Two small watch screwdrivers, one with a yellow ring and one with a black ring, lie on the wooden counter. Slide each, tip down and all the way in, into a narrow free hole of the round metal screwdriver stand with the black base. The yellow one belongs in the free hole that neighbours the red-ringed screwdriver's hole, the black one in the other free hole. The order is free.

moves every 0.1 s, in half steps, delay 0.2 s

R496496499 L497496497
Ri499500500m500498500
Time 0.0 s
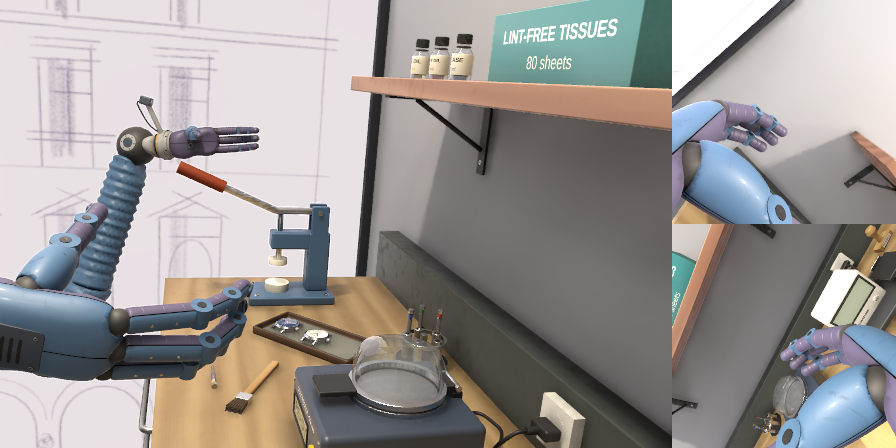C513 R469538368537486592588536470116t515473639i523611642m506611642r489611637e365636288 L446534574567485428427502432116t515527639i523389642m506389642r489389637e356655561

R499498497i497500500m499475498r500488501 L498496499
R499498497i495500500m499442479r499450491
Ri493500500m500432453r500427464
Rm501452449r502437437
Rm502480461r502470444
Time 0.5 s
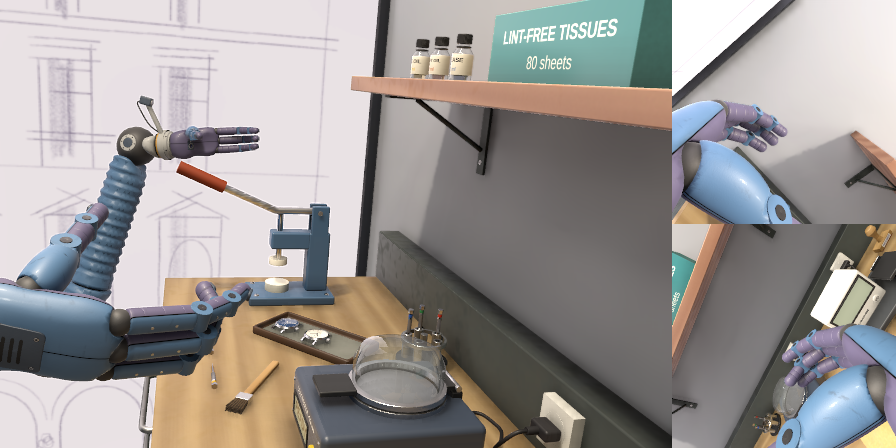C513 R469538368537486592588536470095t515473639i518611642m505554621r489562627e365636288 L446534574567485428427502432116t515527639i523389642m506389642r489389637e356655561

hold
Rm500499492r501500491
Rm500500497
Rr500500499
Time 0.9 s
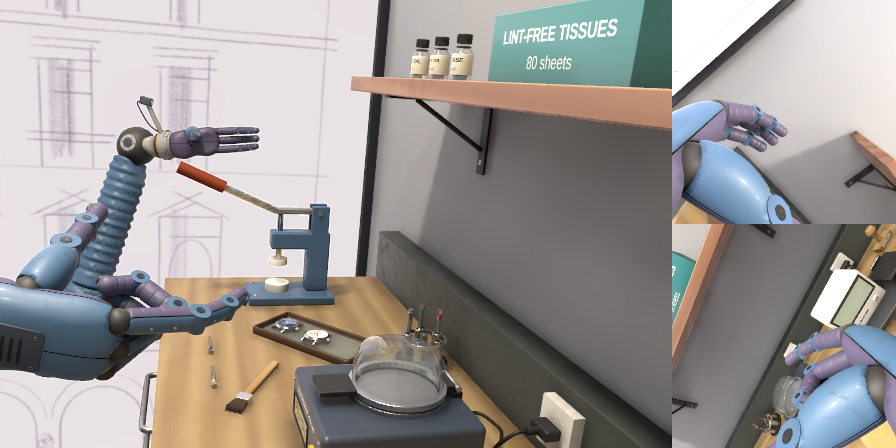C513 R469538368537486592588536470085t515473639i515611642m507534582r491532572e365636288 L446534574567485428427502432116t515527639i523389642m506389642r489389637e356655561

R497494503502498501500
R495490509506496500500e503500503
R491486514510492501500e502498501
R490482517514490503500e504496501
R488476523518488504500e506494500
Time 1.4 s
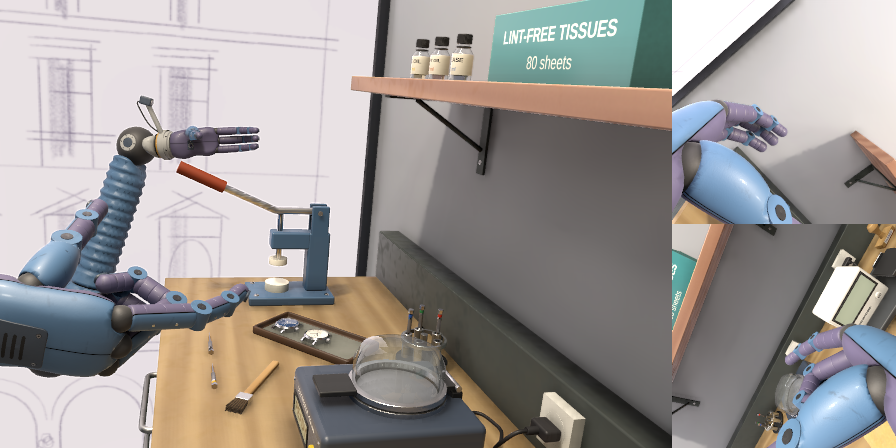C513 R468537370536483592589537473085t515473639i515611642m507534581r491532571e366635288 L446534574567485428427502432116t515527639i523389642m506389642r489389637e356655561

R485474529523484506500e508494501
R482470532527480508500e510494501
R480464533528478510500e510490501
R477460534531476513500e512488502
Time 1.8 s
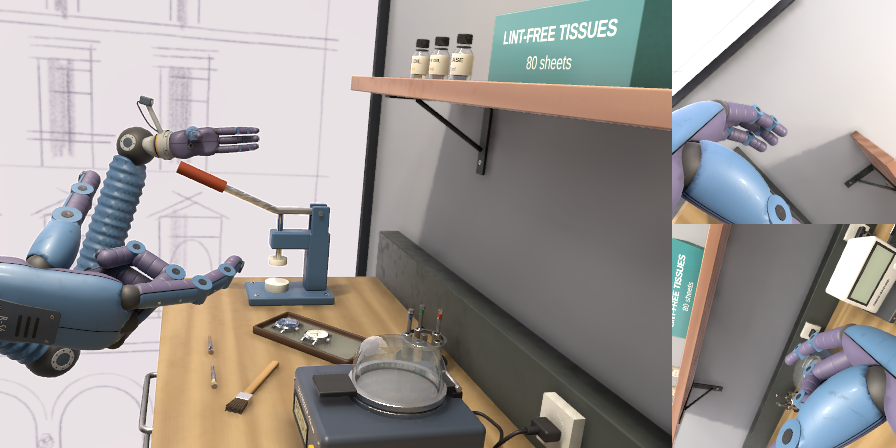C513 R465532376527471592589544488085t515473639i515611642m507534581r491532571e367634288 L446534574567485428427502432116t515527639i523389642m506389642r489389637e357655561

R476456536537474515500e512486502
R477456534540470519500e513488500
R476450532543468522500e515484501
R478450526544468526500e515484501
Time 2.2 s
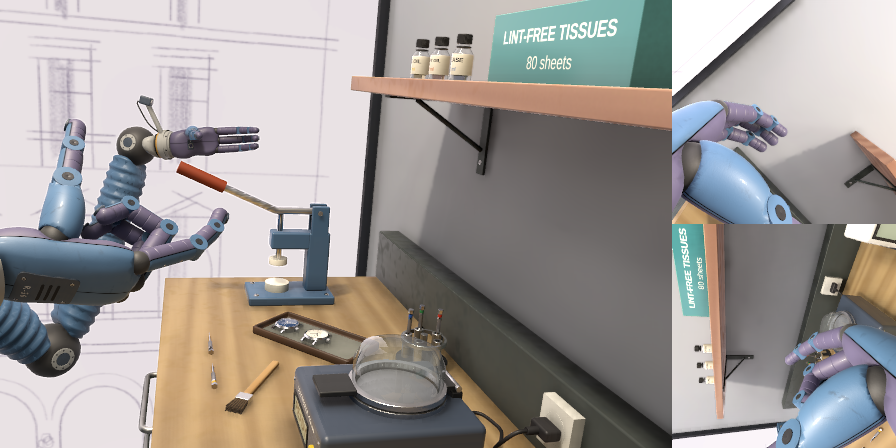C513 R460522384514450585583553517085t515473639i515611642m507534581r491532571e370630288 L446534574567485428427502432116t515527639i523389642m506389642r489389637e356655561

R481448523546466531500e516482502
R484446520549464535500e518480502
R491448514550462539500e518480502
R497450509550460543500e518478502
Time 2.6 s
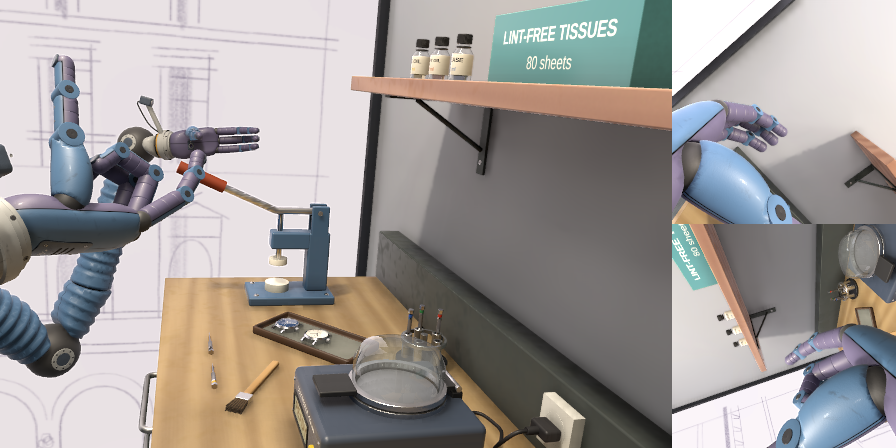C513 R456510389509426567562556554085t515473639i515611642m507534581r491532571e374625288 L446534574567485428427502432116t515527639i523389642m506389642r489389637e356655561

R506454508551460548500e518478504
R513458507551460552500e519478507
R521466507550458556500e521478507
R529476513548456562500e523478508
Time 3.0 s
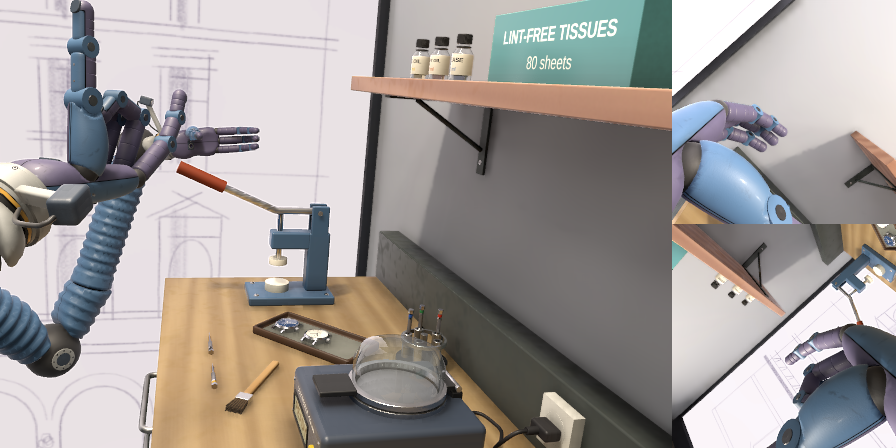C513 R458499390522410539523543587085t515473639i515611642m507534581r491532571e377619287 L446534574567485428427502432116t515527639i523389642m506389642r489389637e356655561

R536486519547456565500e524474509
R538494531547456570500e526472511
R540506542544454573500e528468512
R540518555541454574500
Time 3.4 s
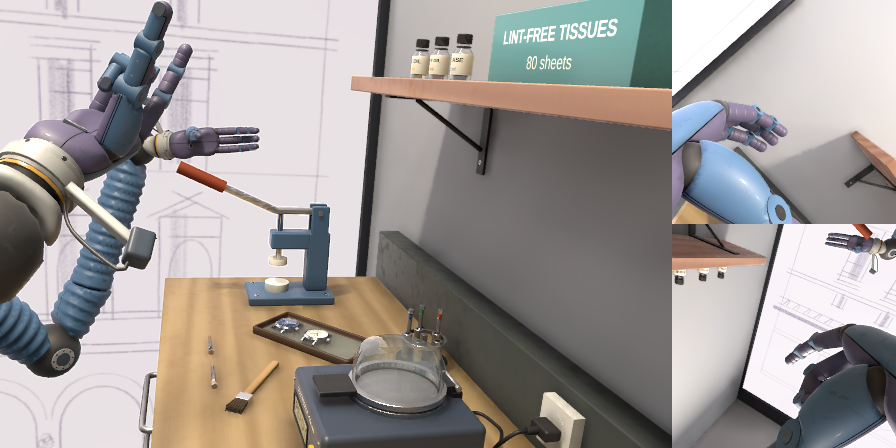C513 R467496393555418519479509597085t515473639i515611642m507534581r491532571e382612288 L446534574567485428427502432116t515527639i523389642m506389642r489389637e356655561

R539532565540454578500
R533542573537456581500
R527552578534460584500e528456512
R523560578531462585500e527456514
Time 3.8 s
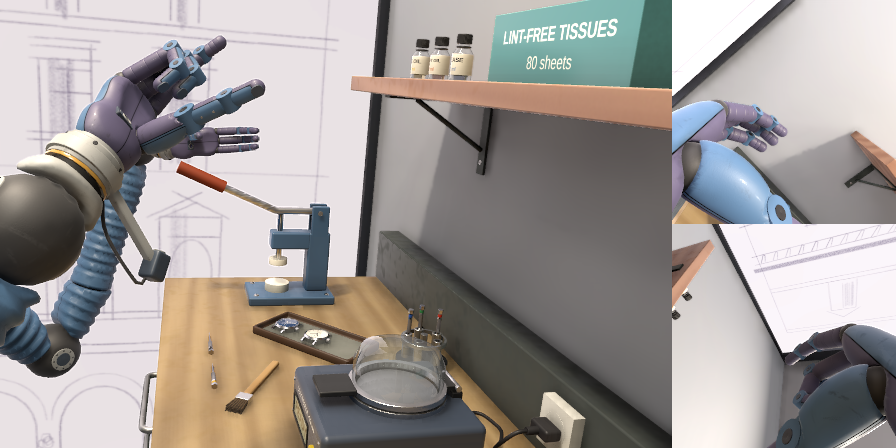C513 R478504406586454523457459580085t515473639i515611642m507534581r491532571e388604291 L446534574567485428427502432116t515527639i523389642m506389642r489389637e356655561

R517570578529466585500e524458511
R510576574525472583500e522452510
R502582571523476585500e522452510
R496582564521482584500e520452509
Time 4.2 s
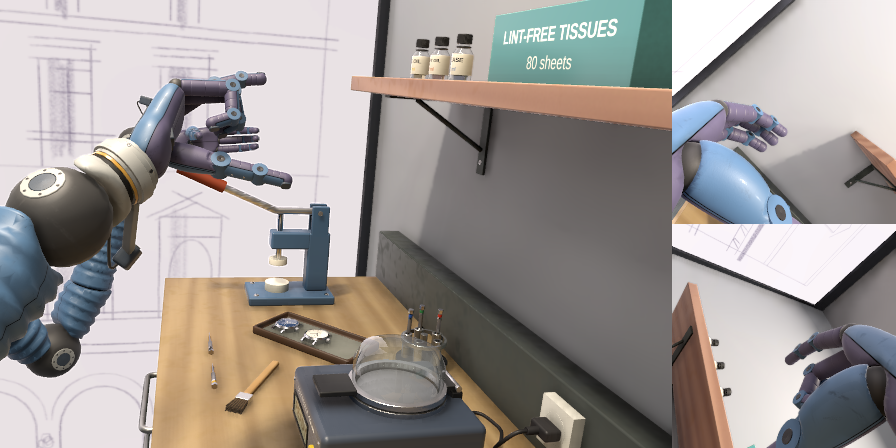C513 R483521425590505542478420556085t515473639i515611642m507534581r491532571e394595293 L446534574567485428427502432116t515527639i523389642m506389642r489389637e356655561

R490586558517486583500e518452509 L497496497
R482582551514490579500e516452508
R476582544511494576500e516454510
R473580539510498574500e516456510
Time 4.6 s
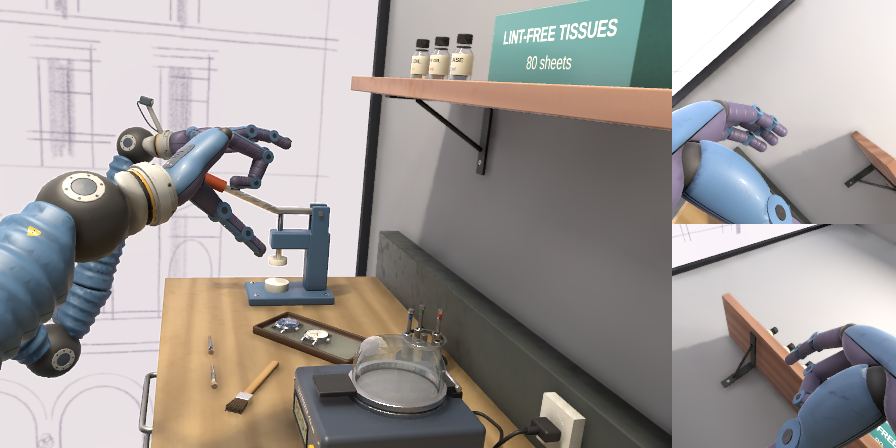C513 R482543440567547557525413543085t515473639i515611642m507534581r491532571e398585295 L446534574567485428427502432116t515527639i523389642m506389642r489389637e356655561

R470574532507502568500e514458509
R469570523504506565500e512460508
R468562518502506560500e510462508
R468560512499508555500e509466510
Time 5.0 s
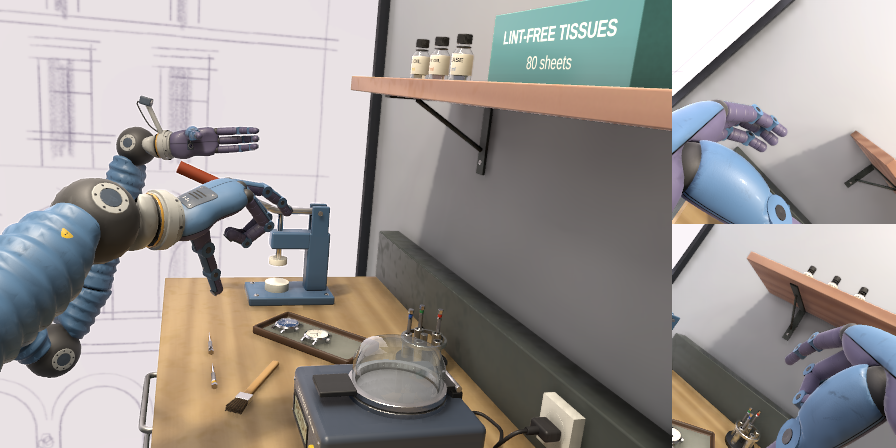C513 R474562448534571562567435537085t515473639i515611642m507534581r491532571e400577297 L446534574567485428427502432116t515527639i523389642m506389642r489389637e357655561

R468554508499510551500e507470509
R469546504497510545500e507472509
R471540503497508539500e507476509
R475534499496508535500e506480506
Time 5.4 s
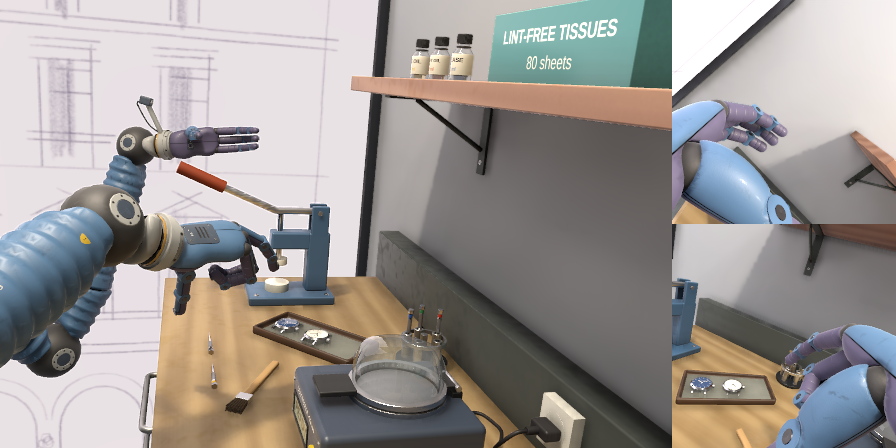C513 R466575451508579561589467531085t515473639i515611642m507534581r491532571e401570298 L446534574567485428427502432116t515527639i523389642m506389642r489389637e356655561

R477526498496508530500e506482506
R480520497498508525500e504486506
R484516497498506518500e504492506
R489510496498504512500e504494508
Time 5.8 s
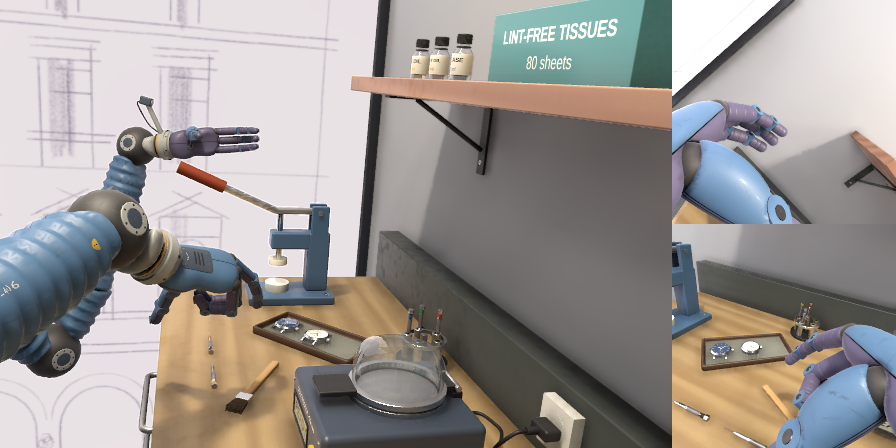C513 R460583452491580559596491526085t515473639i515611642m507534581r491532571e402566298 L446534574567485428427502432116t515527639i523389642m506389642r489389637e357655561

R492506497497502508500e504498508
R494498498e504498508
hold
hold
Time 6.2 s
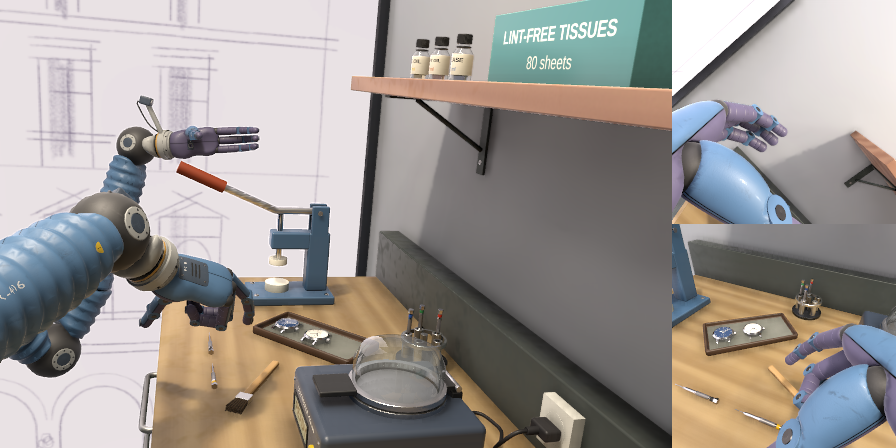C513 R458586451486580558597500523085t515473639i515611642m507534581r491532571e402564299 L446534574567485428427502432116t515527639i523389642m506389642r489389637e356655561

hold
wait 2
R497494497
R495492496
hold
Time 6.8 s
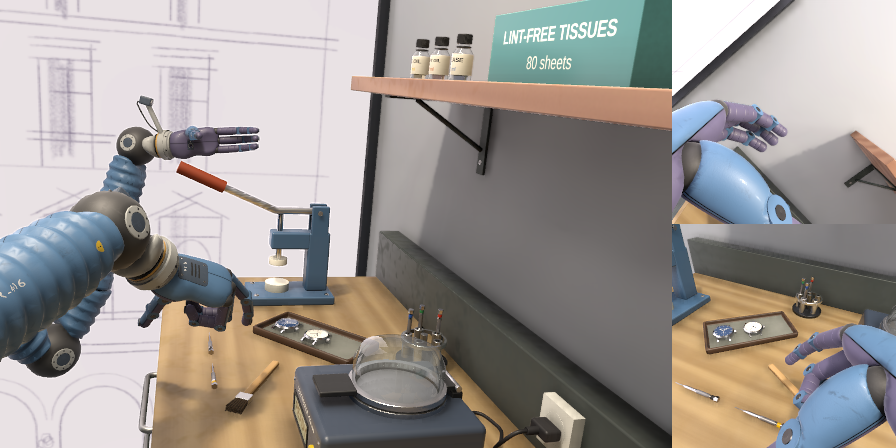C513 R458586451486580558597500523085t515473639i515611642m507534581r491532571e402564299 L446534574567485428427502432116t515527639i523389642m506389642r489389637e356655561

hold
hold
Lt504498501i500498499
Lt531478505i501486495m500492500r500497500
Lt564441494i502471487m499474497r498488497
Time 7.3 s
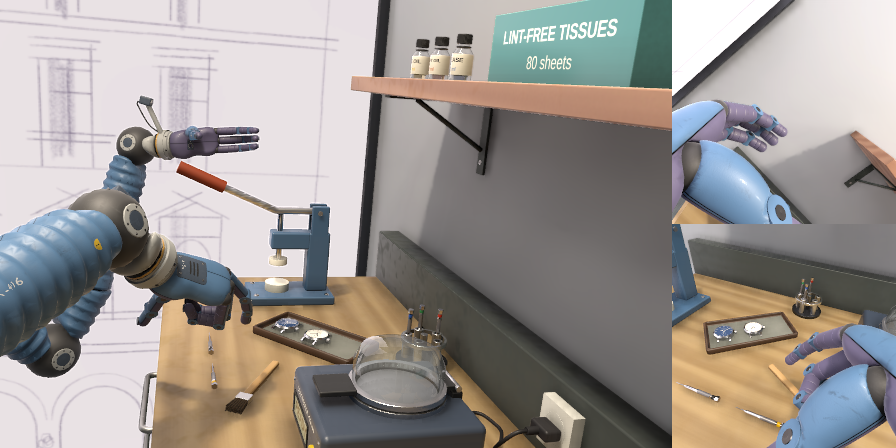C513 R458585451486580558597500523085t515473639i515611642m507534581r491532571e402564299 L446534574567485428427502432116t516527639i523389642m506389642r489389637e356655561

Lt568404471i503458475m499453486r496469491
Lt531387448i503466476m498451478r494462484
Lt488409451i502480483r495470484
Lt472449471i501493492m499486488r497484488
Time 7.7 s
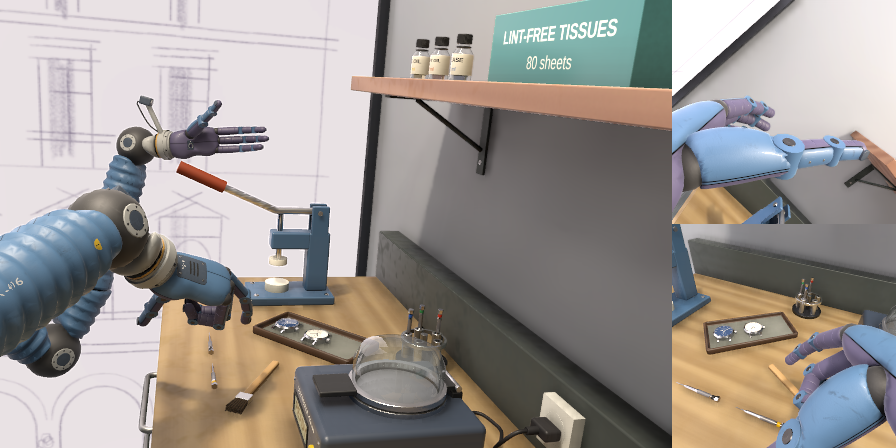C513 R458585451486580558597500523085t515473639i515611642m507534581r491532571e402564299 L446534574567485428427502432074t594433614i526347619m505343630r486358629e356655561

Lt483484492i499501501m500500499r498491492
Lt492503505i492524521m499525517r499503503
Lt493522513i488564536m499585525r502549523
Lt481539514i489598529m501624484r507609506
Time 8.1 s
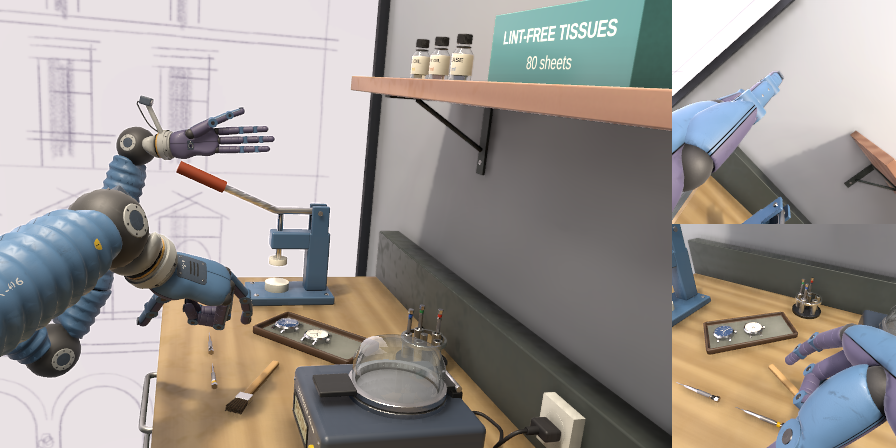C513 R458585451486580558597500523085t515473639i515611642m507534581r491532571e402564299 L446534574567485428427502432029t567385587i525346618m504336625r482342617e356655561

Lt467553505i496585511m503604449r509614458
Lt465547495m503550444r506572434
Lt475531494r503522452
Lt489511493i500505498
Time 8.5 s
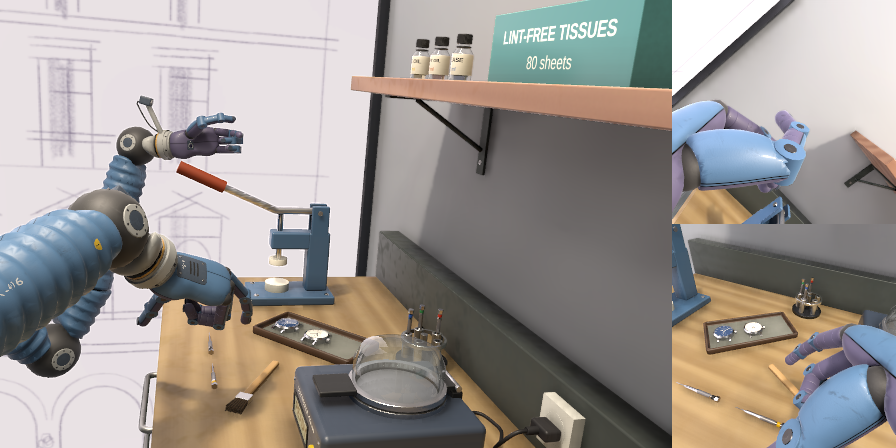C513 R458585451486580558597500523085t515473639i515611642m507534581r491532571e402564299 L446534574567485428427502432000t535437597i515447646m506464594r491467591e356655561

Lt495506498i500505498m500501497r500500493
R500500500t500503501i500497500 L498498495t497504497i500505498m500501497
R504504499t500506502i500493500 L498506489504500499500i500504499m500501497
R508512501502500501500t500509502i500491500 L496522475509502499500i500504499m500501497r500500499
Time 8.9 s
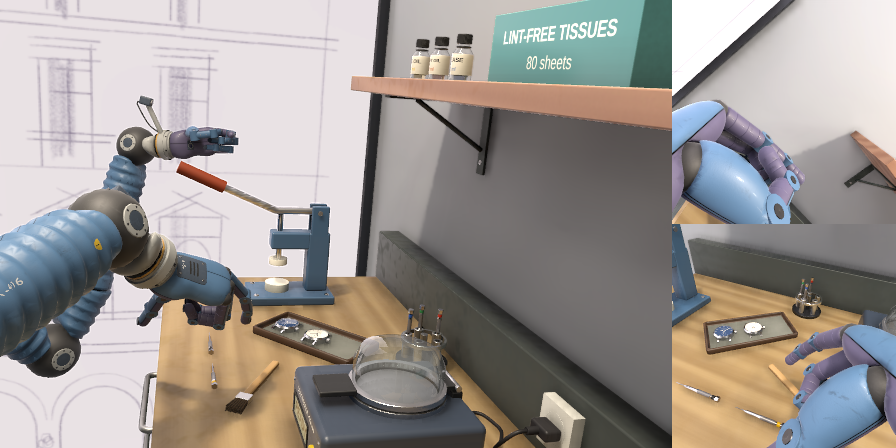C513 R458586451486580558597500523084t515473639i515610642m507534581r491532571e402564299 L446534574567485428427502432000t522451591i515454644m507466585r491468572e356655560

R516522503t500511502i500490500 L497538461515502501500m500500497
R522530504t500510503i500490500 L498552446519502500500
R522530504t500510502i500489500 L496562435523504500500
R520526503t500511500i500489500 L496568427527506501500m500499499
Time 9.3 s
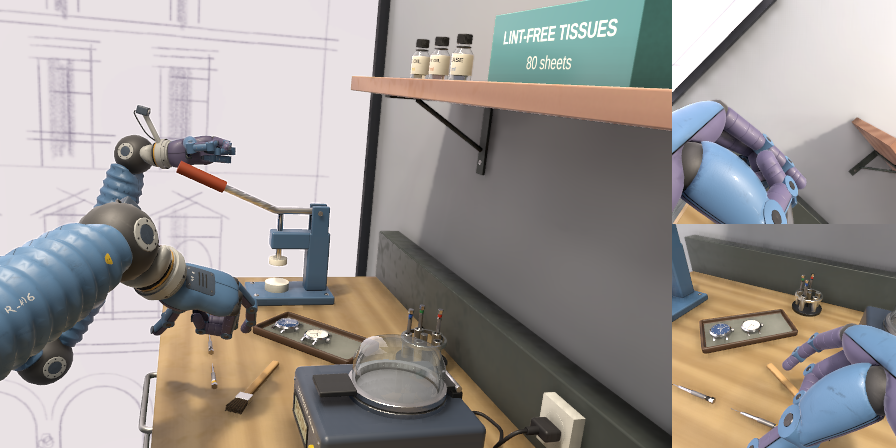C513 R462591452486580559597500523066t515485642i515598642m507534581r491532571e403568300 L446543566567493426426508433000t522453590i515458643m507467582r491468571e351660557

R512518502t500511499i500489500e505510510 L495568424529506502500
R506508500i500489500 L496564422530504500500
Ri500489500 L497562418530504500500e459532477
R498500499t500503498i500489500 L500560415532506501500e464526483
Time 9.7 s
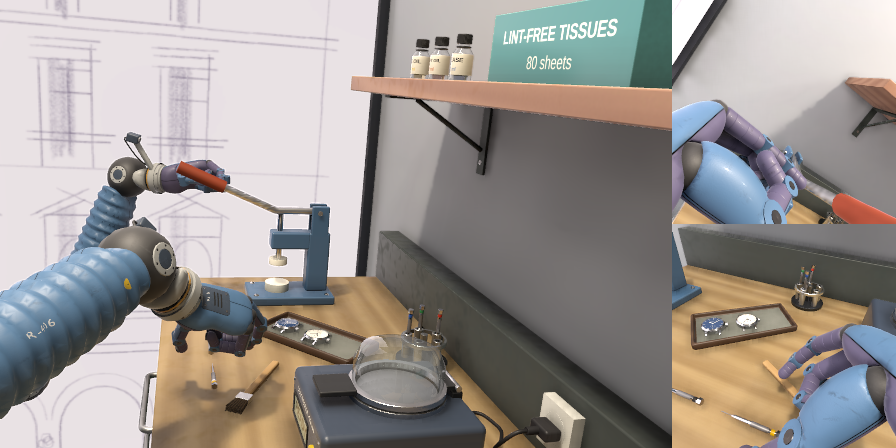C513 R465595453486580559597500523047t515497645i515584642m507534581r491532571e404570302 L445559550564509424424521438000t522453590i515458643m507466581r491468571e340669552

Rt500505498i500489500 L501554413532506501500e465520490
Rt500505500i500489500 L502548411533506501500e470512494
Rt500507501i500489500 L504548406533506501500
Rt500509501i500489500 L507540403533506501500
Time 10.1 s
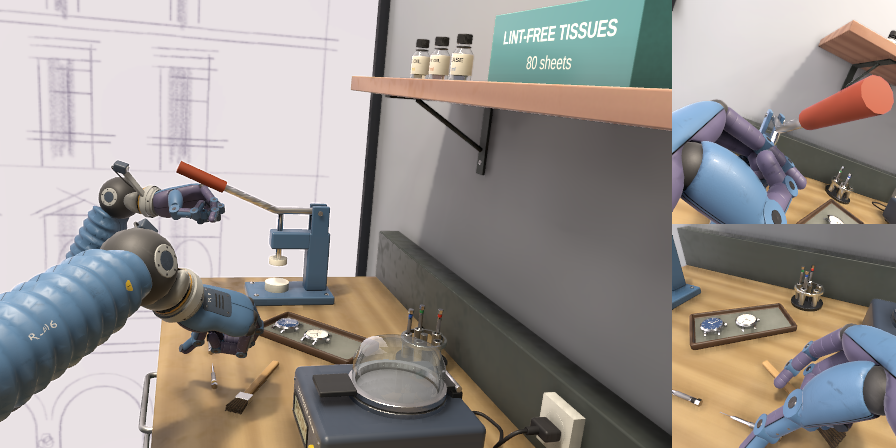C513 R465596453486580559597500523037t515501643i515570642m507535581r491532571e404570302 L446573532561528426422534448000t522453590i515458643m507466581r491468571e333673550

Rt499511501i500495500 L512536402533506501500
Rt499512501i500495500 L517532400532506501500
Rt499512501 L519528399531504503500
Rt499512500 L521524399529504502500e539494486
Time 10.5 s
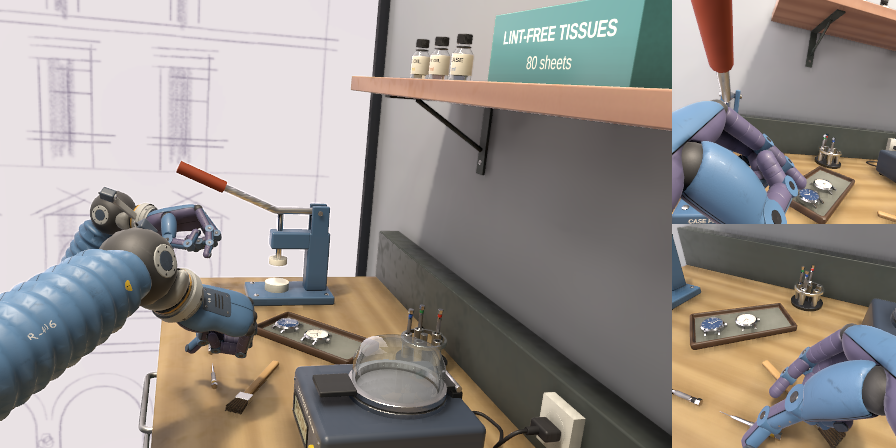C513 R465596453486580559597500523023t516511644i515560642m507536580r491532571e404570302 L449583511558546433420545461000t522453590i515458643m507466581r491468571e332673550

Rt499512500 L524522398528506499500e545494480
Rt498502500i500495498m500498499r500500499 L528522397527506501500e551494476
Rt499500500i500499500m500498500r501500500 L530522398527504501500
Rt499502500 L530518404523504500500
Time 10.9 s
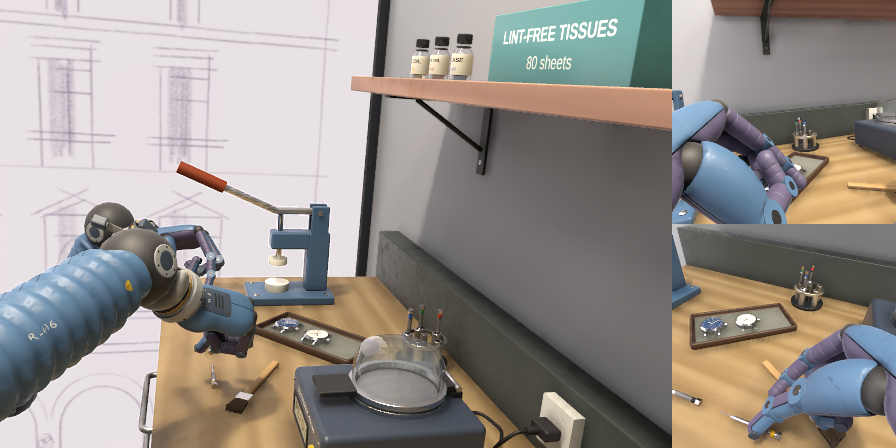C513 R465596453486580559597500523011t516521645i515557642m506536580r491532571e404570302 L454590490556560442418551474000t522453590i515458643m507466581r491468571e342672546

Rt499505500i500502501 L526518414519504500500
Rr499500500 L520512431515502501500
Rt498505500r499500500 L514506454511502500500
Rt498503500i500496498m500499499r499500499 L508502473506502500500
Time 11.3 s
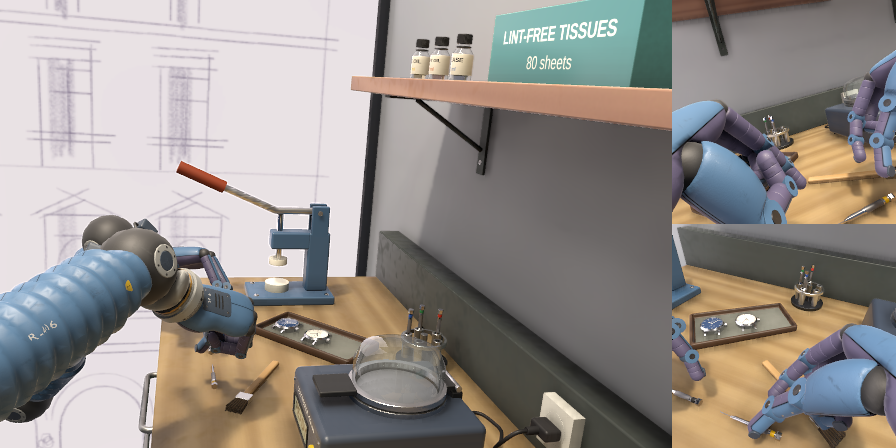C513 R465596453486580559597500523010t516521645i515558642m506535580r492532571e404570302 L460595472554568451417554484000t522453590i515458643m507466581r491468571e352670539

Rt499500500i499500500m500499500r501500500
Rt499499499m500499501r501500500
R498496499t499503499i500498499m500499500r500500499
Rm500499497r499500497
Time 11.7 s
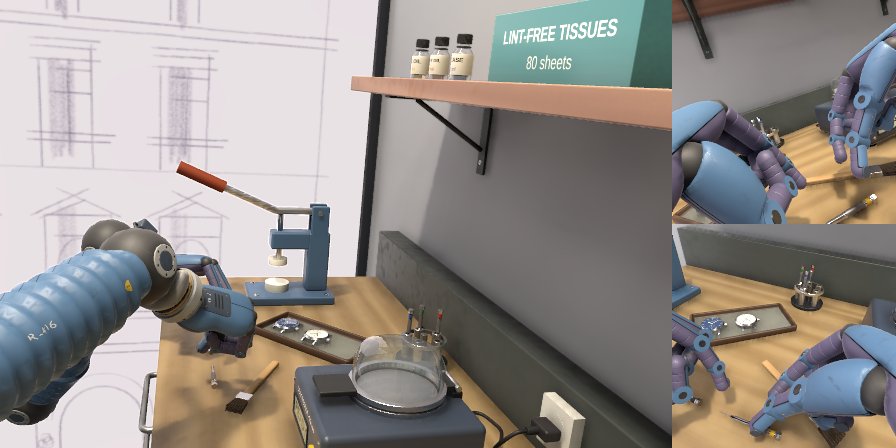C513 R465596453486580559597500523010t516521645i515557642m506535580r492531570e404570302 L462596469554570452417554486000t522453590i515458643m507466581r491468571e355669538

Rt499500499i500501500m500499501r499500500
Rt499500499
L496494499
hold
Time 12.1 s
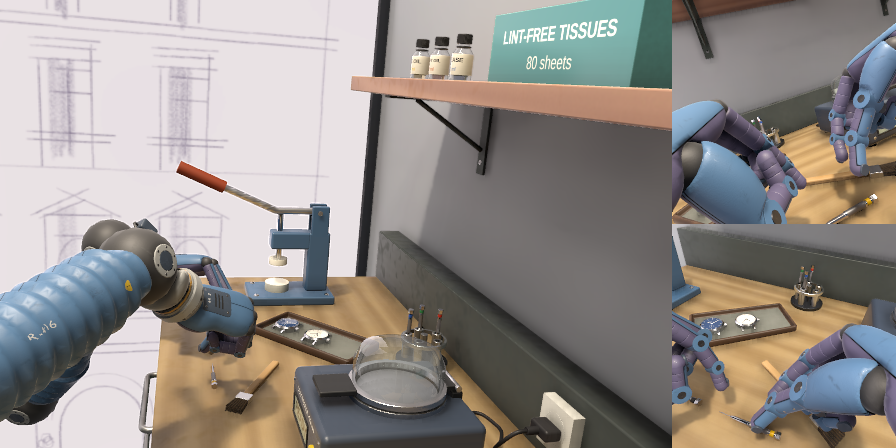C513 R465596453486580559597500523006t516525644i515557642m506535580r491531570e404570302 L462596469554570452417554486000t522453590i515458643m507466581r491468571e355669538

Rm500499501
L498496499
hold
R498498499
R498502499 L498502499
R496508501 L496508499
R494518500t499498498 L494520498
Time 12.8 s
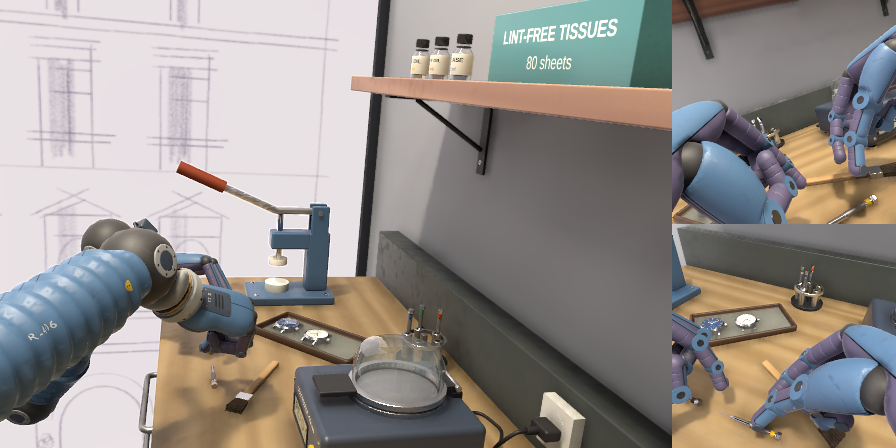C513 R465596453486580559597500523005t517527644i515558642m506535581r491531570e404570302 L461596469554570452417554486000t522453590i515458643m507466581r491468571e354670538

R492526499m500500501 L494528500
R492528497 L494532500
R492528497e497516497 L494532500
R494522498 L494526498
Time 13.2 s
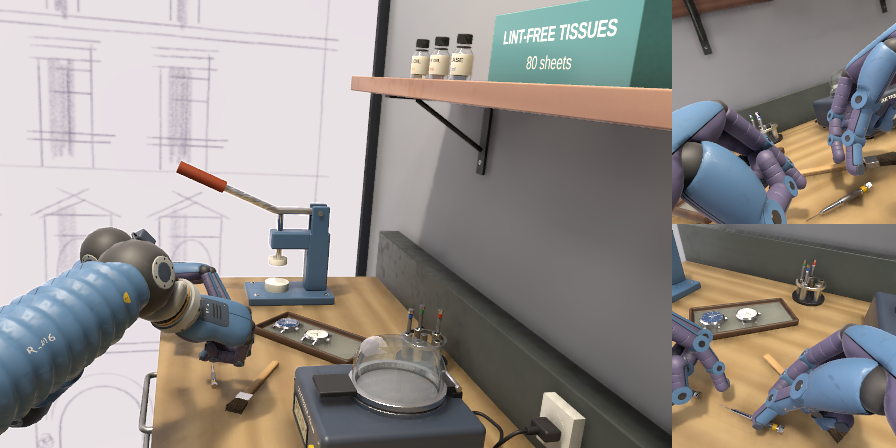C513 R464601453486580559597500523002t517529644i515558642m506535581r491532570e403574302 L461601469554570452417554486000t522453590i515458643m507466581r491468571e349672538

R496516499 L496518499
R498512499 L498510499
R498510499 L498506499
R498504499 L498502499
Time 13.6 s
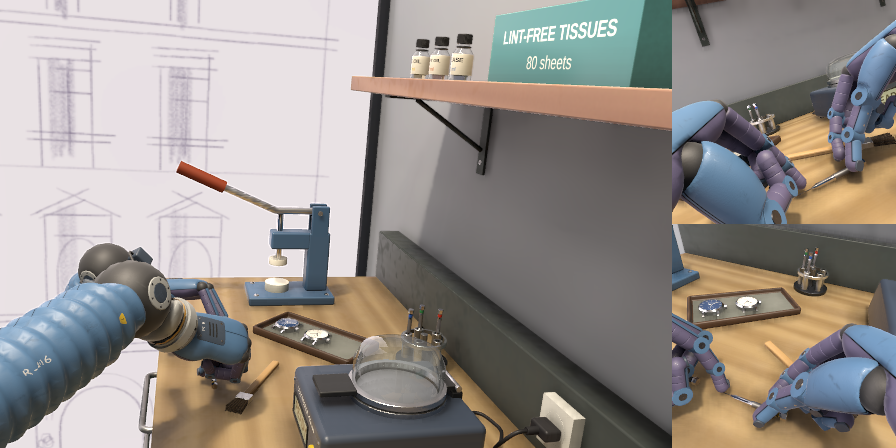C513 R464606453486580559597500523002t517530644i515558642m506536581r491531570e403576301 L460607469554570452417554486000t522453590i515458643m507466581r491468571e344675538

R498502499 L498500499
L498500499
hold
Li500501499
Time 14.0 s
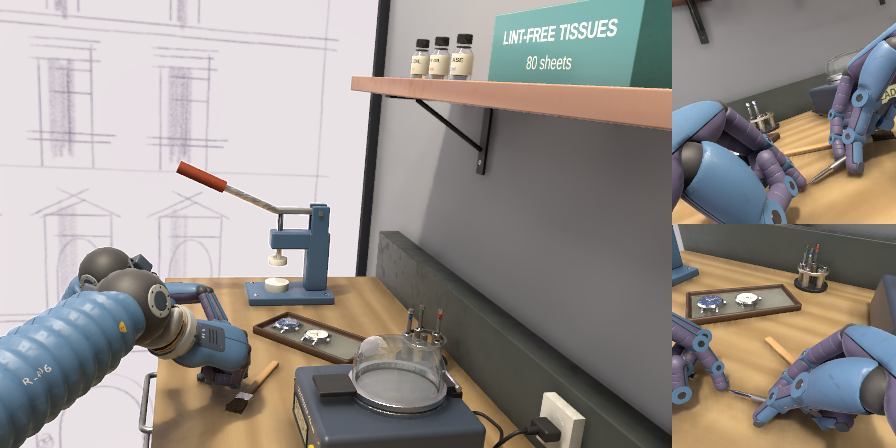C513 R464607453486580559597500523002t517530644i515558642m506536581r491531570e403577301 L460608469554569452417554486000t522453590i515458643m507466581r491468571e343675538

hold
Rt499501498i500499500
Rt499505498i500496500
hold
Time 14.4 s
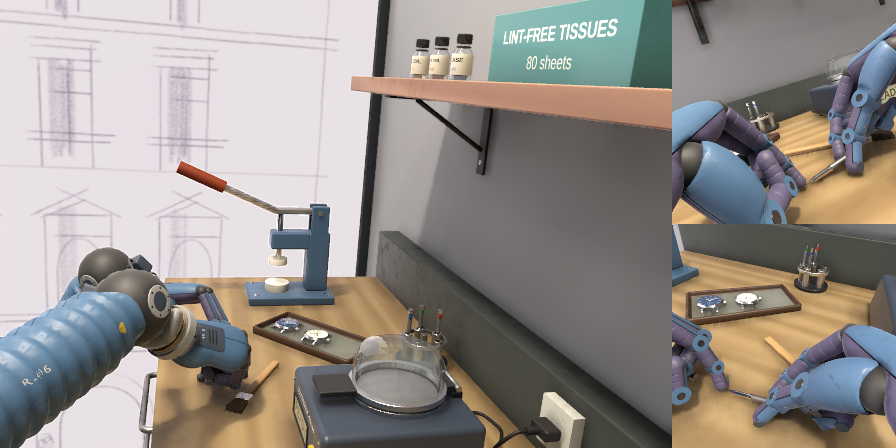C513 R464607453486580559597500523002t517530644i515558642m506536581r491531570e403577301 L460608469554569452417554486000t522453590i515457642m507466581r491468571e343675538

Rt498503498i500496500m500499500
Rt498501499i500498499 Li500502499
Rm500499497r500500498
hold
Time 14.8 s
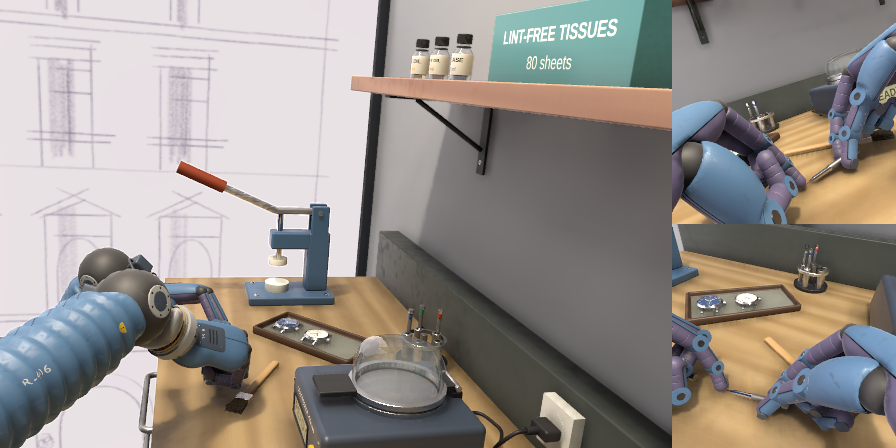C513 R464607453486580559597500523000t517539643i515557643m506535582r491531570e403577301 L460608469554569452417554486000t522453590i515457642m507466581r491468571e343675538

Rm500500496r500501497
Rt499500500m500500496
Li500503499
hold
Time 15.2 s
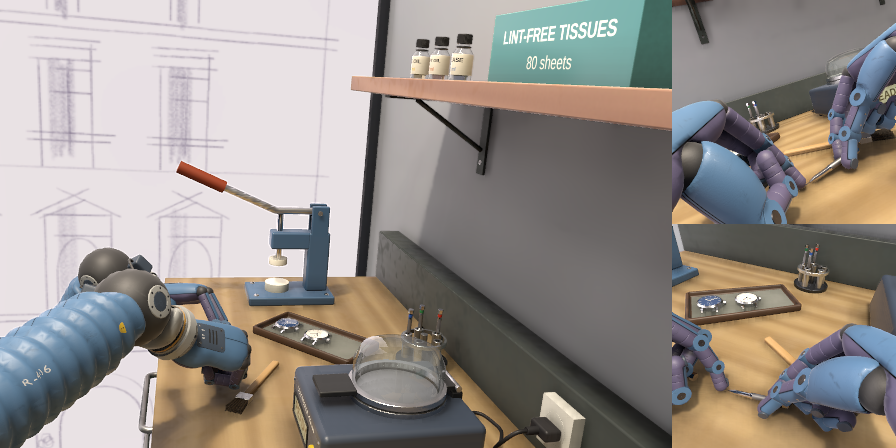C513 R464607453486580559597500523000t517539643i515557642m506535580r491532567e403577301 L460608469554569452417554486000t522453590i515457642m507466581r491468571e343675538

hold
L498496499
L498492499
R496496499 L496484505
R496492499 L496476511i500500501
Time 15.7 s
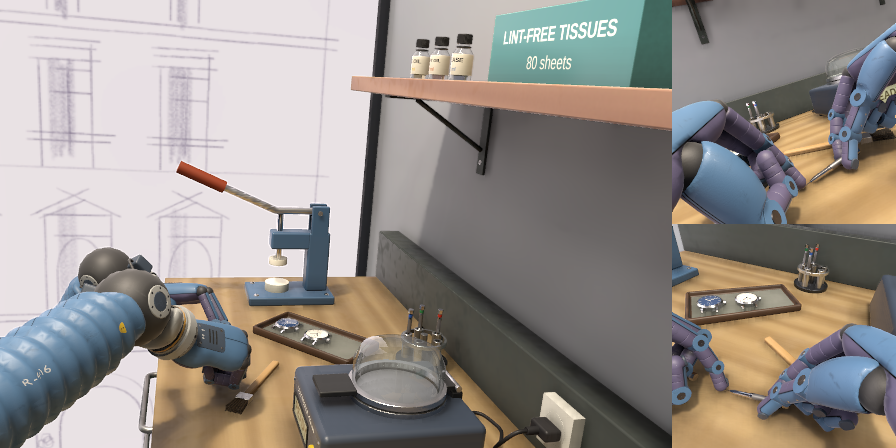C513 R464607453486580559597500523000t517538643i515557642m506535579r491532567e403577301 L460608469554570452417554486000t522453590i515459642m507466581r491468571e344675538

R499482502499500497500 L492472523i500499501
R505474504498498495500 L488474534
R515468505494492492500 L486480546i500499500
R527466508491488488500 L486488552
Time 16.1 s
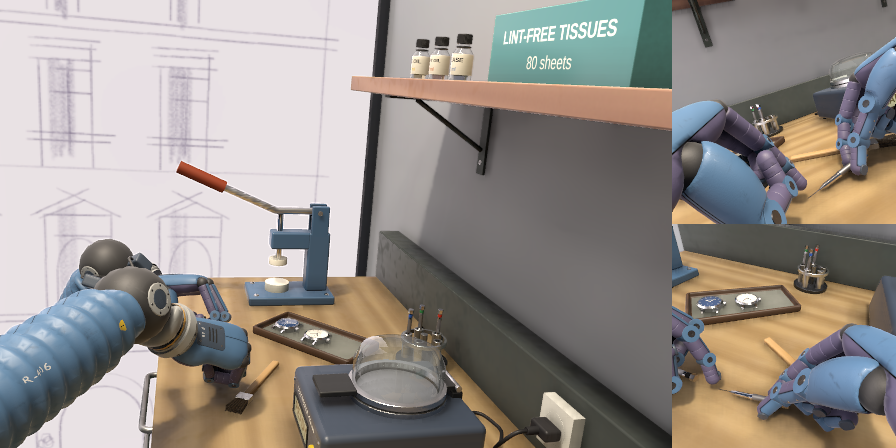C513 R464606453487580558597499524000t517538643i515557642m506535579r491532567e403575302 L459604472554570452417554486000t522453590i516459642m507466581r491468571e345672542

R538468512488482481500e519464530 L484494556
R545472516485478476500e521464535 L484496558
R549472517483478475500e522468540 L482496555
R552474516483478475500e521474542 L484498552
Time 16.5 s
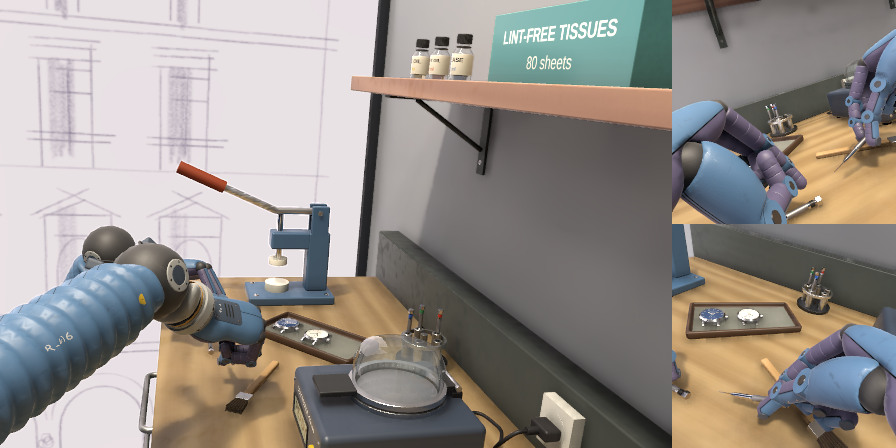C513 R471600455490586551593490535000t517538643i515557642m506535579r491532567e407567307 L456602484554570452417554486000t522453590i516458642m507466581r491468571e339670551

R550472516484476473500e519474541 L488496538
R548474515484476473500e518476540 L491496524
R548476515484476473500 L494496511
R548474515483476475500
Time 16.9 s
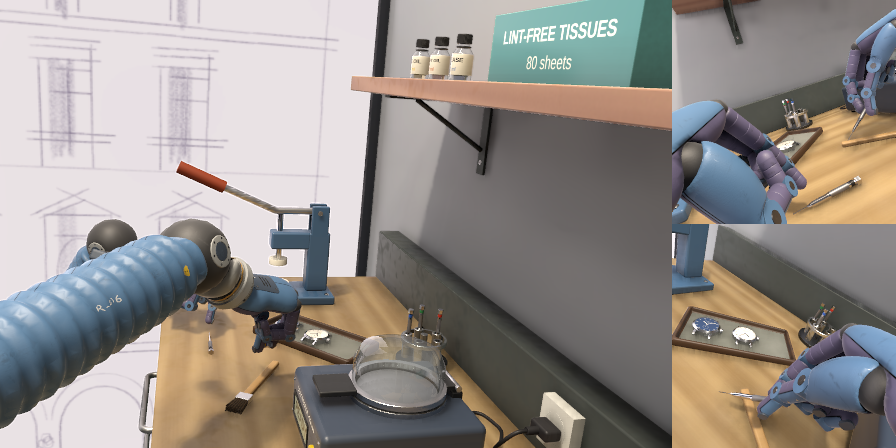C513 R483595458499592538583479552000t517538643i515557642m506535579r491532567e411561315 L454602494554570452417554486000t522453590i516458642m507466581r491468571e333668558

R548478515483478475500
R547478517484478473500
R548478515484476473500
R548476515484476473500e512490543
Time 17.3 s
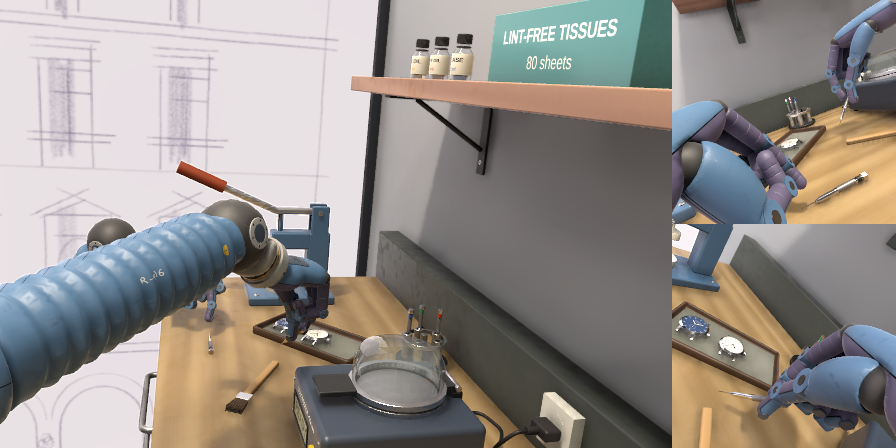C513 R495591461511596527567473569000t517538643i515557642m506535579r491532567e414557324 L453602495554570452417554486000t522453590i516458642m507466581r491468571e332668558

R548478515484476473500e515490548
R548480515484476473500e513496547 L498496499
R548482515483476475500 L498496499
R548478515484478473500
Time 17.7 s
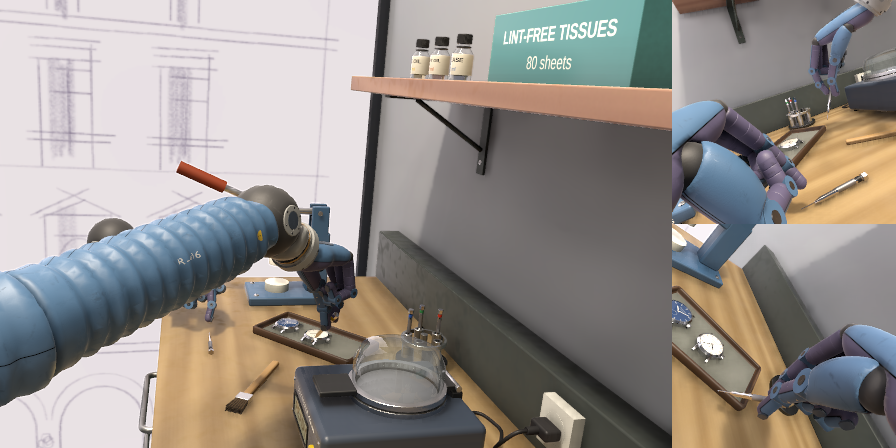C513 R506587465525595519548471583000t517538643i515557642m506535579r491532567e417555333 L453602495554570452417554486000t522453590i516458642m507466581r491468571e332668558

R548480515484478473500
R550482514484476473500
R552482514483476475500
R552482516483476475500
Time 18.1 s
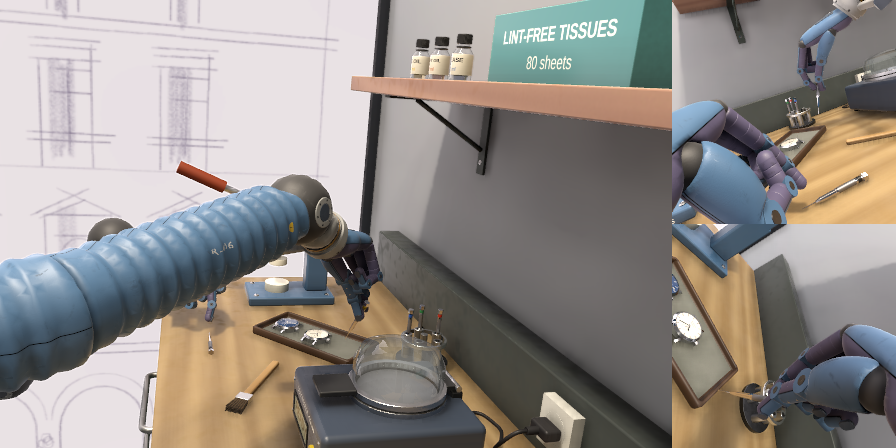C513 R518583468540591513527475593000t517538643i515557642m506535579r491532567e419555343 L453602495554570452417554486000t522453590i516458642m507466581r491468571e332668558

R552480516484476473500e509506565
R555480513484476473500e507504568
R557480514484478473500
R554484515484478473500
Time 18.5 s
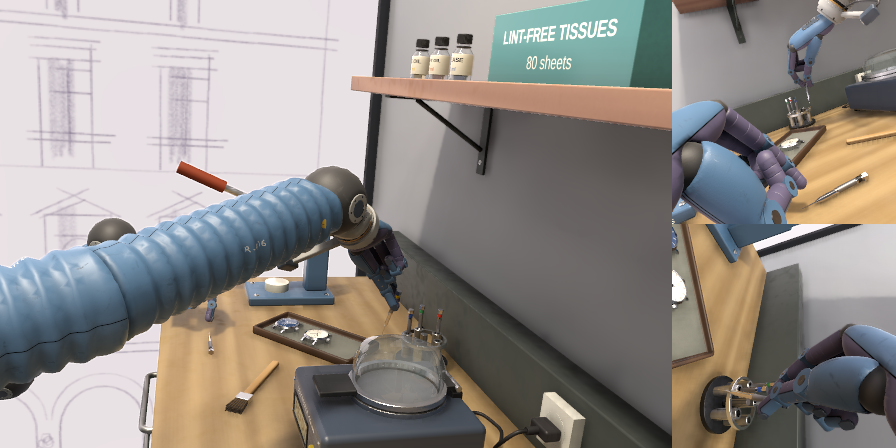C513 R531580472554583511505483598000t517538643i515557642m506535579r491532567e421555356 L453602495554570452417554486000t522453590i516458642m507466581r491468571e333668558

R547488512485480476500
R540494508490484481500
R526500505494490487500
R513506500496494492500
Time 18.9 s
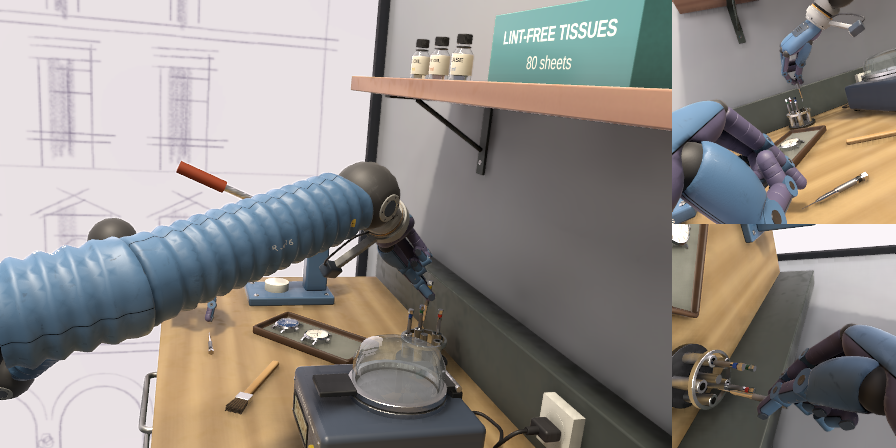C513 R544577475566574512488495599000t517538643i515557642m506535579r491532567e421557369 L453602495554570452417554486000t522453590i516458642m507466581r491468571e333668558

R503508499497498497500
R499504497
R496500499
hold
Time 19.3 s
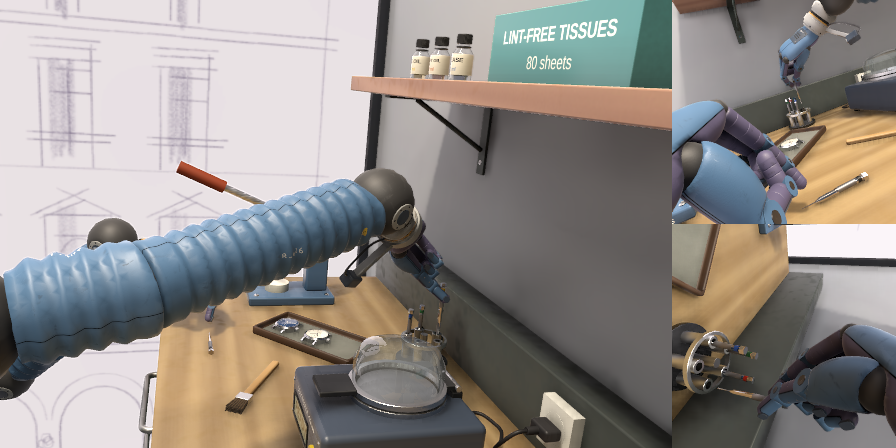C513 R547579476569571513484498599000t517538643i515557642m506535579r491532567e421558372 L453602495554570452417554486000t522453590i516458642m507466581r491468571e333668558

R497496497
hold
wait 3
R496494494 L497496497
hold
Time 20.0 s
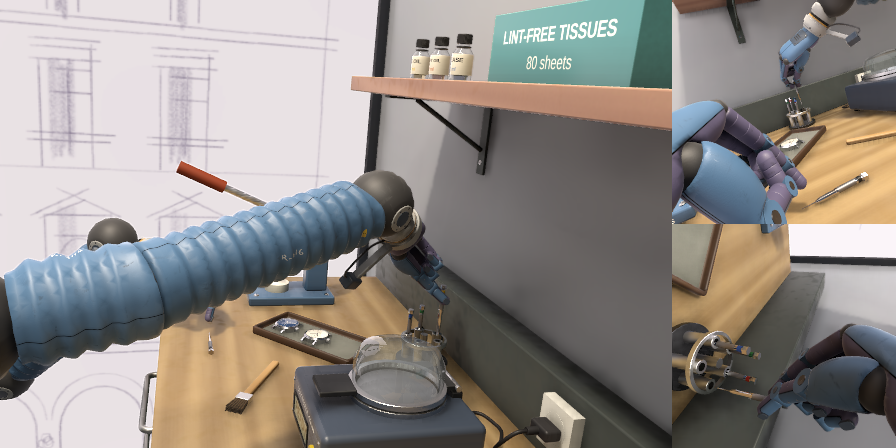C513 R547580476569571512484498599000t517538643i515557642m506535579r491532567e421558372 L453602495554570452417554486000t522453590i516458642m507466581r491468571e333668558

hold
L499496497
hold
R496498499
R497500497503500499500
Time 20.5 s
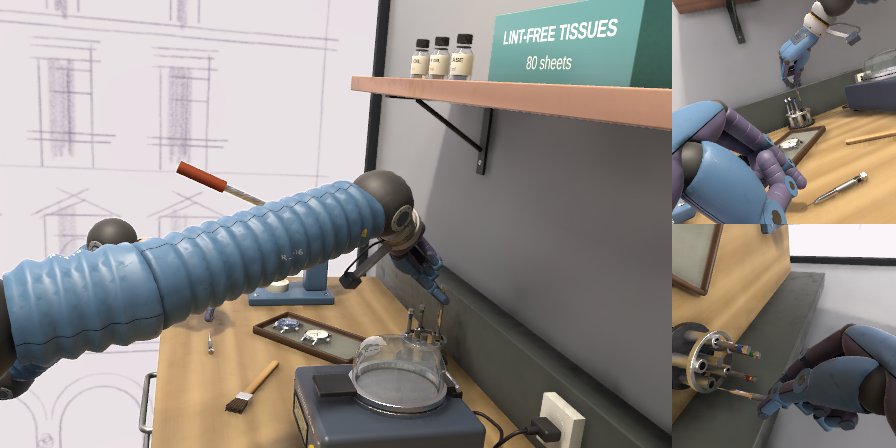C513 R547579475569571512484498599000t517538643i515557642m506535579r491532567e421558372 L453602495554570452417554486000t522453590i516458642m507466581r491468571e333668558

R497504497504500499500
R497508497506500500500
R496512499
R497516497503500499500i500498500e500514506
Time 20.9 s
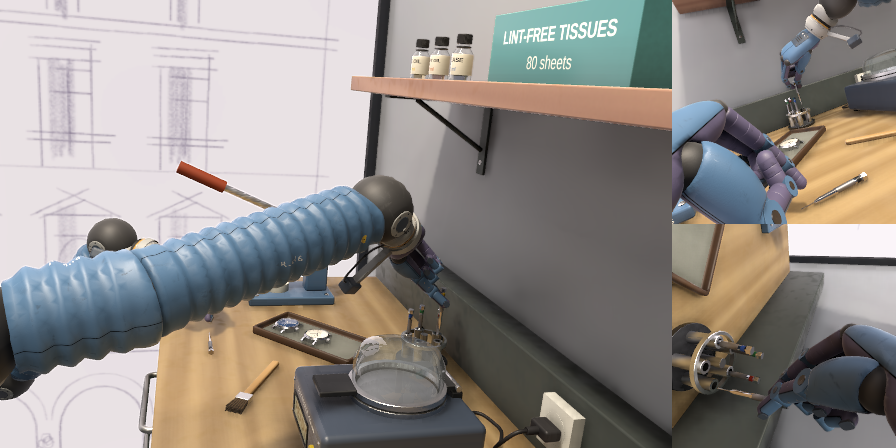C513 R547581475569571514484496599000t517538643i515557642m506535579r491532567e421560370 L453602495554570452417554486000t522453590i516458642m507466581r491468571e333668558

R496514499503500499500
R497510497t499500500
R497506497
R497500497
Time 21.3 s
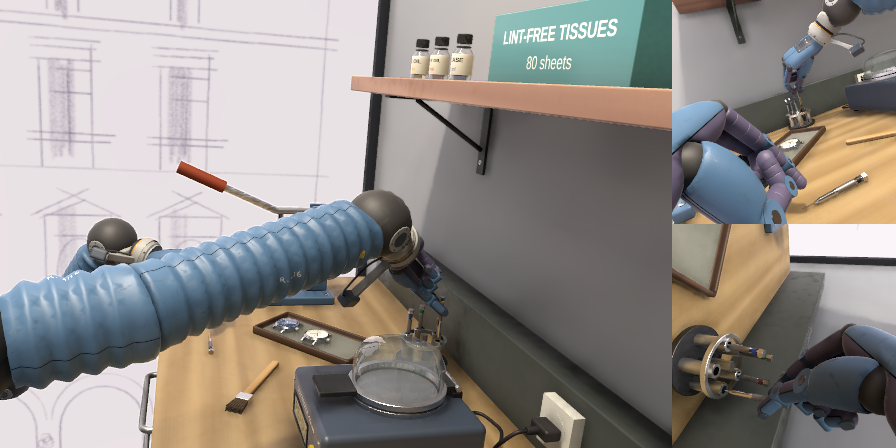C513 R547585475569570515484494599000t517538643i515557643m506535579r491532567e421563369 L453602495554570452417554486000t522453590i516458642m507466581r491468571e333668558

Ri500498499r500499501
hold
hold
R497496497502500501500
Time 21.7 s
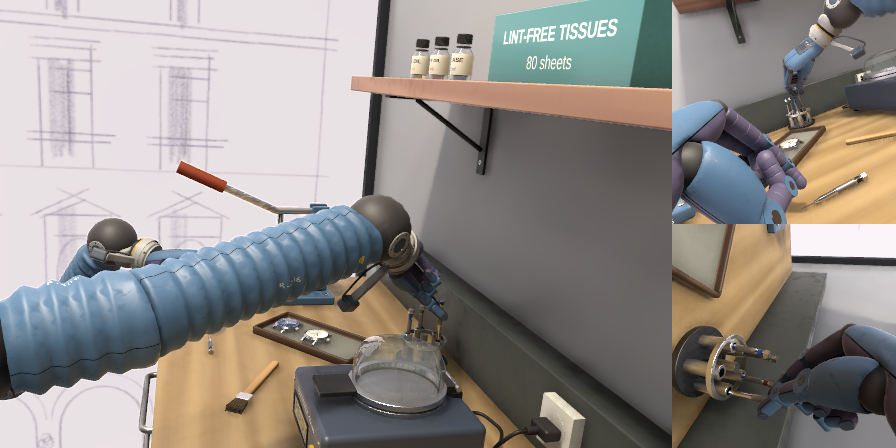C513 R547586475569570515484494599000t517538643i515557642m506535578r491532568e421563369 L453602495554570452417554486000t522453590i516458642m507466581r491468571e333668558

R497500497506500500500
R497502497
R497504497
hold
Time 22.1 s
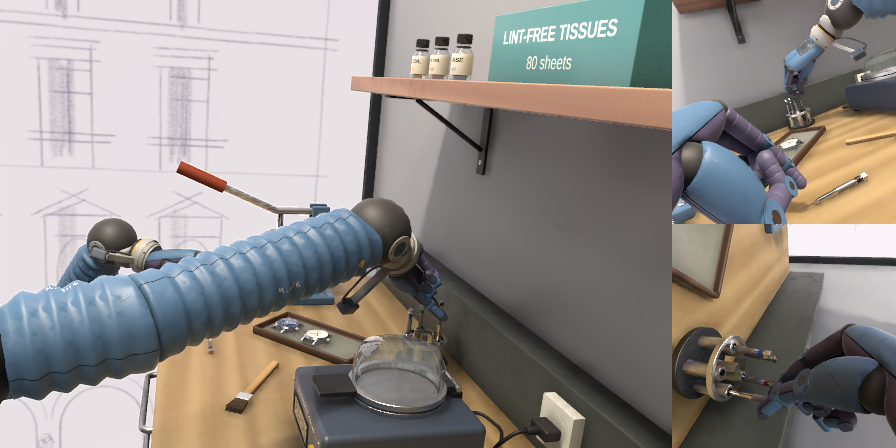C513 R547587475569570517484492598000t517538643i515557642m506535578r491532568e421565368 L453602495554570452417554486000t522453590i516458642m507466581r491468571e333668558

R496498499
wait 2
R497498497
R499502497
R498506499
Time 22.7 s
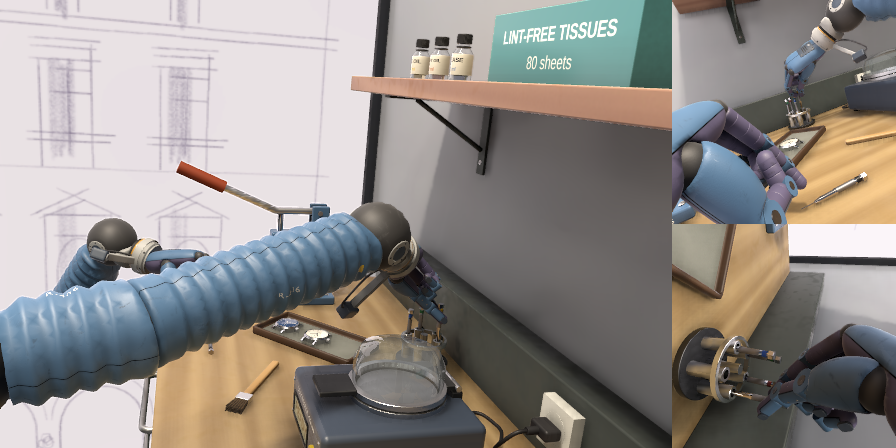C513 R547587475569570517484492598000t517538643i515557642m506535578r491532568e421565368 L453602495554570452417554486000t522453590i516458642m507466581r491468571e333668558

R496510499498500499500
R496510499
R496510499498500499500
R496508499
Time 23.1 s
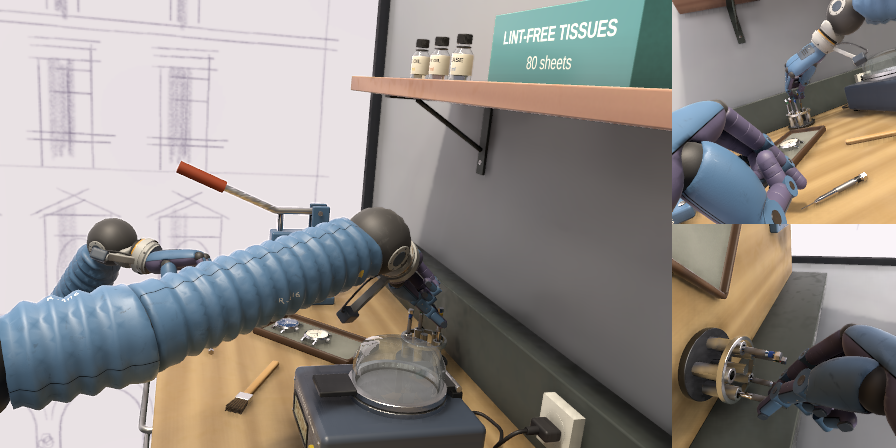C513 R547590475569570517484493598000t517538643i515557642m506535578r491532568e421567368 L453602495554570452417554486000t522453590i516458642m507466581r491468571e333668558

R497502497
hold
hold
R496496499
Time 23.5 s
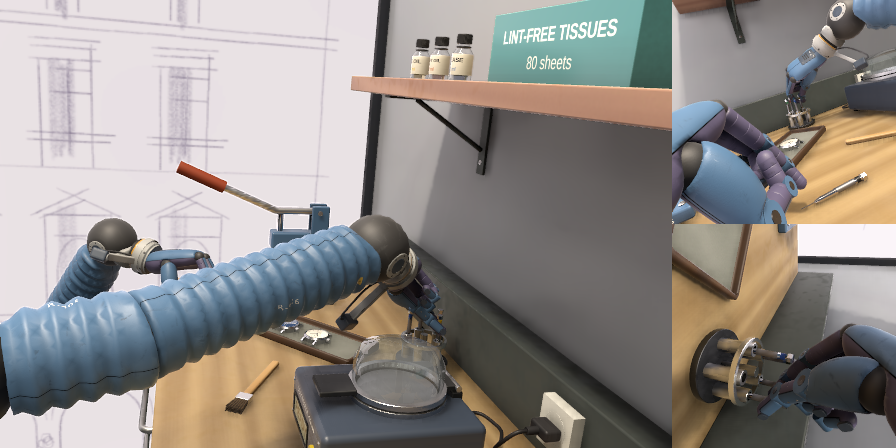C513 R547592475569570516484493598000t517538643i515557642m506535578r491532568e421567368 L453602495554570452417554486000t522453590i516458642m507466581r491468571e333668558

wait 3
Ri500499500m500500499
Rt501500500i500500501m500500499
R494496498t500499500i500501500m500500499
R492494497m500500499
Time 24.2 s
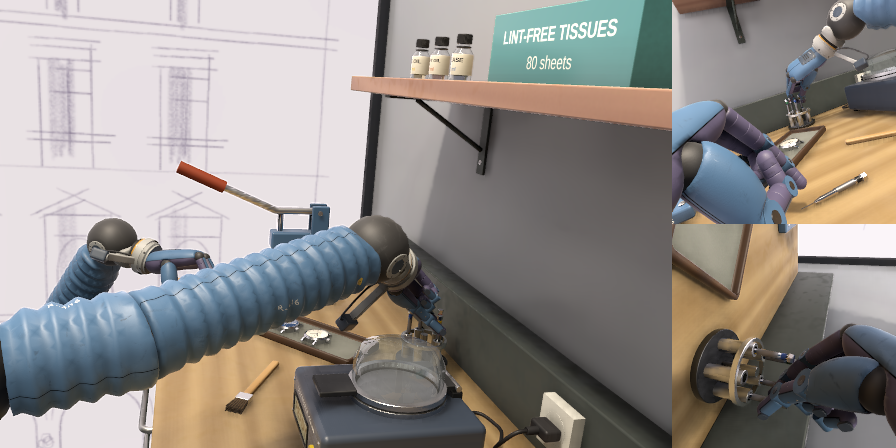C513 R547592475569570516484493598000t517538643i515557643m506535579r491532568e421568368 L453602495554570452417554486000t522453590i516458642m507466581r491468571e333668558

R493492495t499498500i500501499
R491486495t499497501i500502500
R485476495499500502500t499495501i500504500
R481466493i500501500m501500500r500500501e498484493
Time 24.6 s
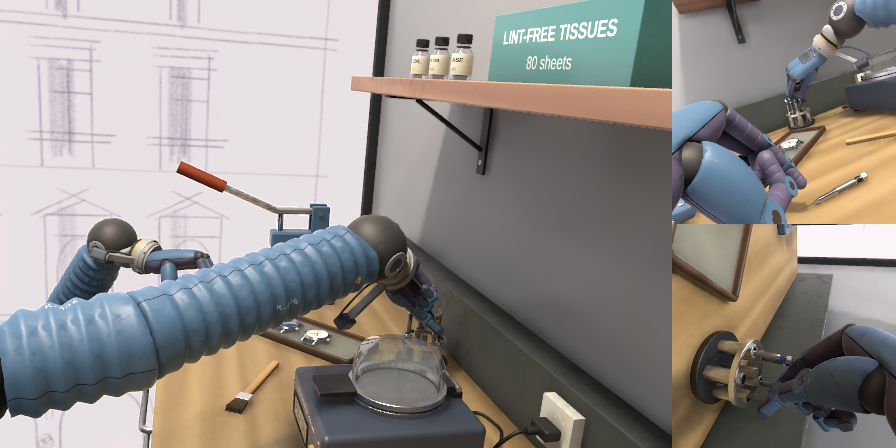C513 R546591475569570516484493598000t518537643i515559642m506535579r491532568e421567366 L453602495554570452417554486000t522453590i516458642m507466581r491468571e333668558

R476456491502504505500t498490501i499503500m500500501r500500502e500474487
R474448489506508508500t498490500i500502500
R471436485510514514500i500501500
R469436487512518521500t498495500i500499500
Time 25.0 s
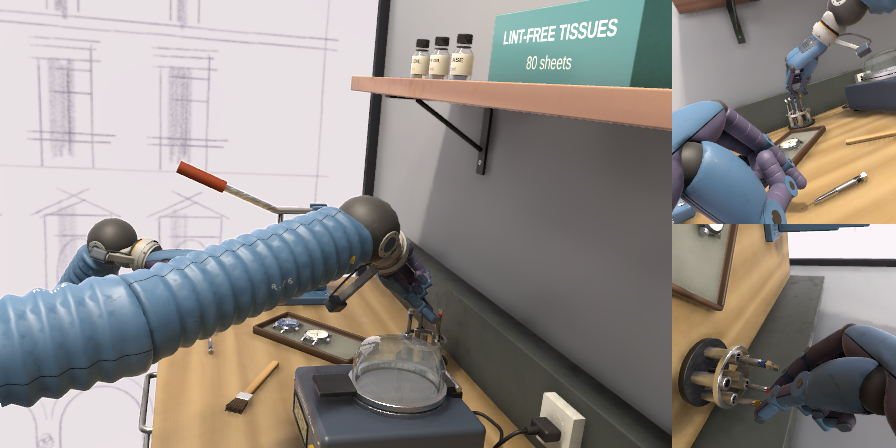C513 R542583473567572515487491599003t517530644i515562642m506533580r491531569e421561361 L453602495554570452417554486000t522453590i516458642m507466581r491468571e333668558

R467438486515520524500i500497500r500500501
R464446487517522525500e498466482
R460458488516524527500i500497500e495468477
R457466489516524527500i500497500e495472477
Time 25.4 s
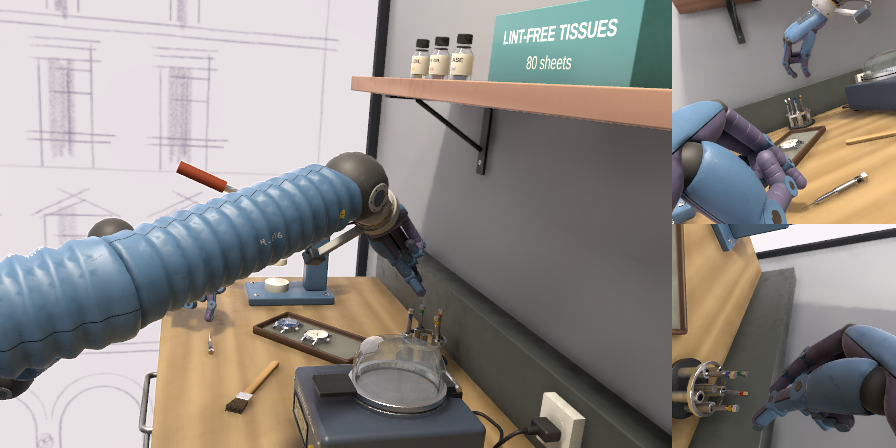C513 R534571471556581514504480598005t516527644i515561642m506533580r491531570e421553355 L453602495554570452417554486000t522453590i516458642m507466581r491468571e333668558

R454480492516522527500
R451488493517522525500
R446498496518524528500
R443506499518524528500
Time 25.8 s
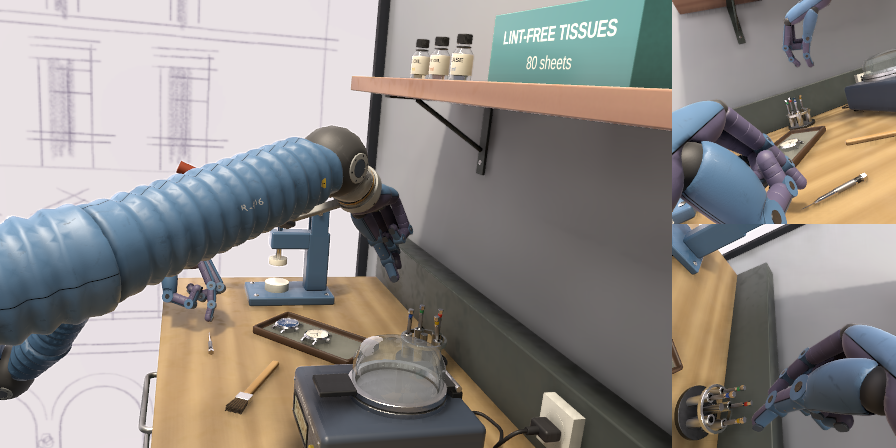C513 R524568469542589516526472592004t516527644i515558643m506533580r491532571e419548347 L453602495554570452417554486000t522453590i516458642m507466581r491468571e333668558

R441514500516524527500e494496470
R440522502516524527500t499498499m500501501e495498473
R437526503516522527500e496504475
R435532502516522527500e495510473
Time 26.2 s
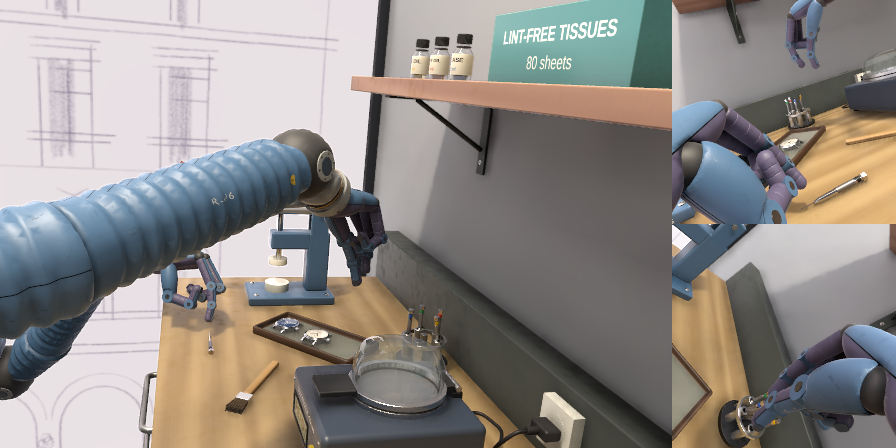C513 R511571470527594521548468582004t516527644i515558643m506533580r491532571e417546339 L453602495554570452417554486000t522453590i516458642m507466581r491468571e333669558

R433534504516524527500e493510472
R432540506516524527500e494516475
R432544507516522527500
R431550509518522528500
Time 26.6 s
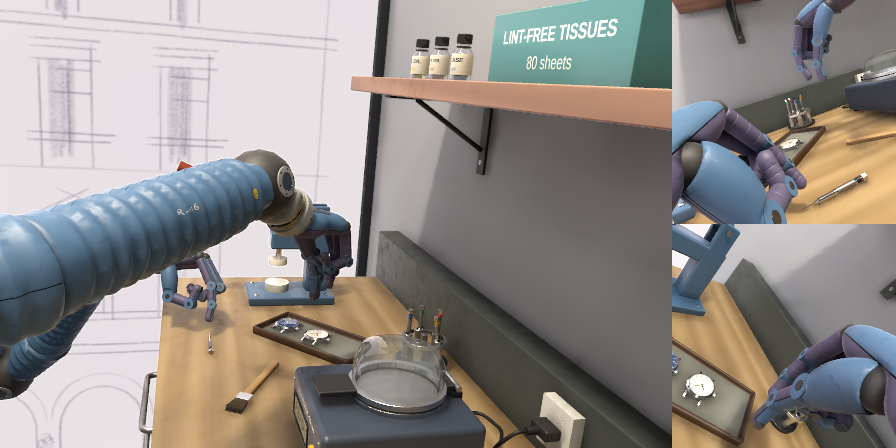C513 R496579472513595529567470568002t516529644i515558643m506533581r491532571e416546332 L453602495554569452417554486000t522453590i516458642m507466581r491468571e332668558

R431548509518524528500
R429546509516524527500e498534482
R427544508516524527500e498536487
R429540509516522527500e497542484
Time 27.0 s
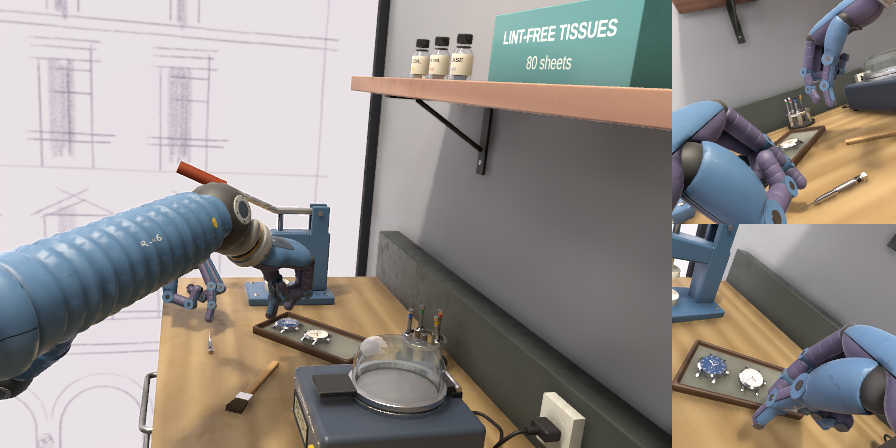C513 R481591475500592540583478551002t516529644i515558643m506533581r491532571e415554327 L453602495554570452417554486000t522453590i516458642m507466581r491468571e332668558

R431534509516522527500e498544489
R433534508516522527500e498548493
R440522508515522524500e498542495
R449512505512518519500
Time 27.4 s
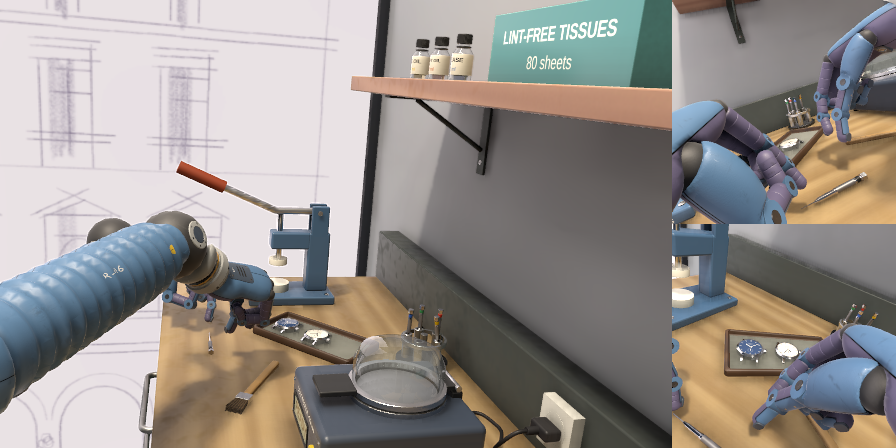C513 R466599477490585551594491534002t516529644i515558643m506533581r491532571e414563323 L453602495554570452417554486000t522453590i516458642m507466581r491468571e333668558

R463508504508512513500
R476504502505508510500
hold
hold
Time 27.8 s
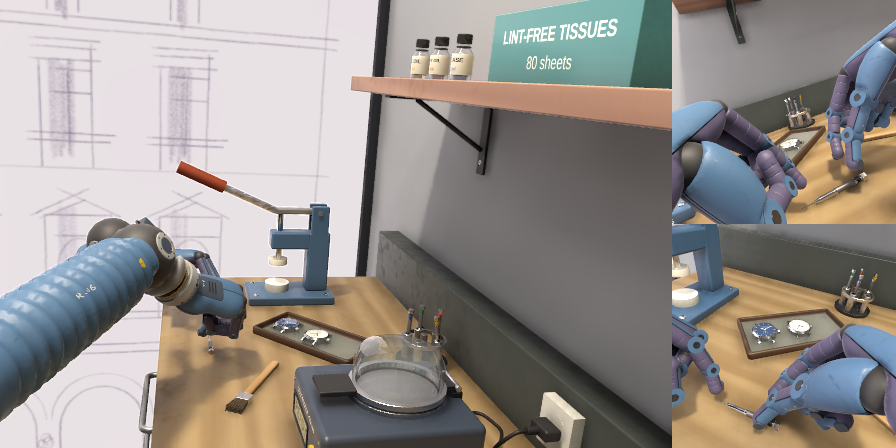C513 R458602479486580558597499524002t516529644i515558643m506533581r491532571e413568322 L453602495554570452417554486000t522453590i516458642m507466581r491468571e332668558

hold
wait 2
R498498499
hold
hold
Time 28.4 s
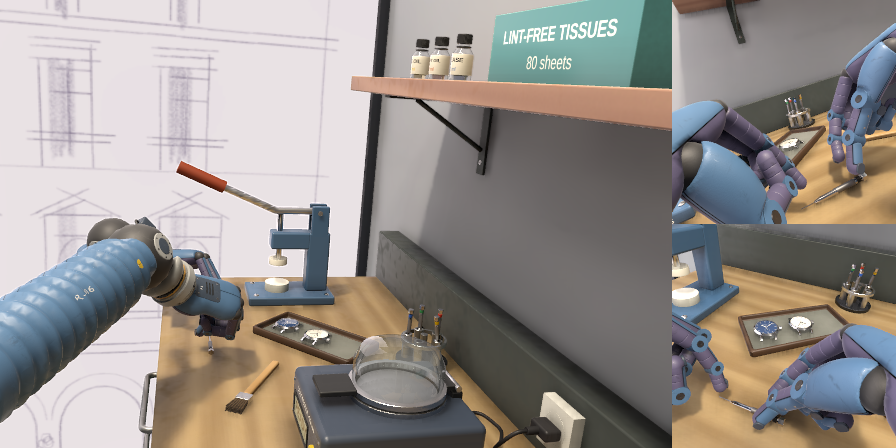C513 R457602479486580558597500523002t516529644i515558643m506533581r491532571e413568322 L453602495554570452417554486000t522453590i516458642m507466581r491468571e332668558

hold
R499500497 L498502499
R497506497 L500508500
R496514499 L500514500
R496516499 L501516498
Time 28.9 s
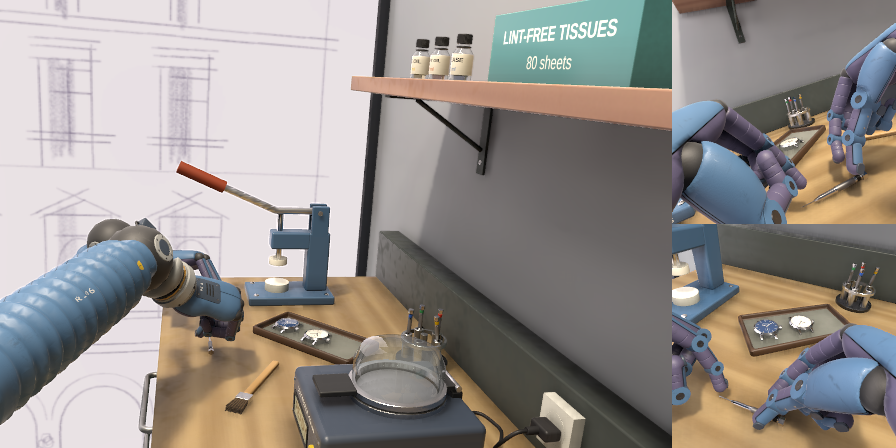C513 R457603479486580558597500523002t516529644i515558643m506533581r491532571e413569322 L453603495554570452417554486000t522453590i516458642m507466581r491468571e331669558

R499516497 L501516498
R499512497 L500510500
R498508499 L498506499
R496502499e501502503 L498504499
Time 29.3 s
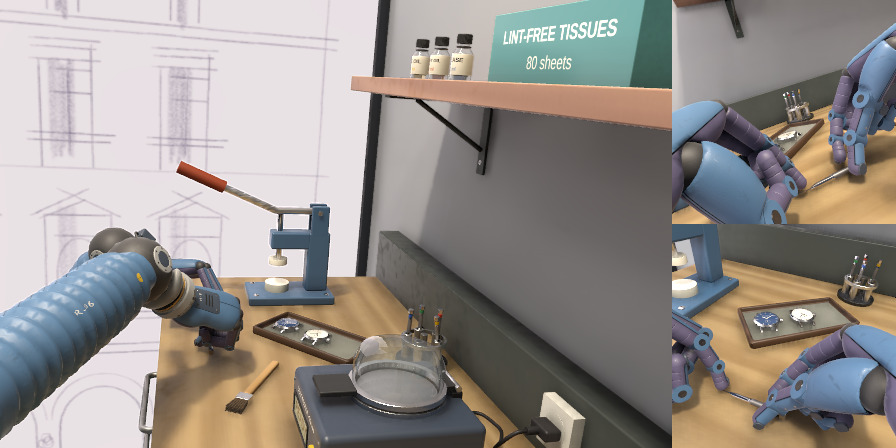C513 R457607479486580558597500523002t516529644i515558643m506533581r491532571e413572322 L454607495554570452417554486000t522453590i516458642m507466581r491468571e329670557

Re501500503 L499502497
L499500497
hold
Ri499499499
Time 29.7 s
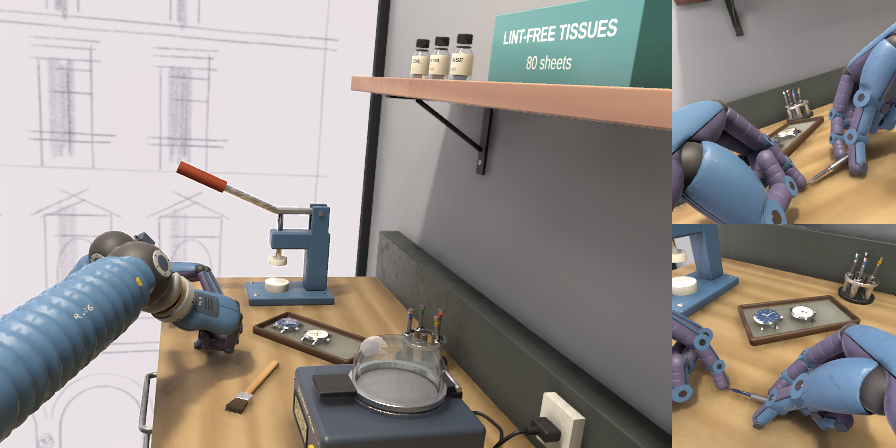C513 R457607479486580558597500523002t516529644i516558643m506533581r491532571e413572322 L454608495554569452417554486000t522453590i516458643m507466581r491468571e328670557

hold
hold
Rt499502499i500499500
R499498497t499505499i500496501
Rt498505499m501501500 Li499501499
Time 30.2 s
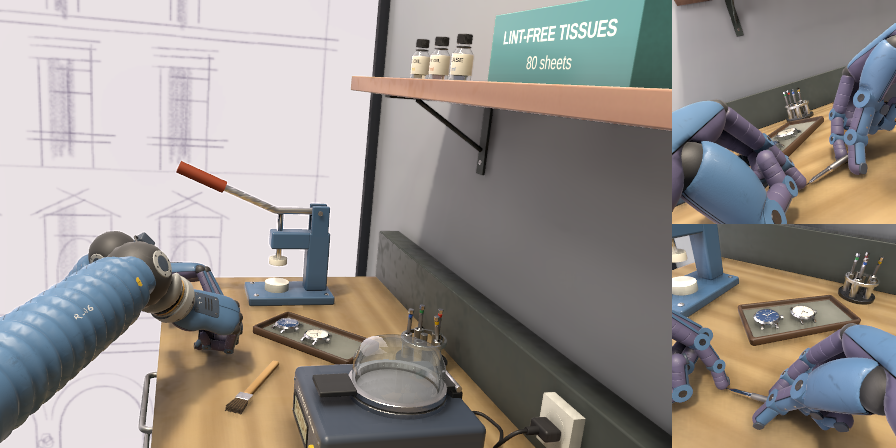C513 R457607479486580558597500523001t517529644i515558642m506533581r491532571e413572322 L454608495554569452417554486000t522453590i516458643m507466581r491468571e328670557

Rt498505499i500496500
Rt498504499i500494499
Rt499500500i500498499
Rt498501500i500496499m500500498r500500499
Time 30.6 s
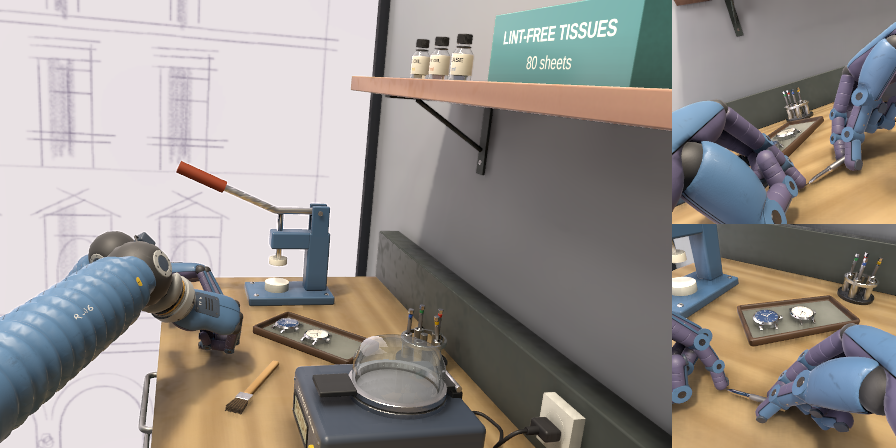C513 R457607479486580558597500523000t517536643i515555643m507535581r491532571e413572322 L454608495554569452417554486000t522453590i515457642m507465581r491468571e328670557

Rm500500497r500500497
Rt498503500m500500496 Li500502500
Rr500501497
L498500499
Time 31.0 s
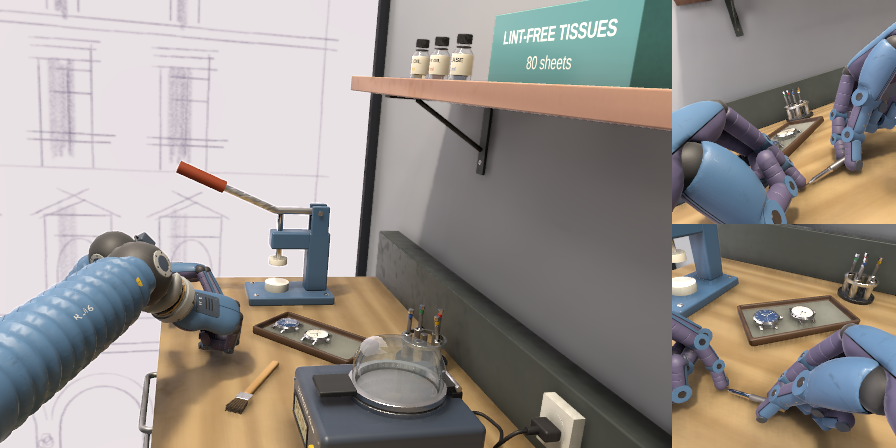C513 R457607479486580558597500523000t516535644i515555643m507535579r491532568e413572322 L454608495554569452417554486000t522453590i515458642m507466581r491468571e328670557

Rm500500497
L500496500
L500492500i500502499
R498496499 L497482503
R498490499 L493472508
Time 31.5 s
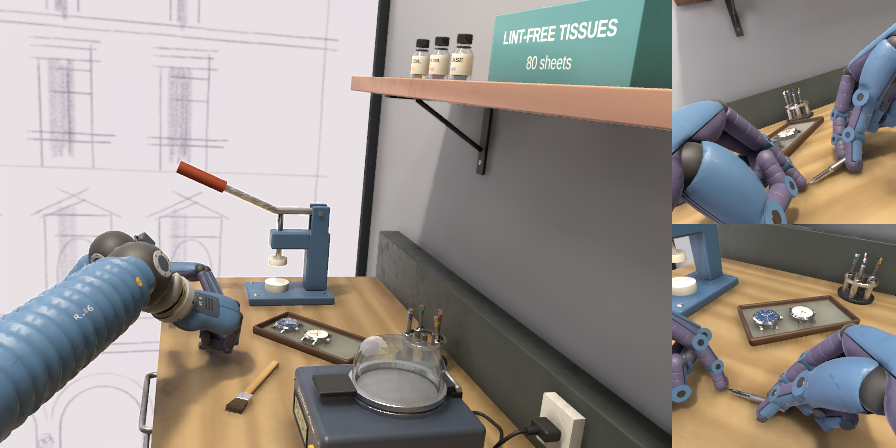C513 R457607479486580558597500523000t516535644i515554642m506535579r491533567e413572322 L454608495554569452417554486000t522453590i515459642m507466581r491468571e328670557

R500482500 L488466515i500499500
R505472498497498497500 L487466519
R518468498492494493500e506464513 L488472515
R532466499487492489500 L490480509
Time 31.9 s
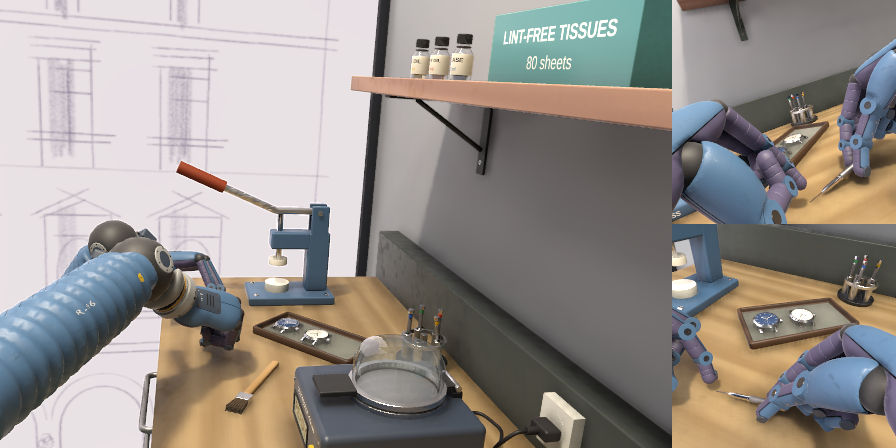C513 R458605479486581557597499524000t516535644i515554643m506535579r491533567e413570322 L452602499554570452417554486000t522453590i516459642m507466581r491468571e330667561

R547468500480490484500 L494488504
R556470499475486481500
R559470500473484480500e512444545
R562472499474484478500e510448544
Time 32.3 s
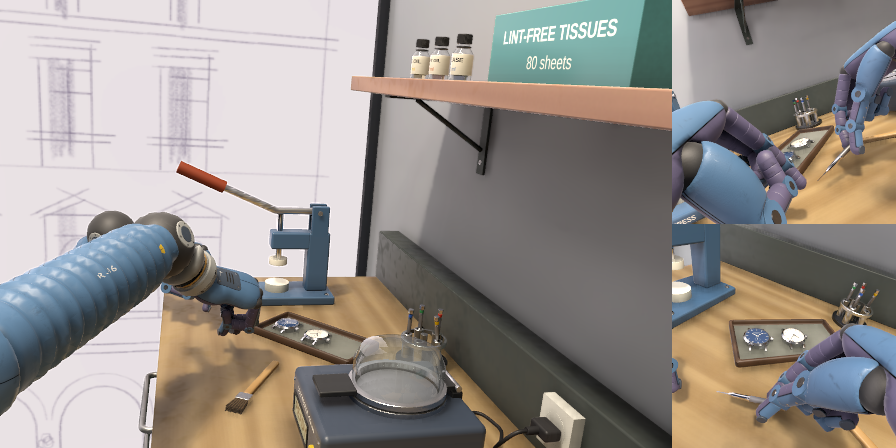C513 R468599479491589545594493533000t516535644i515554643m506535579r491533567e415559328 L451600500554570452417554486000t522453590i516458642m507466581r491468571e330666562

R561470501474484478500e508456543
R560472498474486478500e509462548
R559472500474486478500e507460551 L499494497
R559472500474484478500
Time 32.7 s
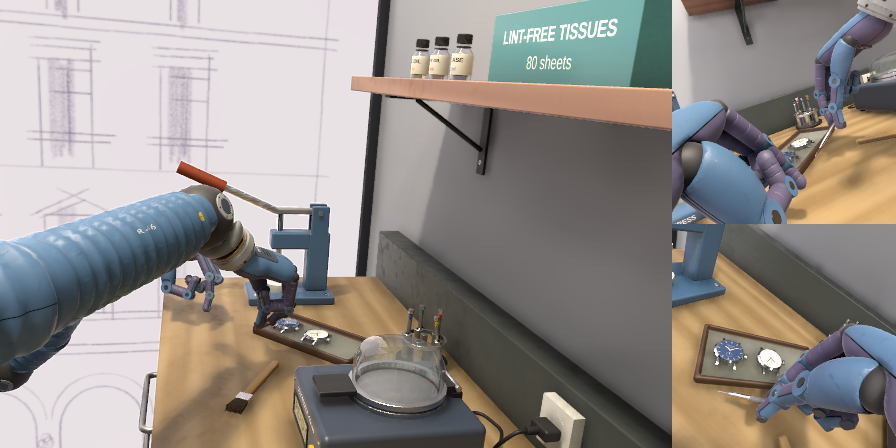C513 R482594478502597525588487546000t516535644i515554643m506535579r491533567e417548337 L451600500554570452417554486000t522453590i516458642m507466581r491468571e330666562

R559472500474484478500
R559478500474486478500
R560474498474486478500
R558474499474484478500e503476552
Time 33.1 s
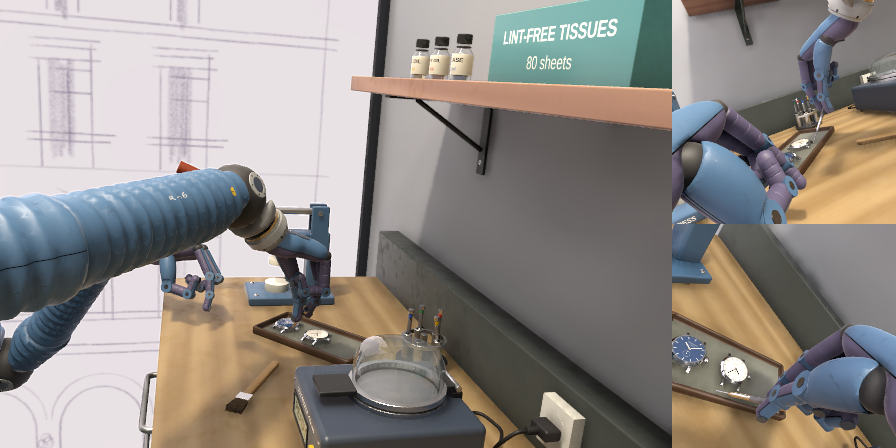C513 R497590477515599507580484558000t516535644i515554643m506535579r491533567e418540347 L451600500554570452417554486000t522453590i516458642m507466581r491468571e330666562

R558474497474484478500e502476554
R559474500474484478500e503482556
R560474498474484478500
R558476497472484477500
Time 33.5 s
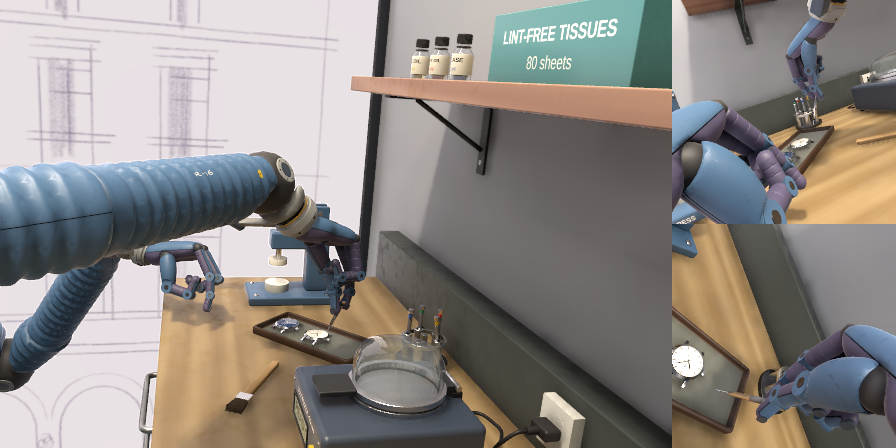C513 R511585477531595490569485571000t516535644i515554643m506535579r491533567e418534357 L451600500554570452417554486000t522453590i516458642m507466581r491468571e331666562

R558476497472484477500
R558478497474486478500
R558478497476486479500e499500555
R554480498476484479500
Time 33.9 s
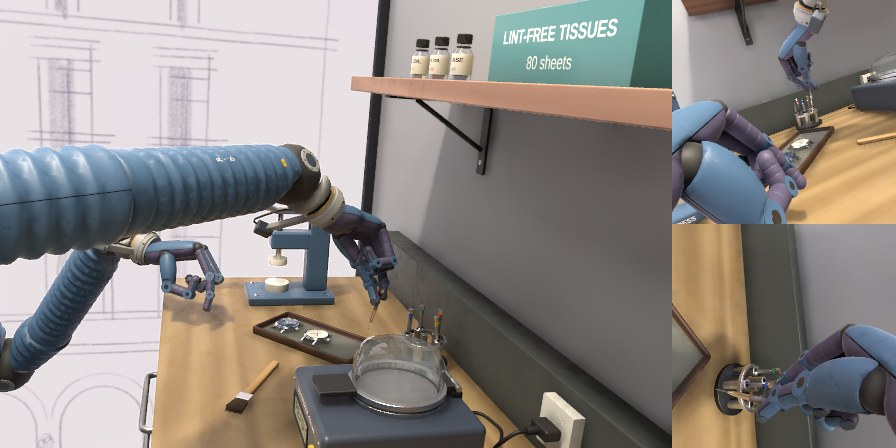C513 R525580476547585476558491581000t516535644i515554643m506535579r491533567e418533367 L451600500554570452417554486000t522453590i516458642m507466581r491468571e331666562

R546484497479486482500e505522544
R536496496482490485500e507540534
R523504495489494490500e508542524
R511506498496496494500e508538518
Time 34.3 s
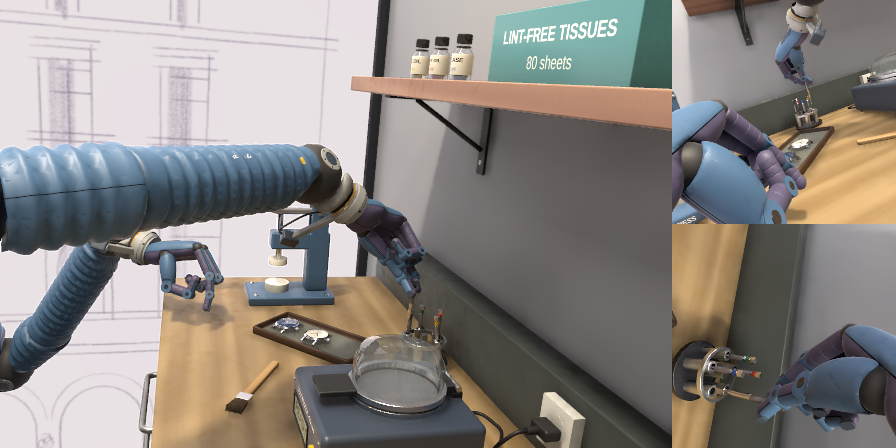C513 R537577475560574468549498587000t516535644i515554643m506535579r491533567e418535374 L451600500554570452417554486000t522453590i516458642m507466581r491468571e331666562

R503504499499498497500e504530512
R496506499e505532510
R496496499
hold
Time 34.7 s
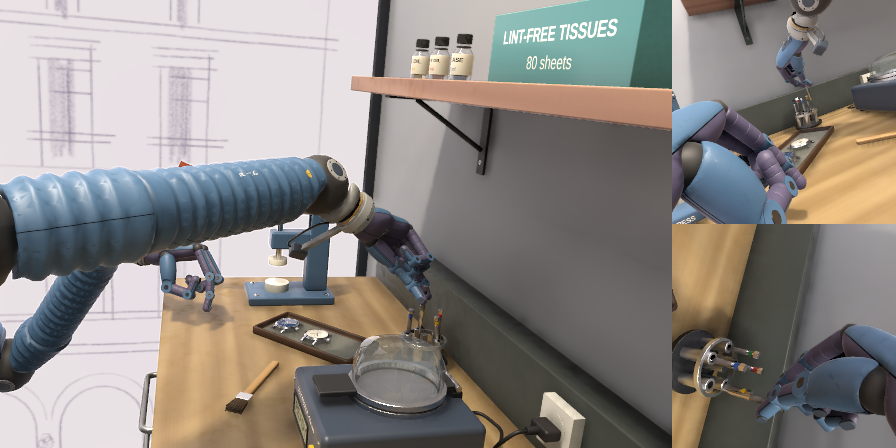C513 R539579475562571468548499588000t516535644i515554643m506535579r491533567e419540375 L451600500554570452417554486000t522453590i516458642m507466581r491468571e331666562

hold
hold
R496498499501500498500
R496502499t499502499i500498499e504528508
R499508497503500499500e504534506
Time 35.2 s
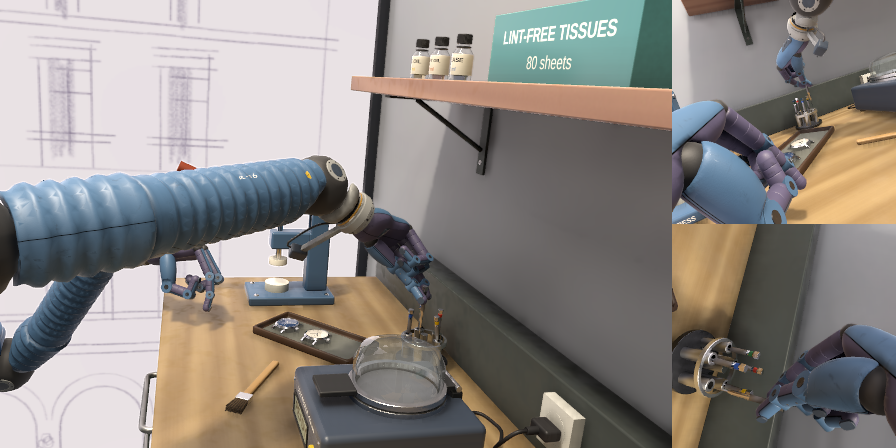C513 R539579475562571468548498588000t516535644i515554643m506535579r491533567e419541374 L451600500554570452417554486000t522453590i516458642m507466581r491468571e330666562

R499514497503500499500t499502500e504536506
R498512499
R496514499501500498500m500499498r500500501
R497512497
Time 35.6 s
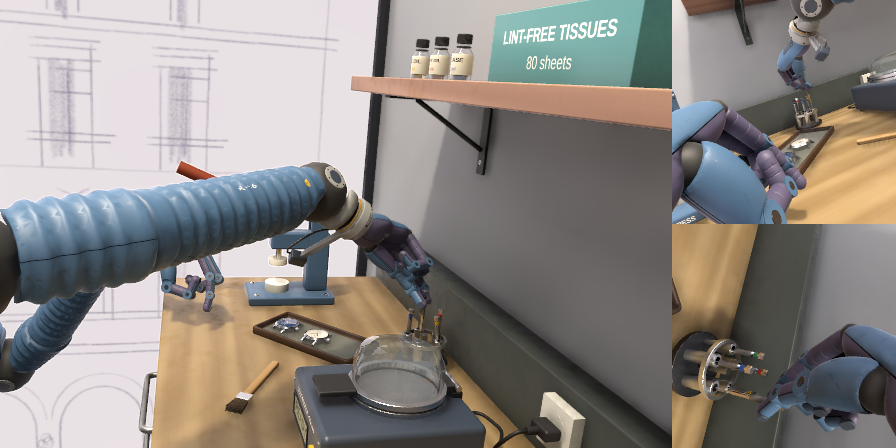C513 R539582475563571469548497588000t516535644i515555643m506535578r491533567e420547373 L452600500554570452417554486000t522453590i516458642m507466581r491468571e331666562

R497508497m500500499
hold
hold
hold
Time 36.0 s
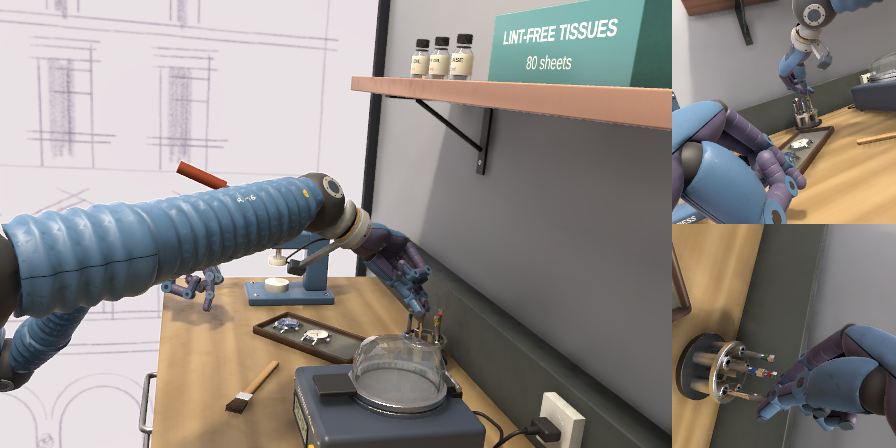C513 R539585475563571469548496588000t516535644i515554642m506535579r491533567e420548373 L451600500554570452417554486000t522453590i516458642m507466581r491468571e330666562

R497498497
R499500497
R499502497498500499500
R497504497
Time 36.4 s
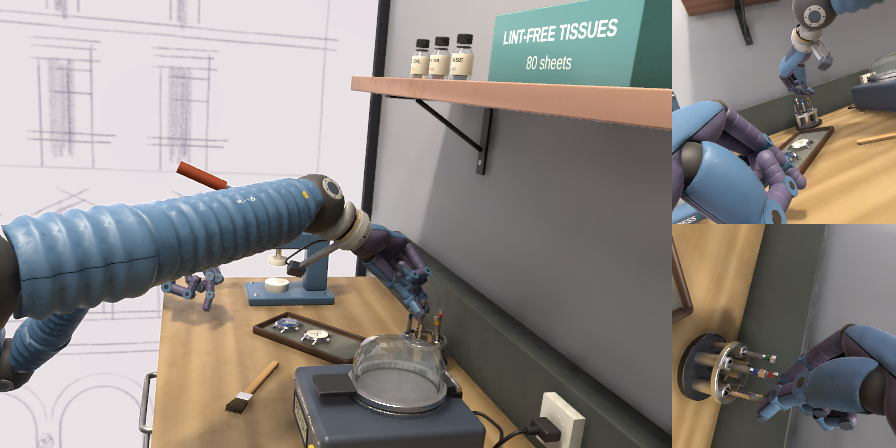C513 R539585475563571469548496588000t516535644i515555642m506535579r491533567e421548373 L451600500554570452417554486000t522453590i516458642m507466581r491468571e330666562

hold
hold
hold
hold
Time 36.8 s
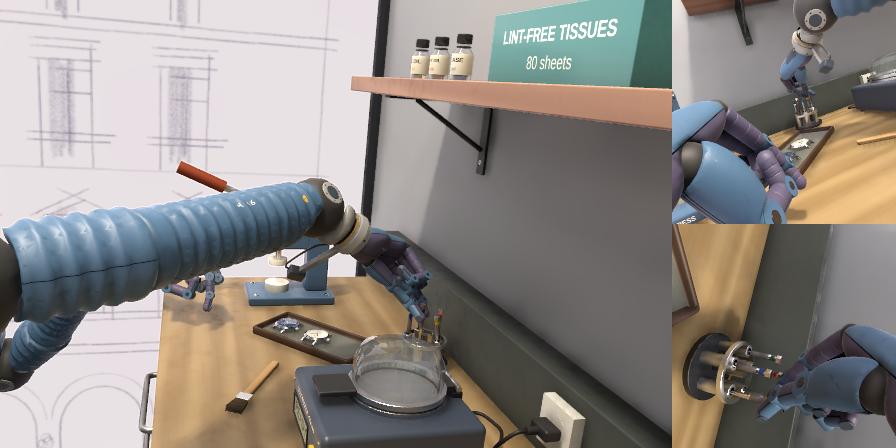C513 R539587475563570468548497588000t516535644i515555642m506535579r491533567e421549373 L451600500554570452417554486000t522453590i516458642m507466581r491468571e331666562

R498496499
hold
R496500499
R496504499
R496508499
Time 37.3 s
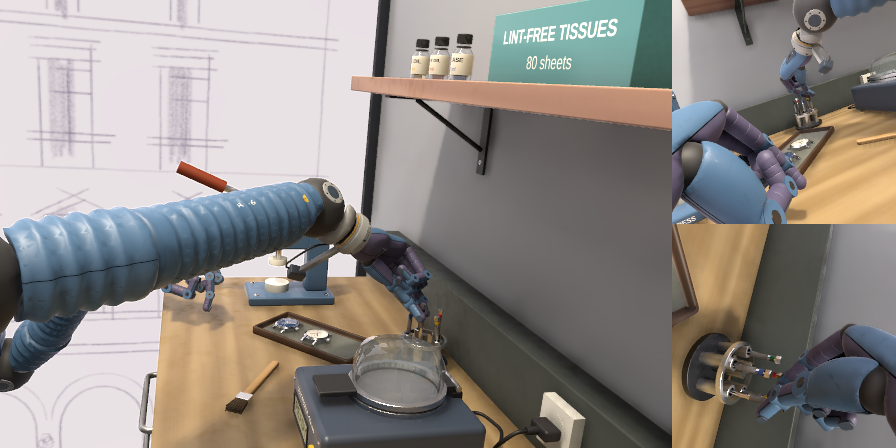C513 R539587475563570468548497588000t516535644i515555642m506535579r491533567e421549373 L451600500554570452417554486000t522453590i516458642m507466581r491468571e331666562

R498510499
R499512497
R497510497498500499500
R497504497
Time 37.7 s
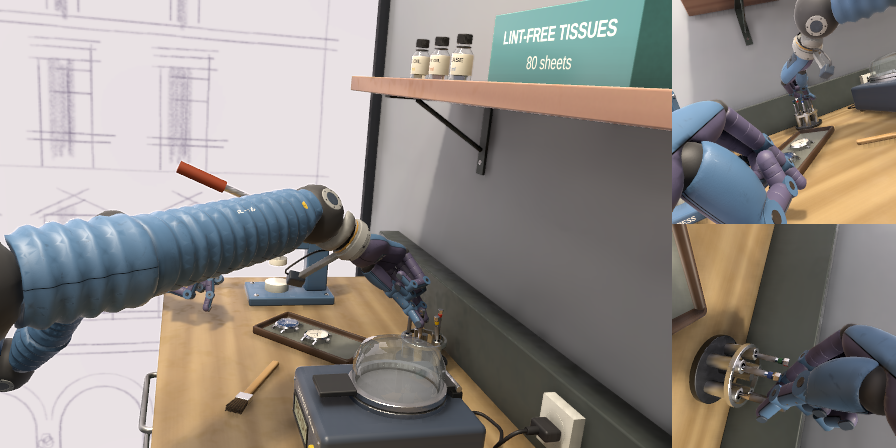C513 R539590475563570468548497588000t516535644i515555642m506535579r491533567e421551373 L451600500554570452417554486000t522453590i516458642m507466581r491468571e331666562

R496500499
hold
hold
hold
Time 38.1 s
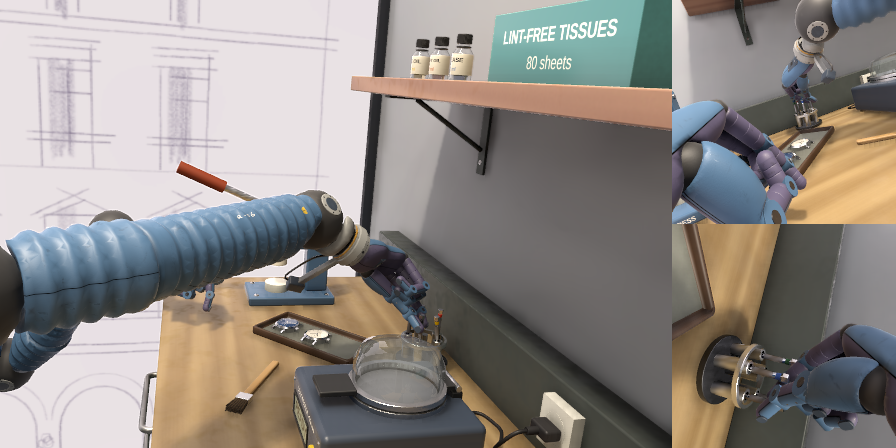C513 R539591475563570467548498588000t516535644i515555642m506535579r491533567e421551373 L451600500554570452417554486000t522453590i516458642m507466581r491468571e331666562

R496496499t499501500i500499500m500500499
R496498499t501500500i500499500m500500499
R496496499t500499500i500501500m500500499
R494494500m500500499
R494492500t499498500i500502499m500500499
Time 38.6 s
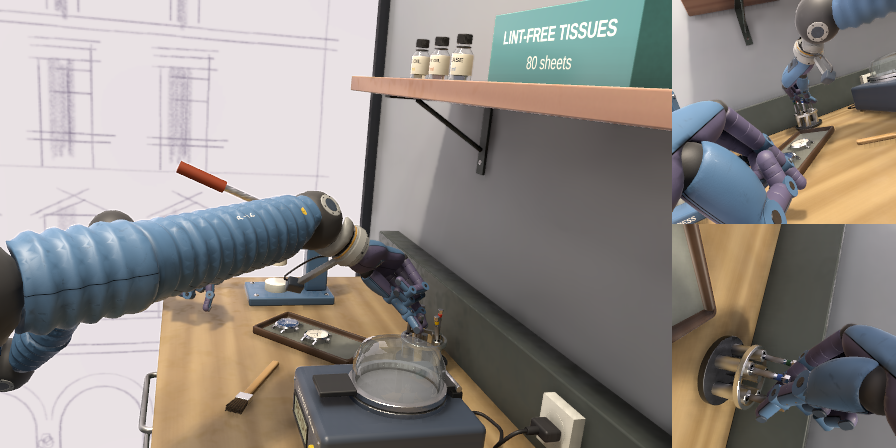C513 R539591475563570467548498588000t517535644i515555643m506535579r491533567e421551373 L451600500554570452417554486000t522453590i516458642m507466581r491468571e331666562

R494488500i500502500m500500499
R489480502t499496501i500504500m500500499
R483472505t499493500i500502500m500500501r500500501
R478466507t498493501i499500500r500499502
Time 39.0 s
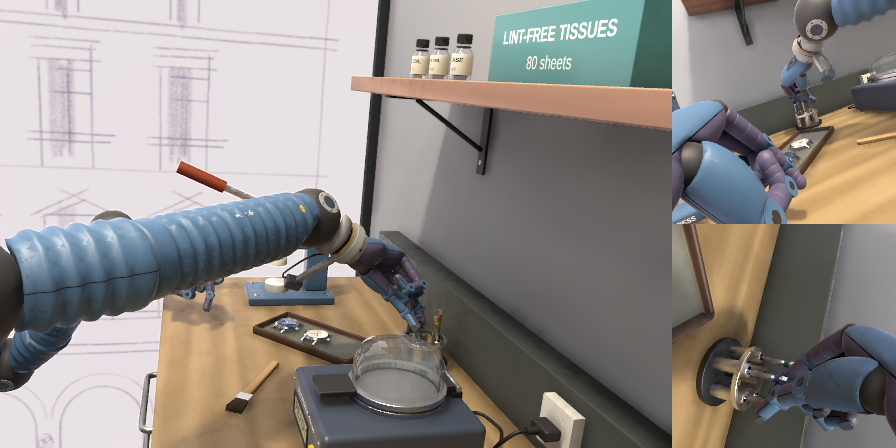C513 R537590476563570467548498588000t517533644i515557642m506535579r491533567e421551373 L451600500554570452417554486000t522453590i516458642m507466581r491468571e330666562

R473460510i500499500e499478510
R465452515t498495500r500499502
R457448519
R457446519
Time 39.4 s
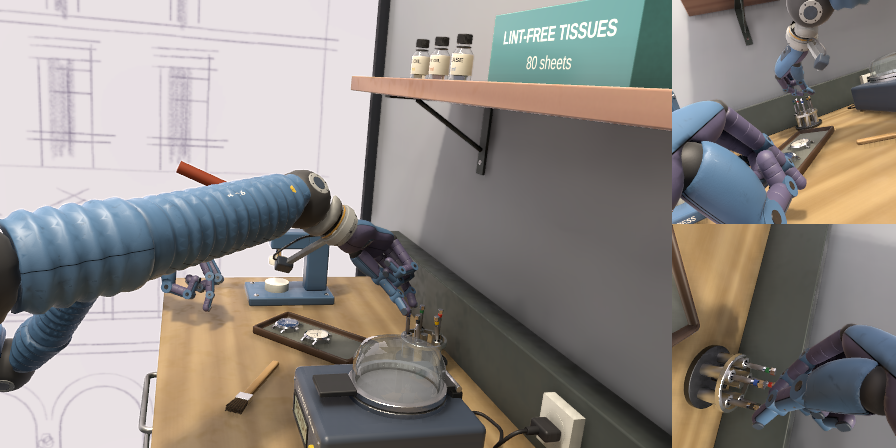C513 R532582479564570467548498588003t516528645i515558642m506534580r491531569e420545372 L451600500554570452417554486000t522453590i516458642m507466581r491468571e331666562

R460452518
R470464513m500501500
R478476507
R489488500
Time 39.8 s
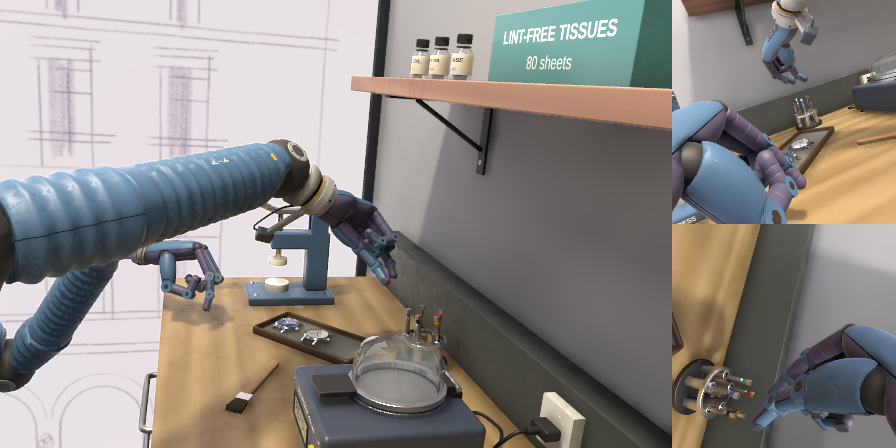C513 R524573483564570467548498588004t516527644i515558642m506534580r491531570e419540372 L451600500554570452417554486000t522453590i516458642m507466581r491468571e331666562

Rm500501501
hold
hold
Rt499498499
hold
R498496499
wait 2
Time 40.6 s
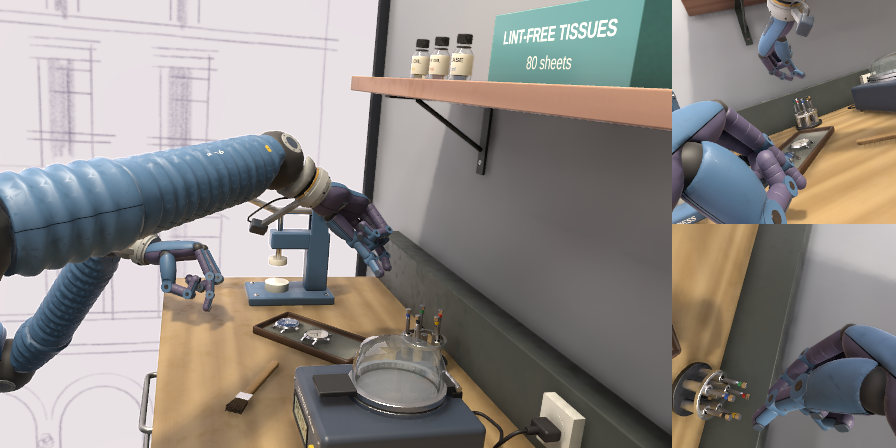C513 R523572483563570467548498588003t517529644i515558642m506534581r491531570e419539372 L451600500554570452417554486000t522453590i516458642m507466581r491468571e331666562

hold
hold
hold
hold
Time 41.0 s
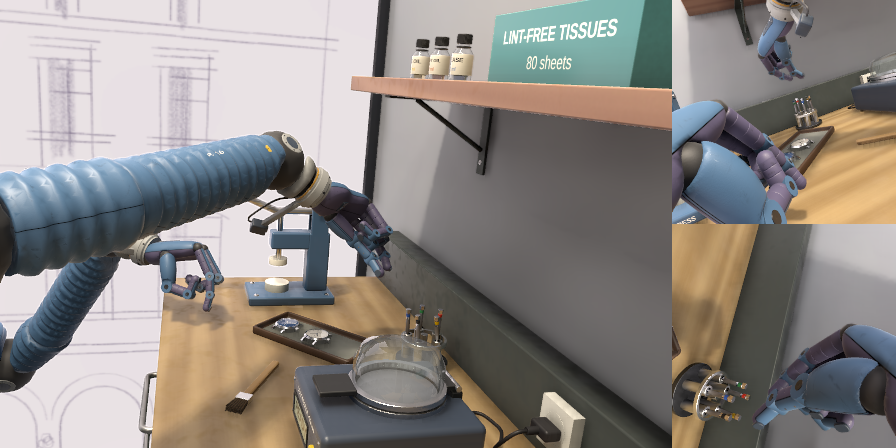C513 R523572483563570467548498588002t517529644i515558642m506534581r491531570e419539372 L451600500554570452417554486000t522453590i516458642m507466581r491468571e331666562

hold
hold
hold
hold
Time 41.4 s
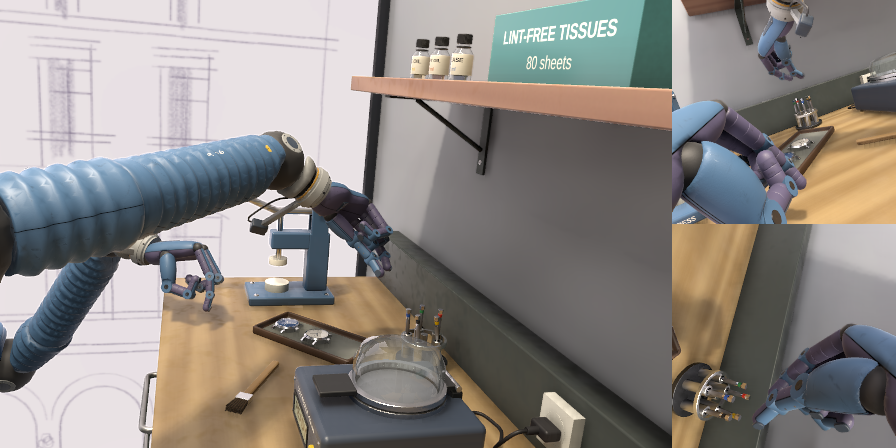C513 R523572483563570467548498588002t517529644i515558642m506534581r491531570e419539372 L451600500554570452417554486000t522453590i516458642m507466581r491468571e331666562

done
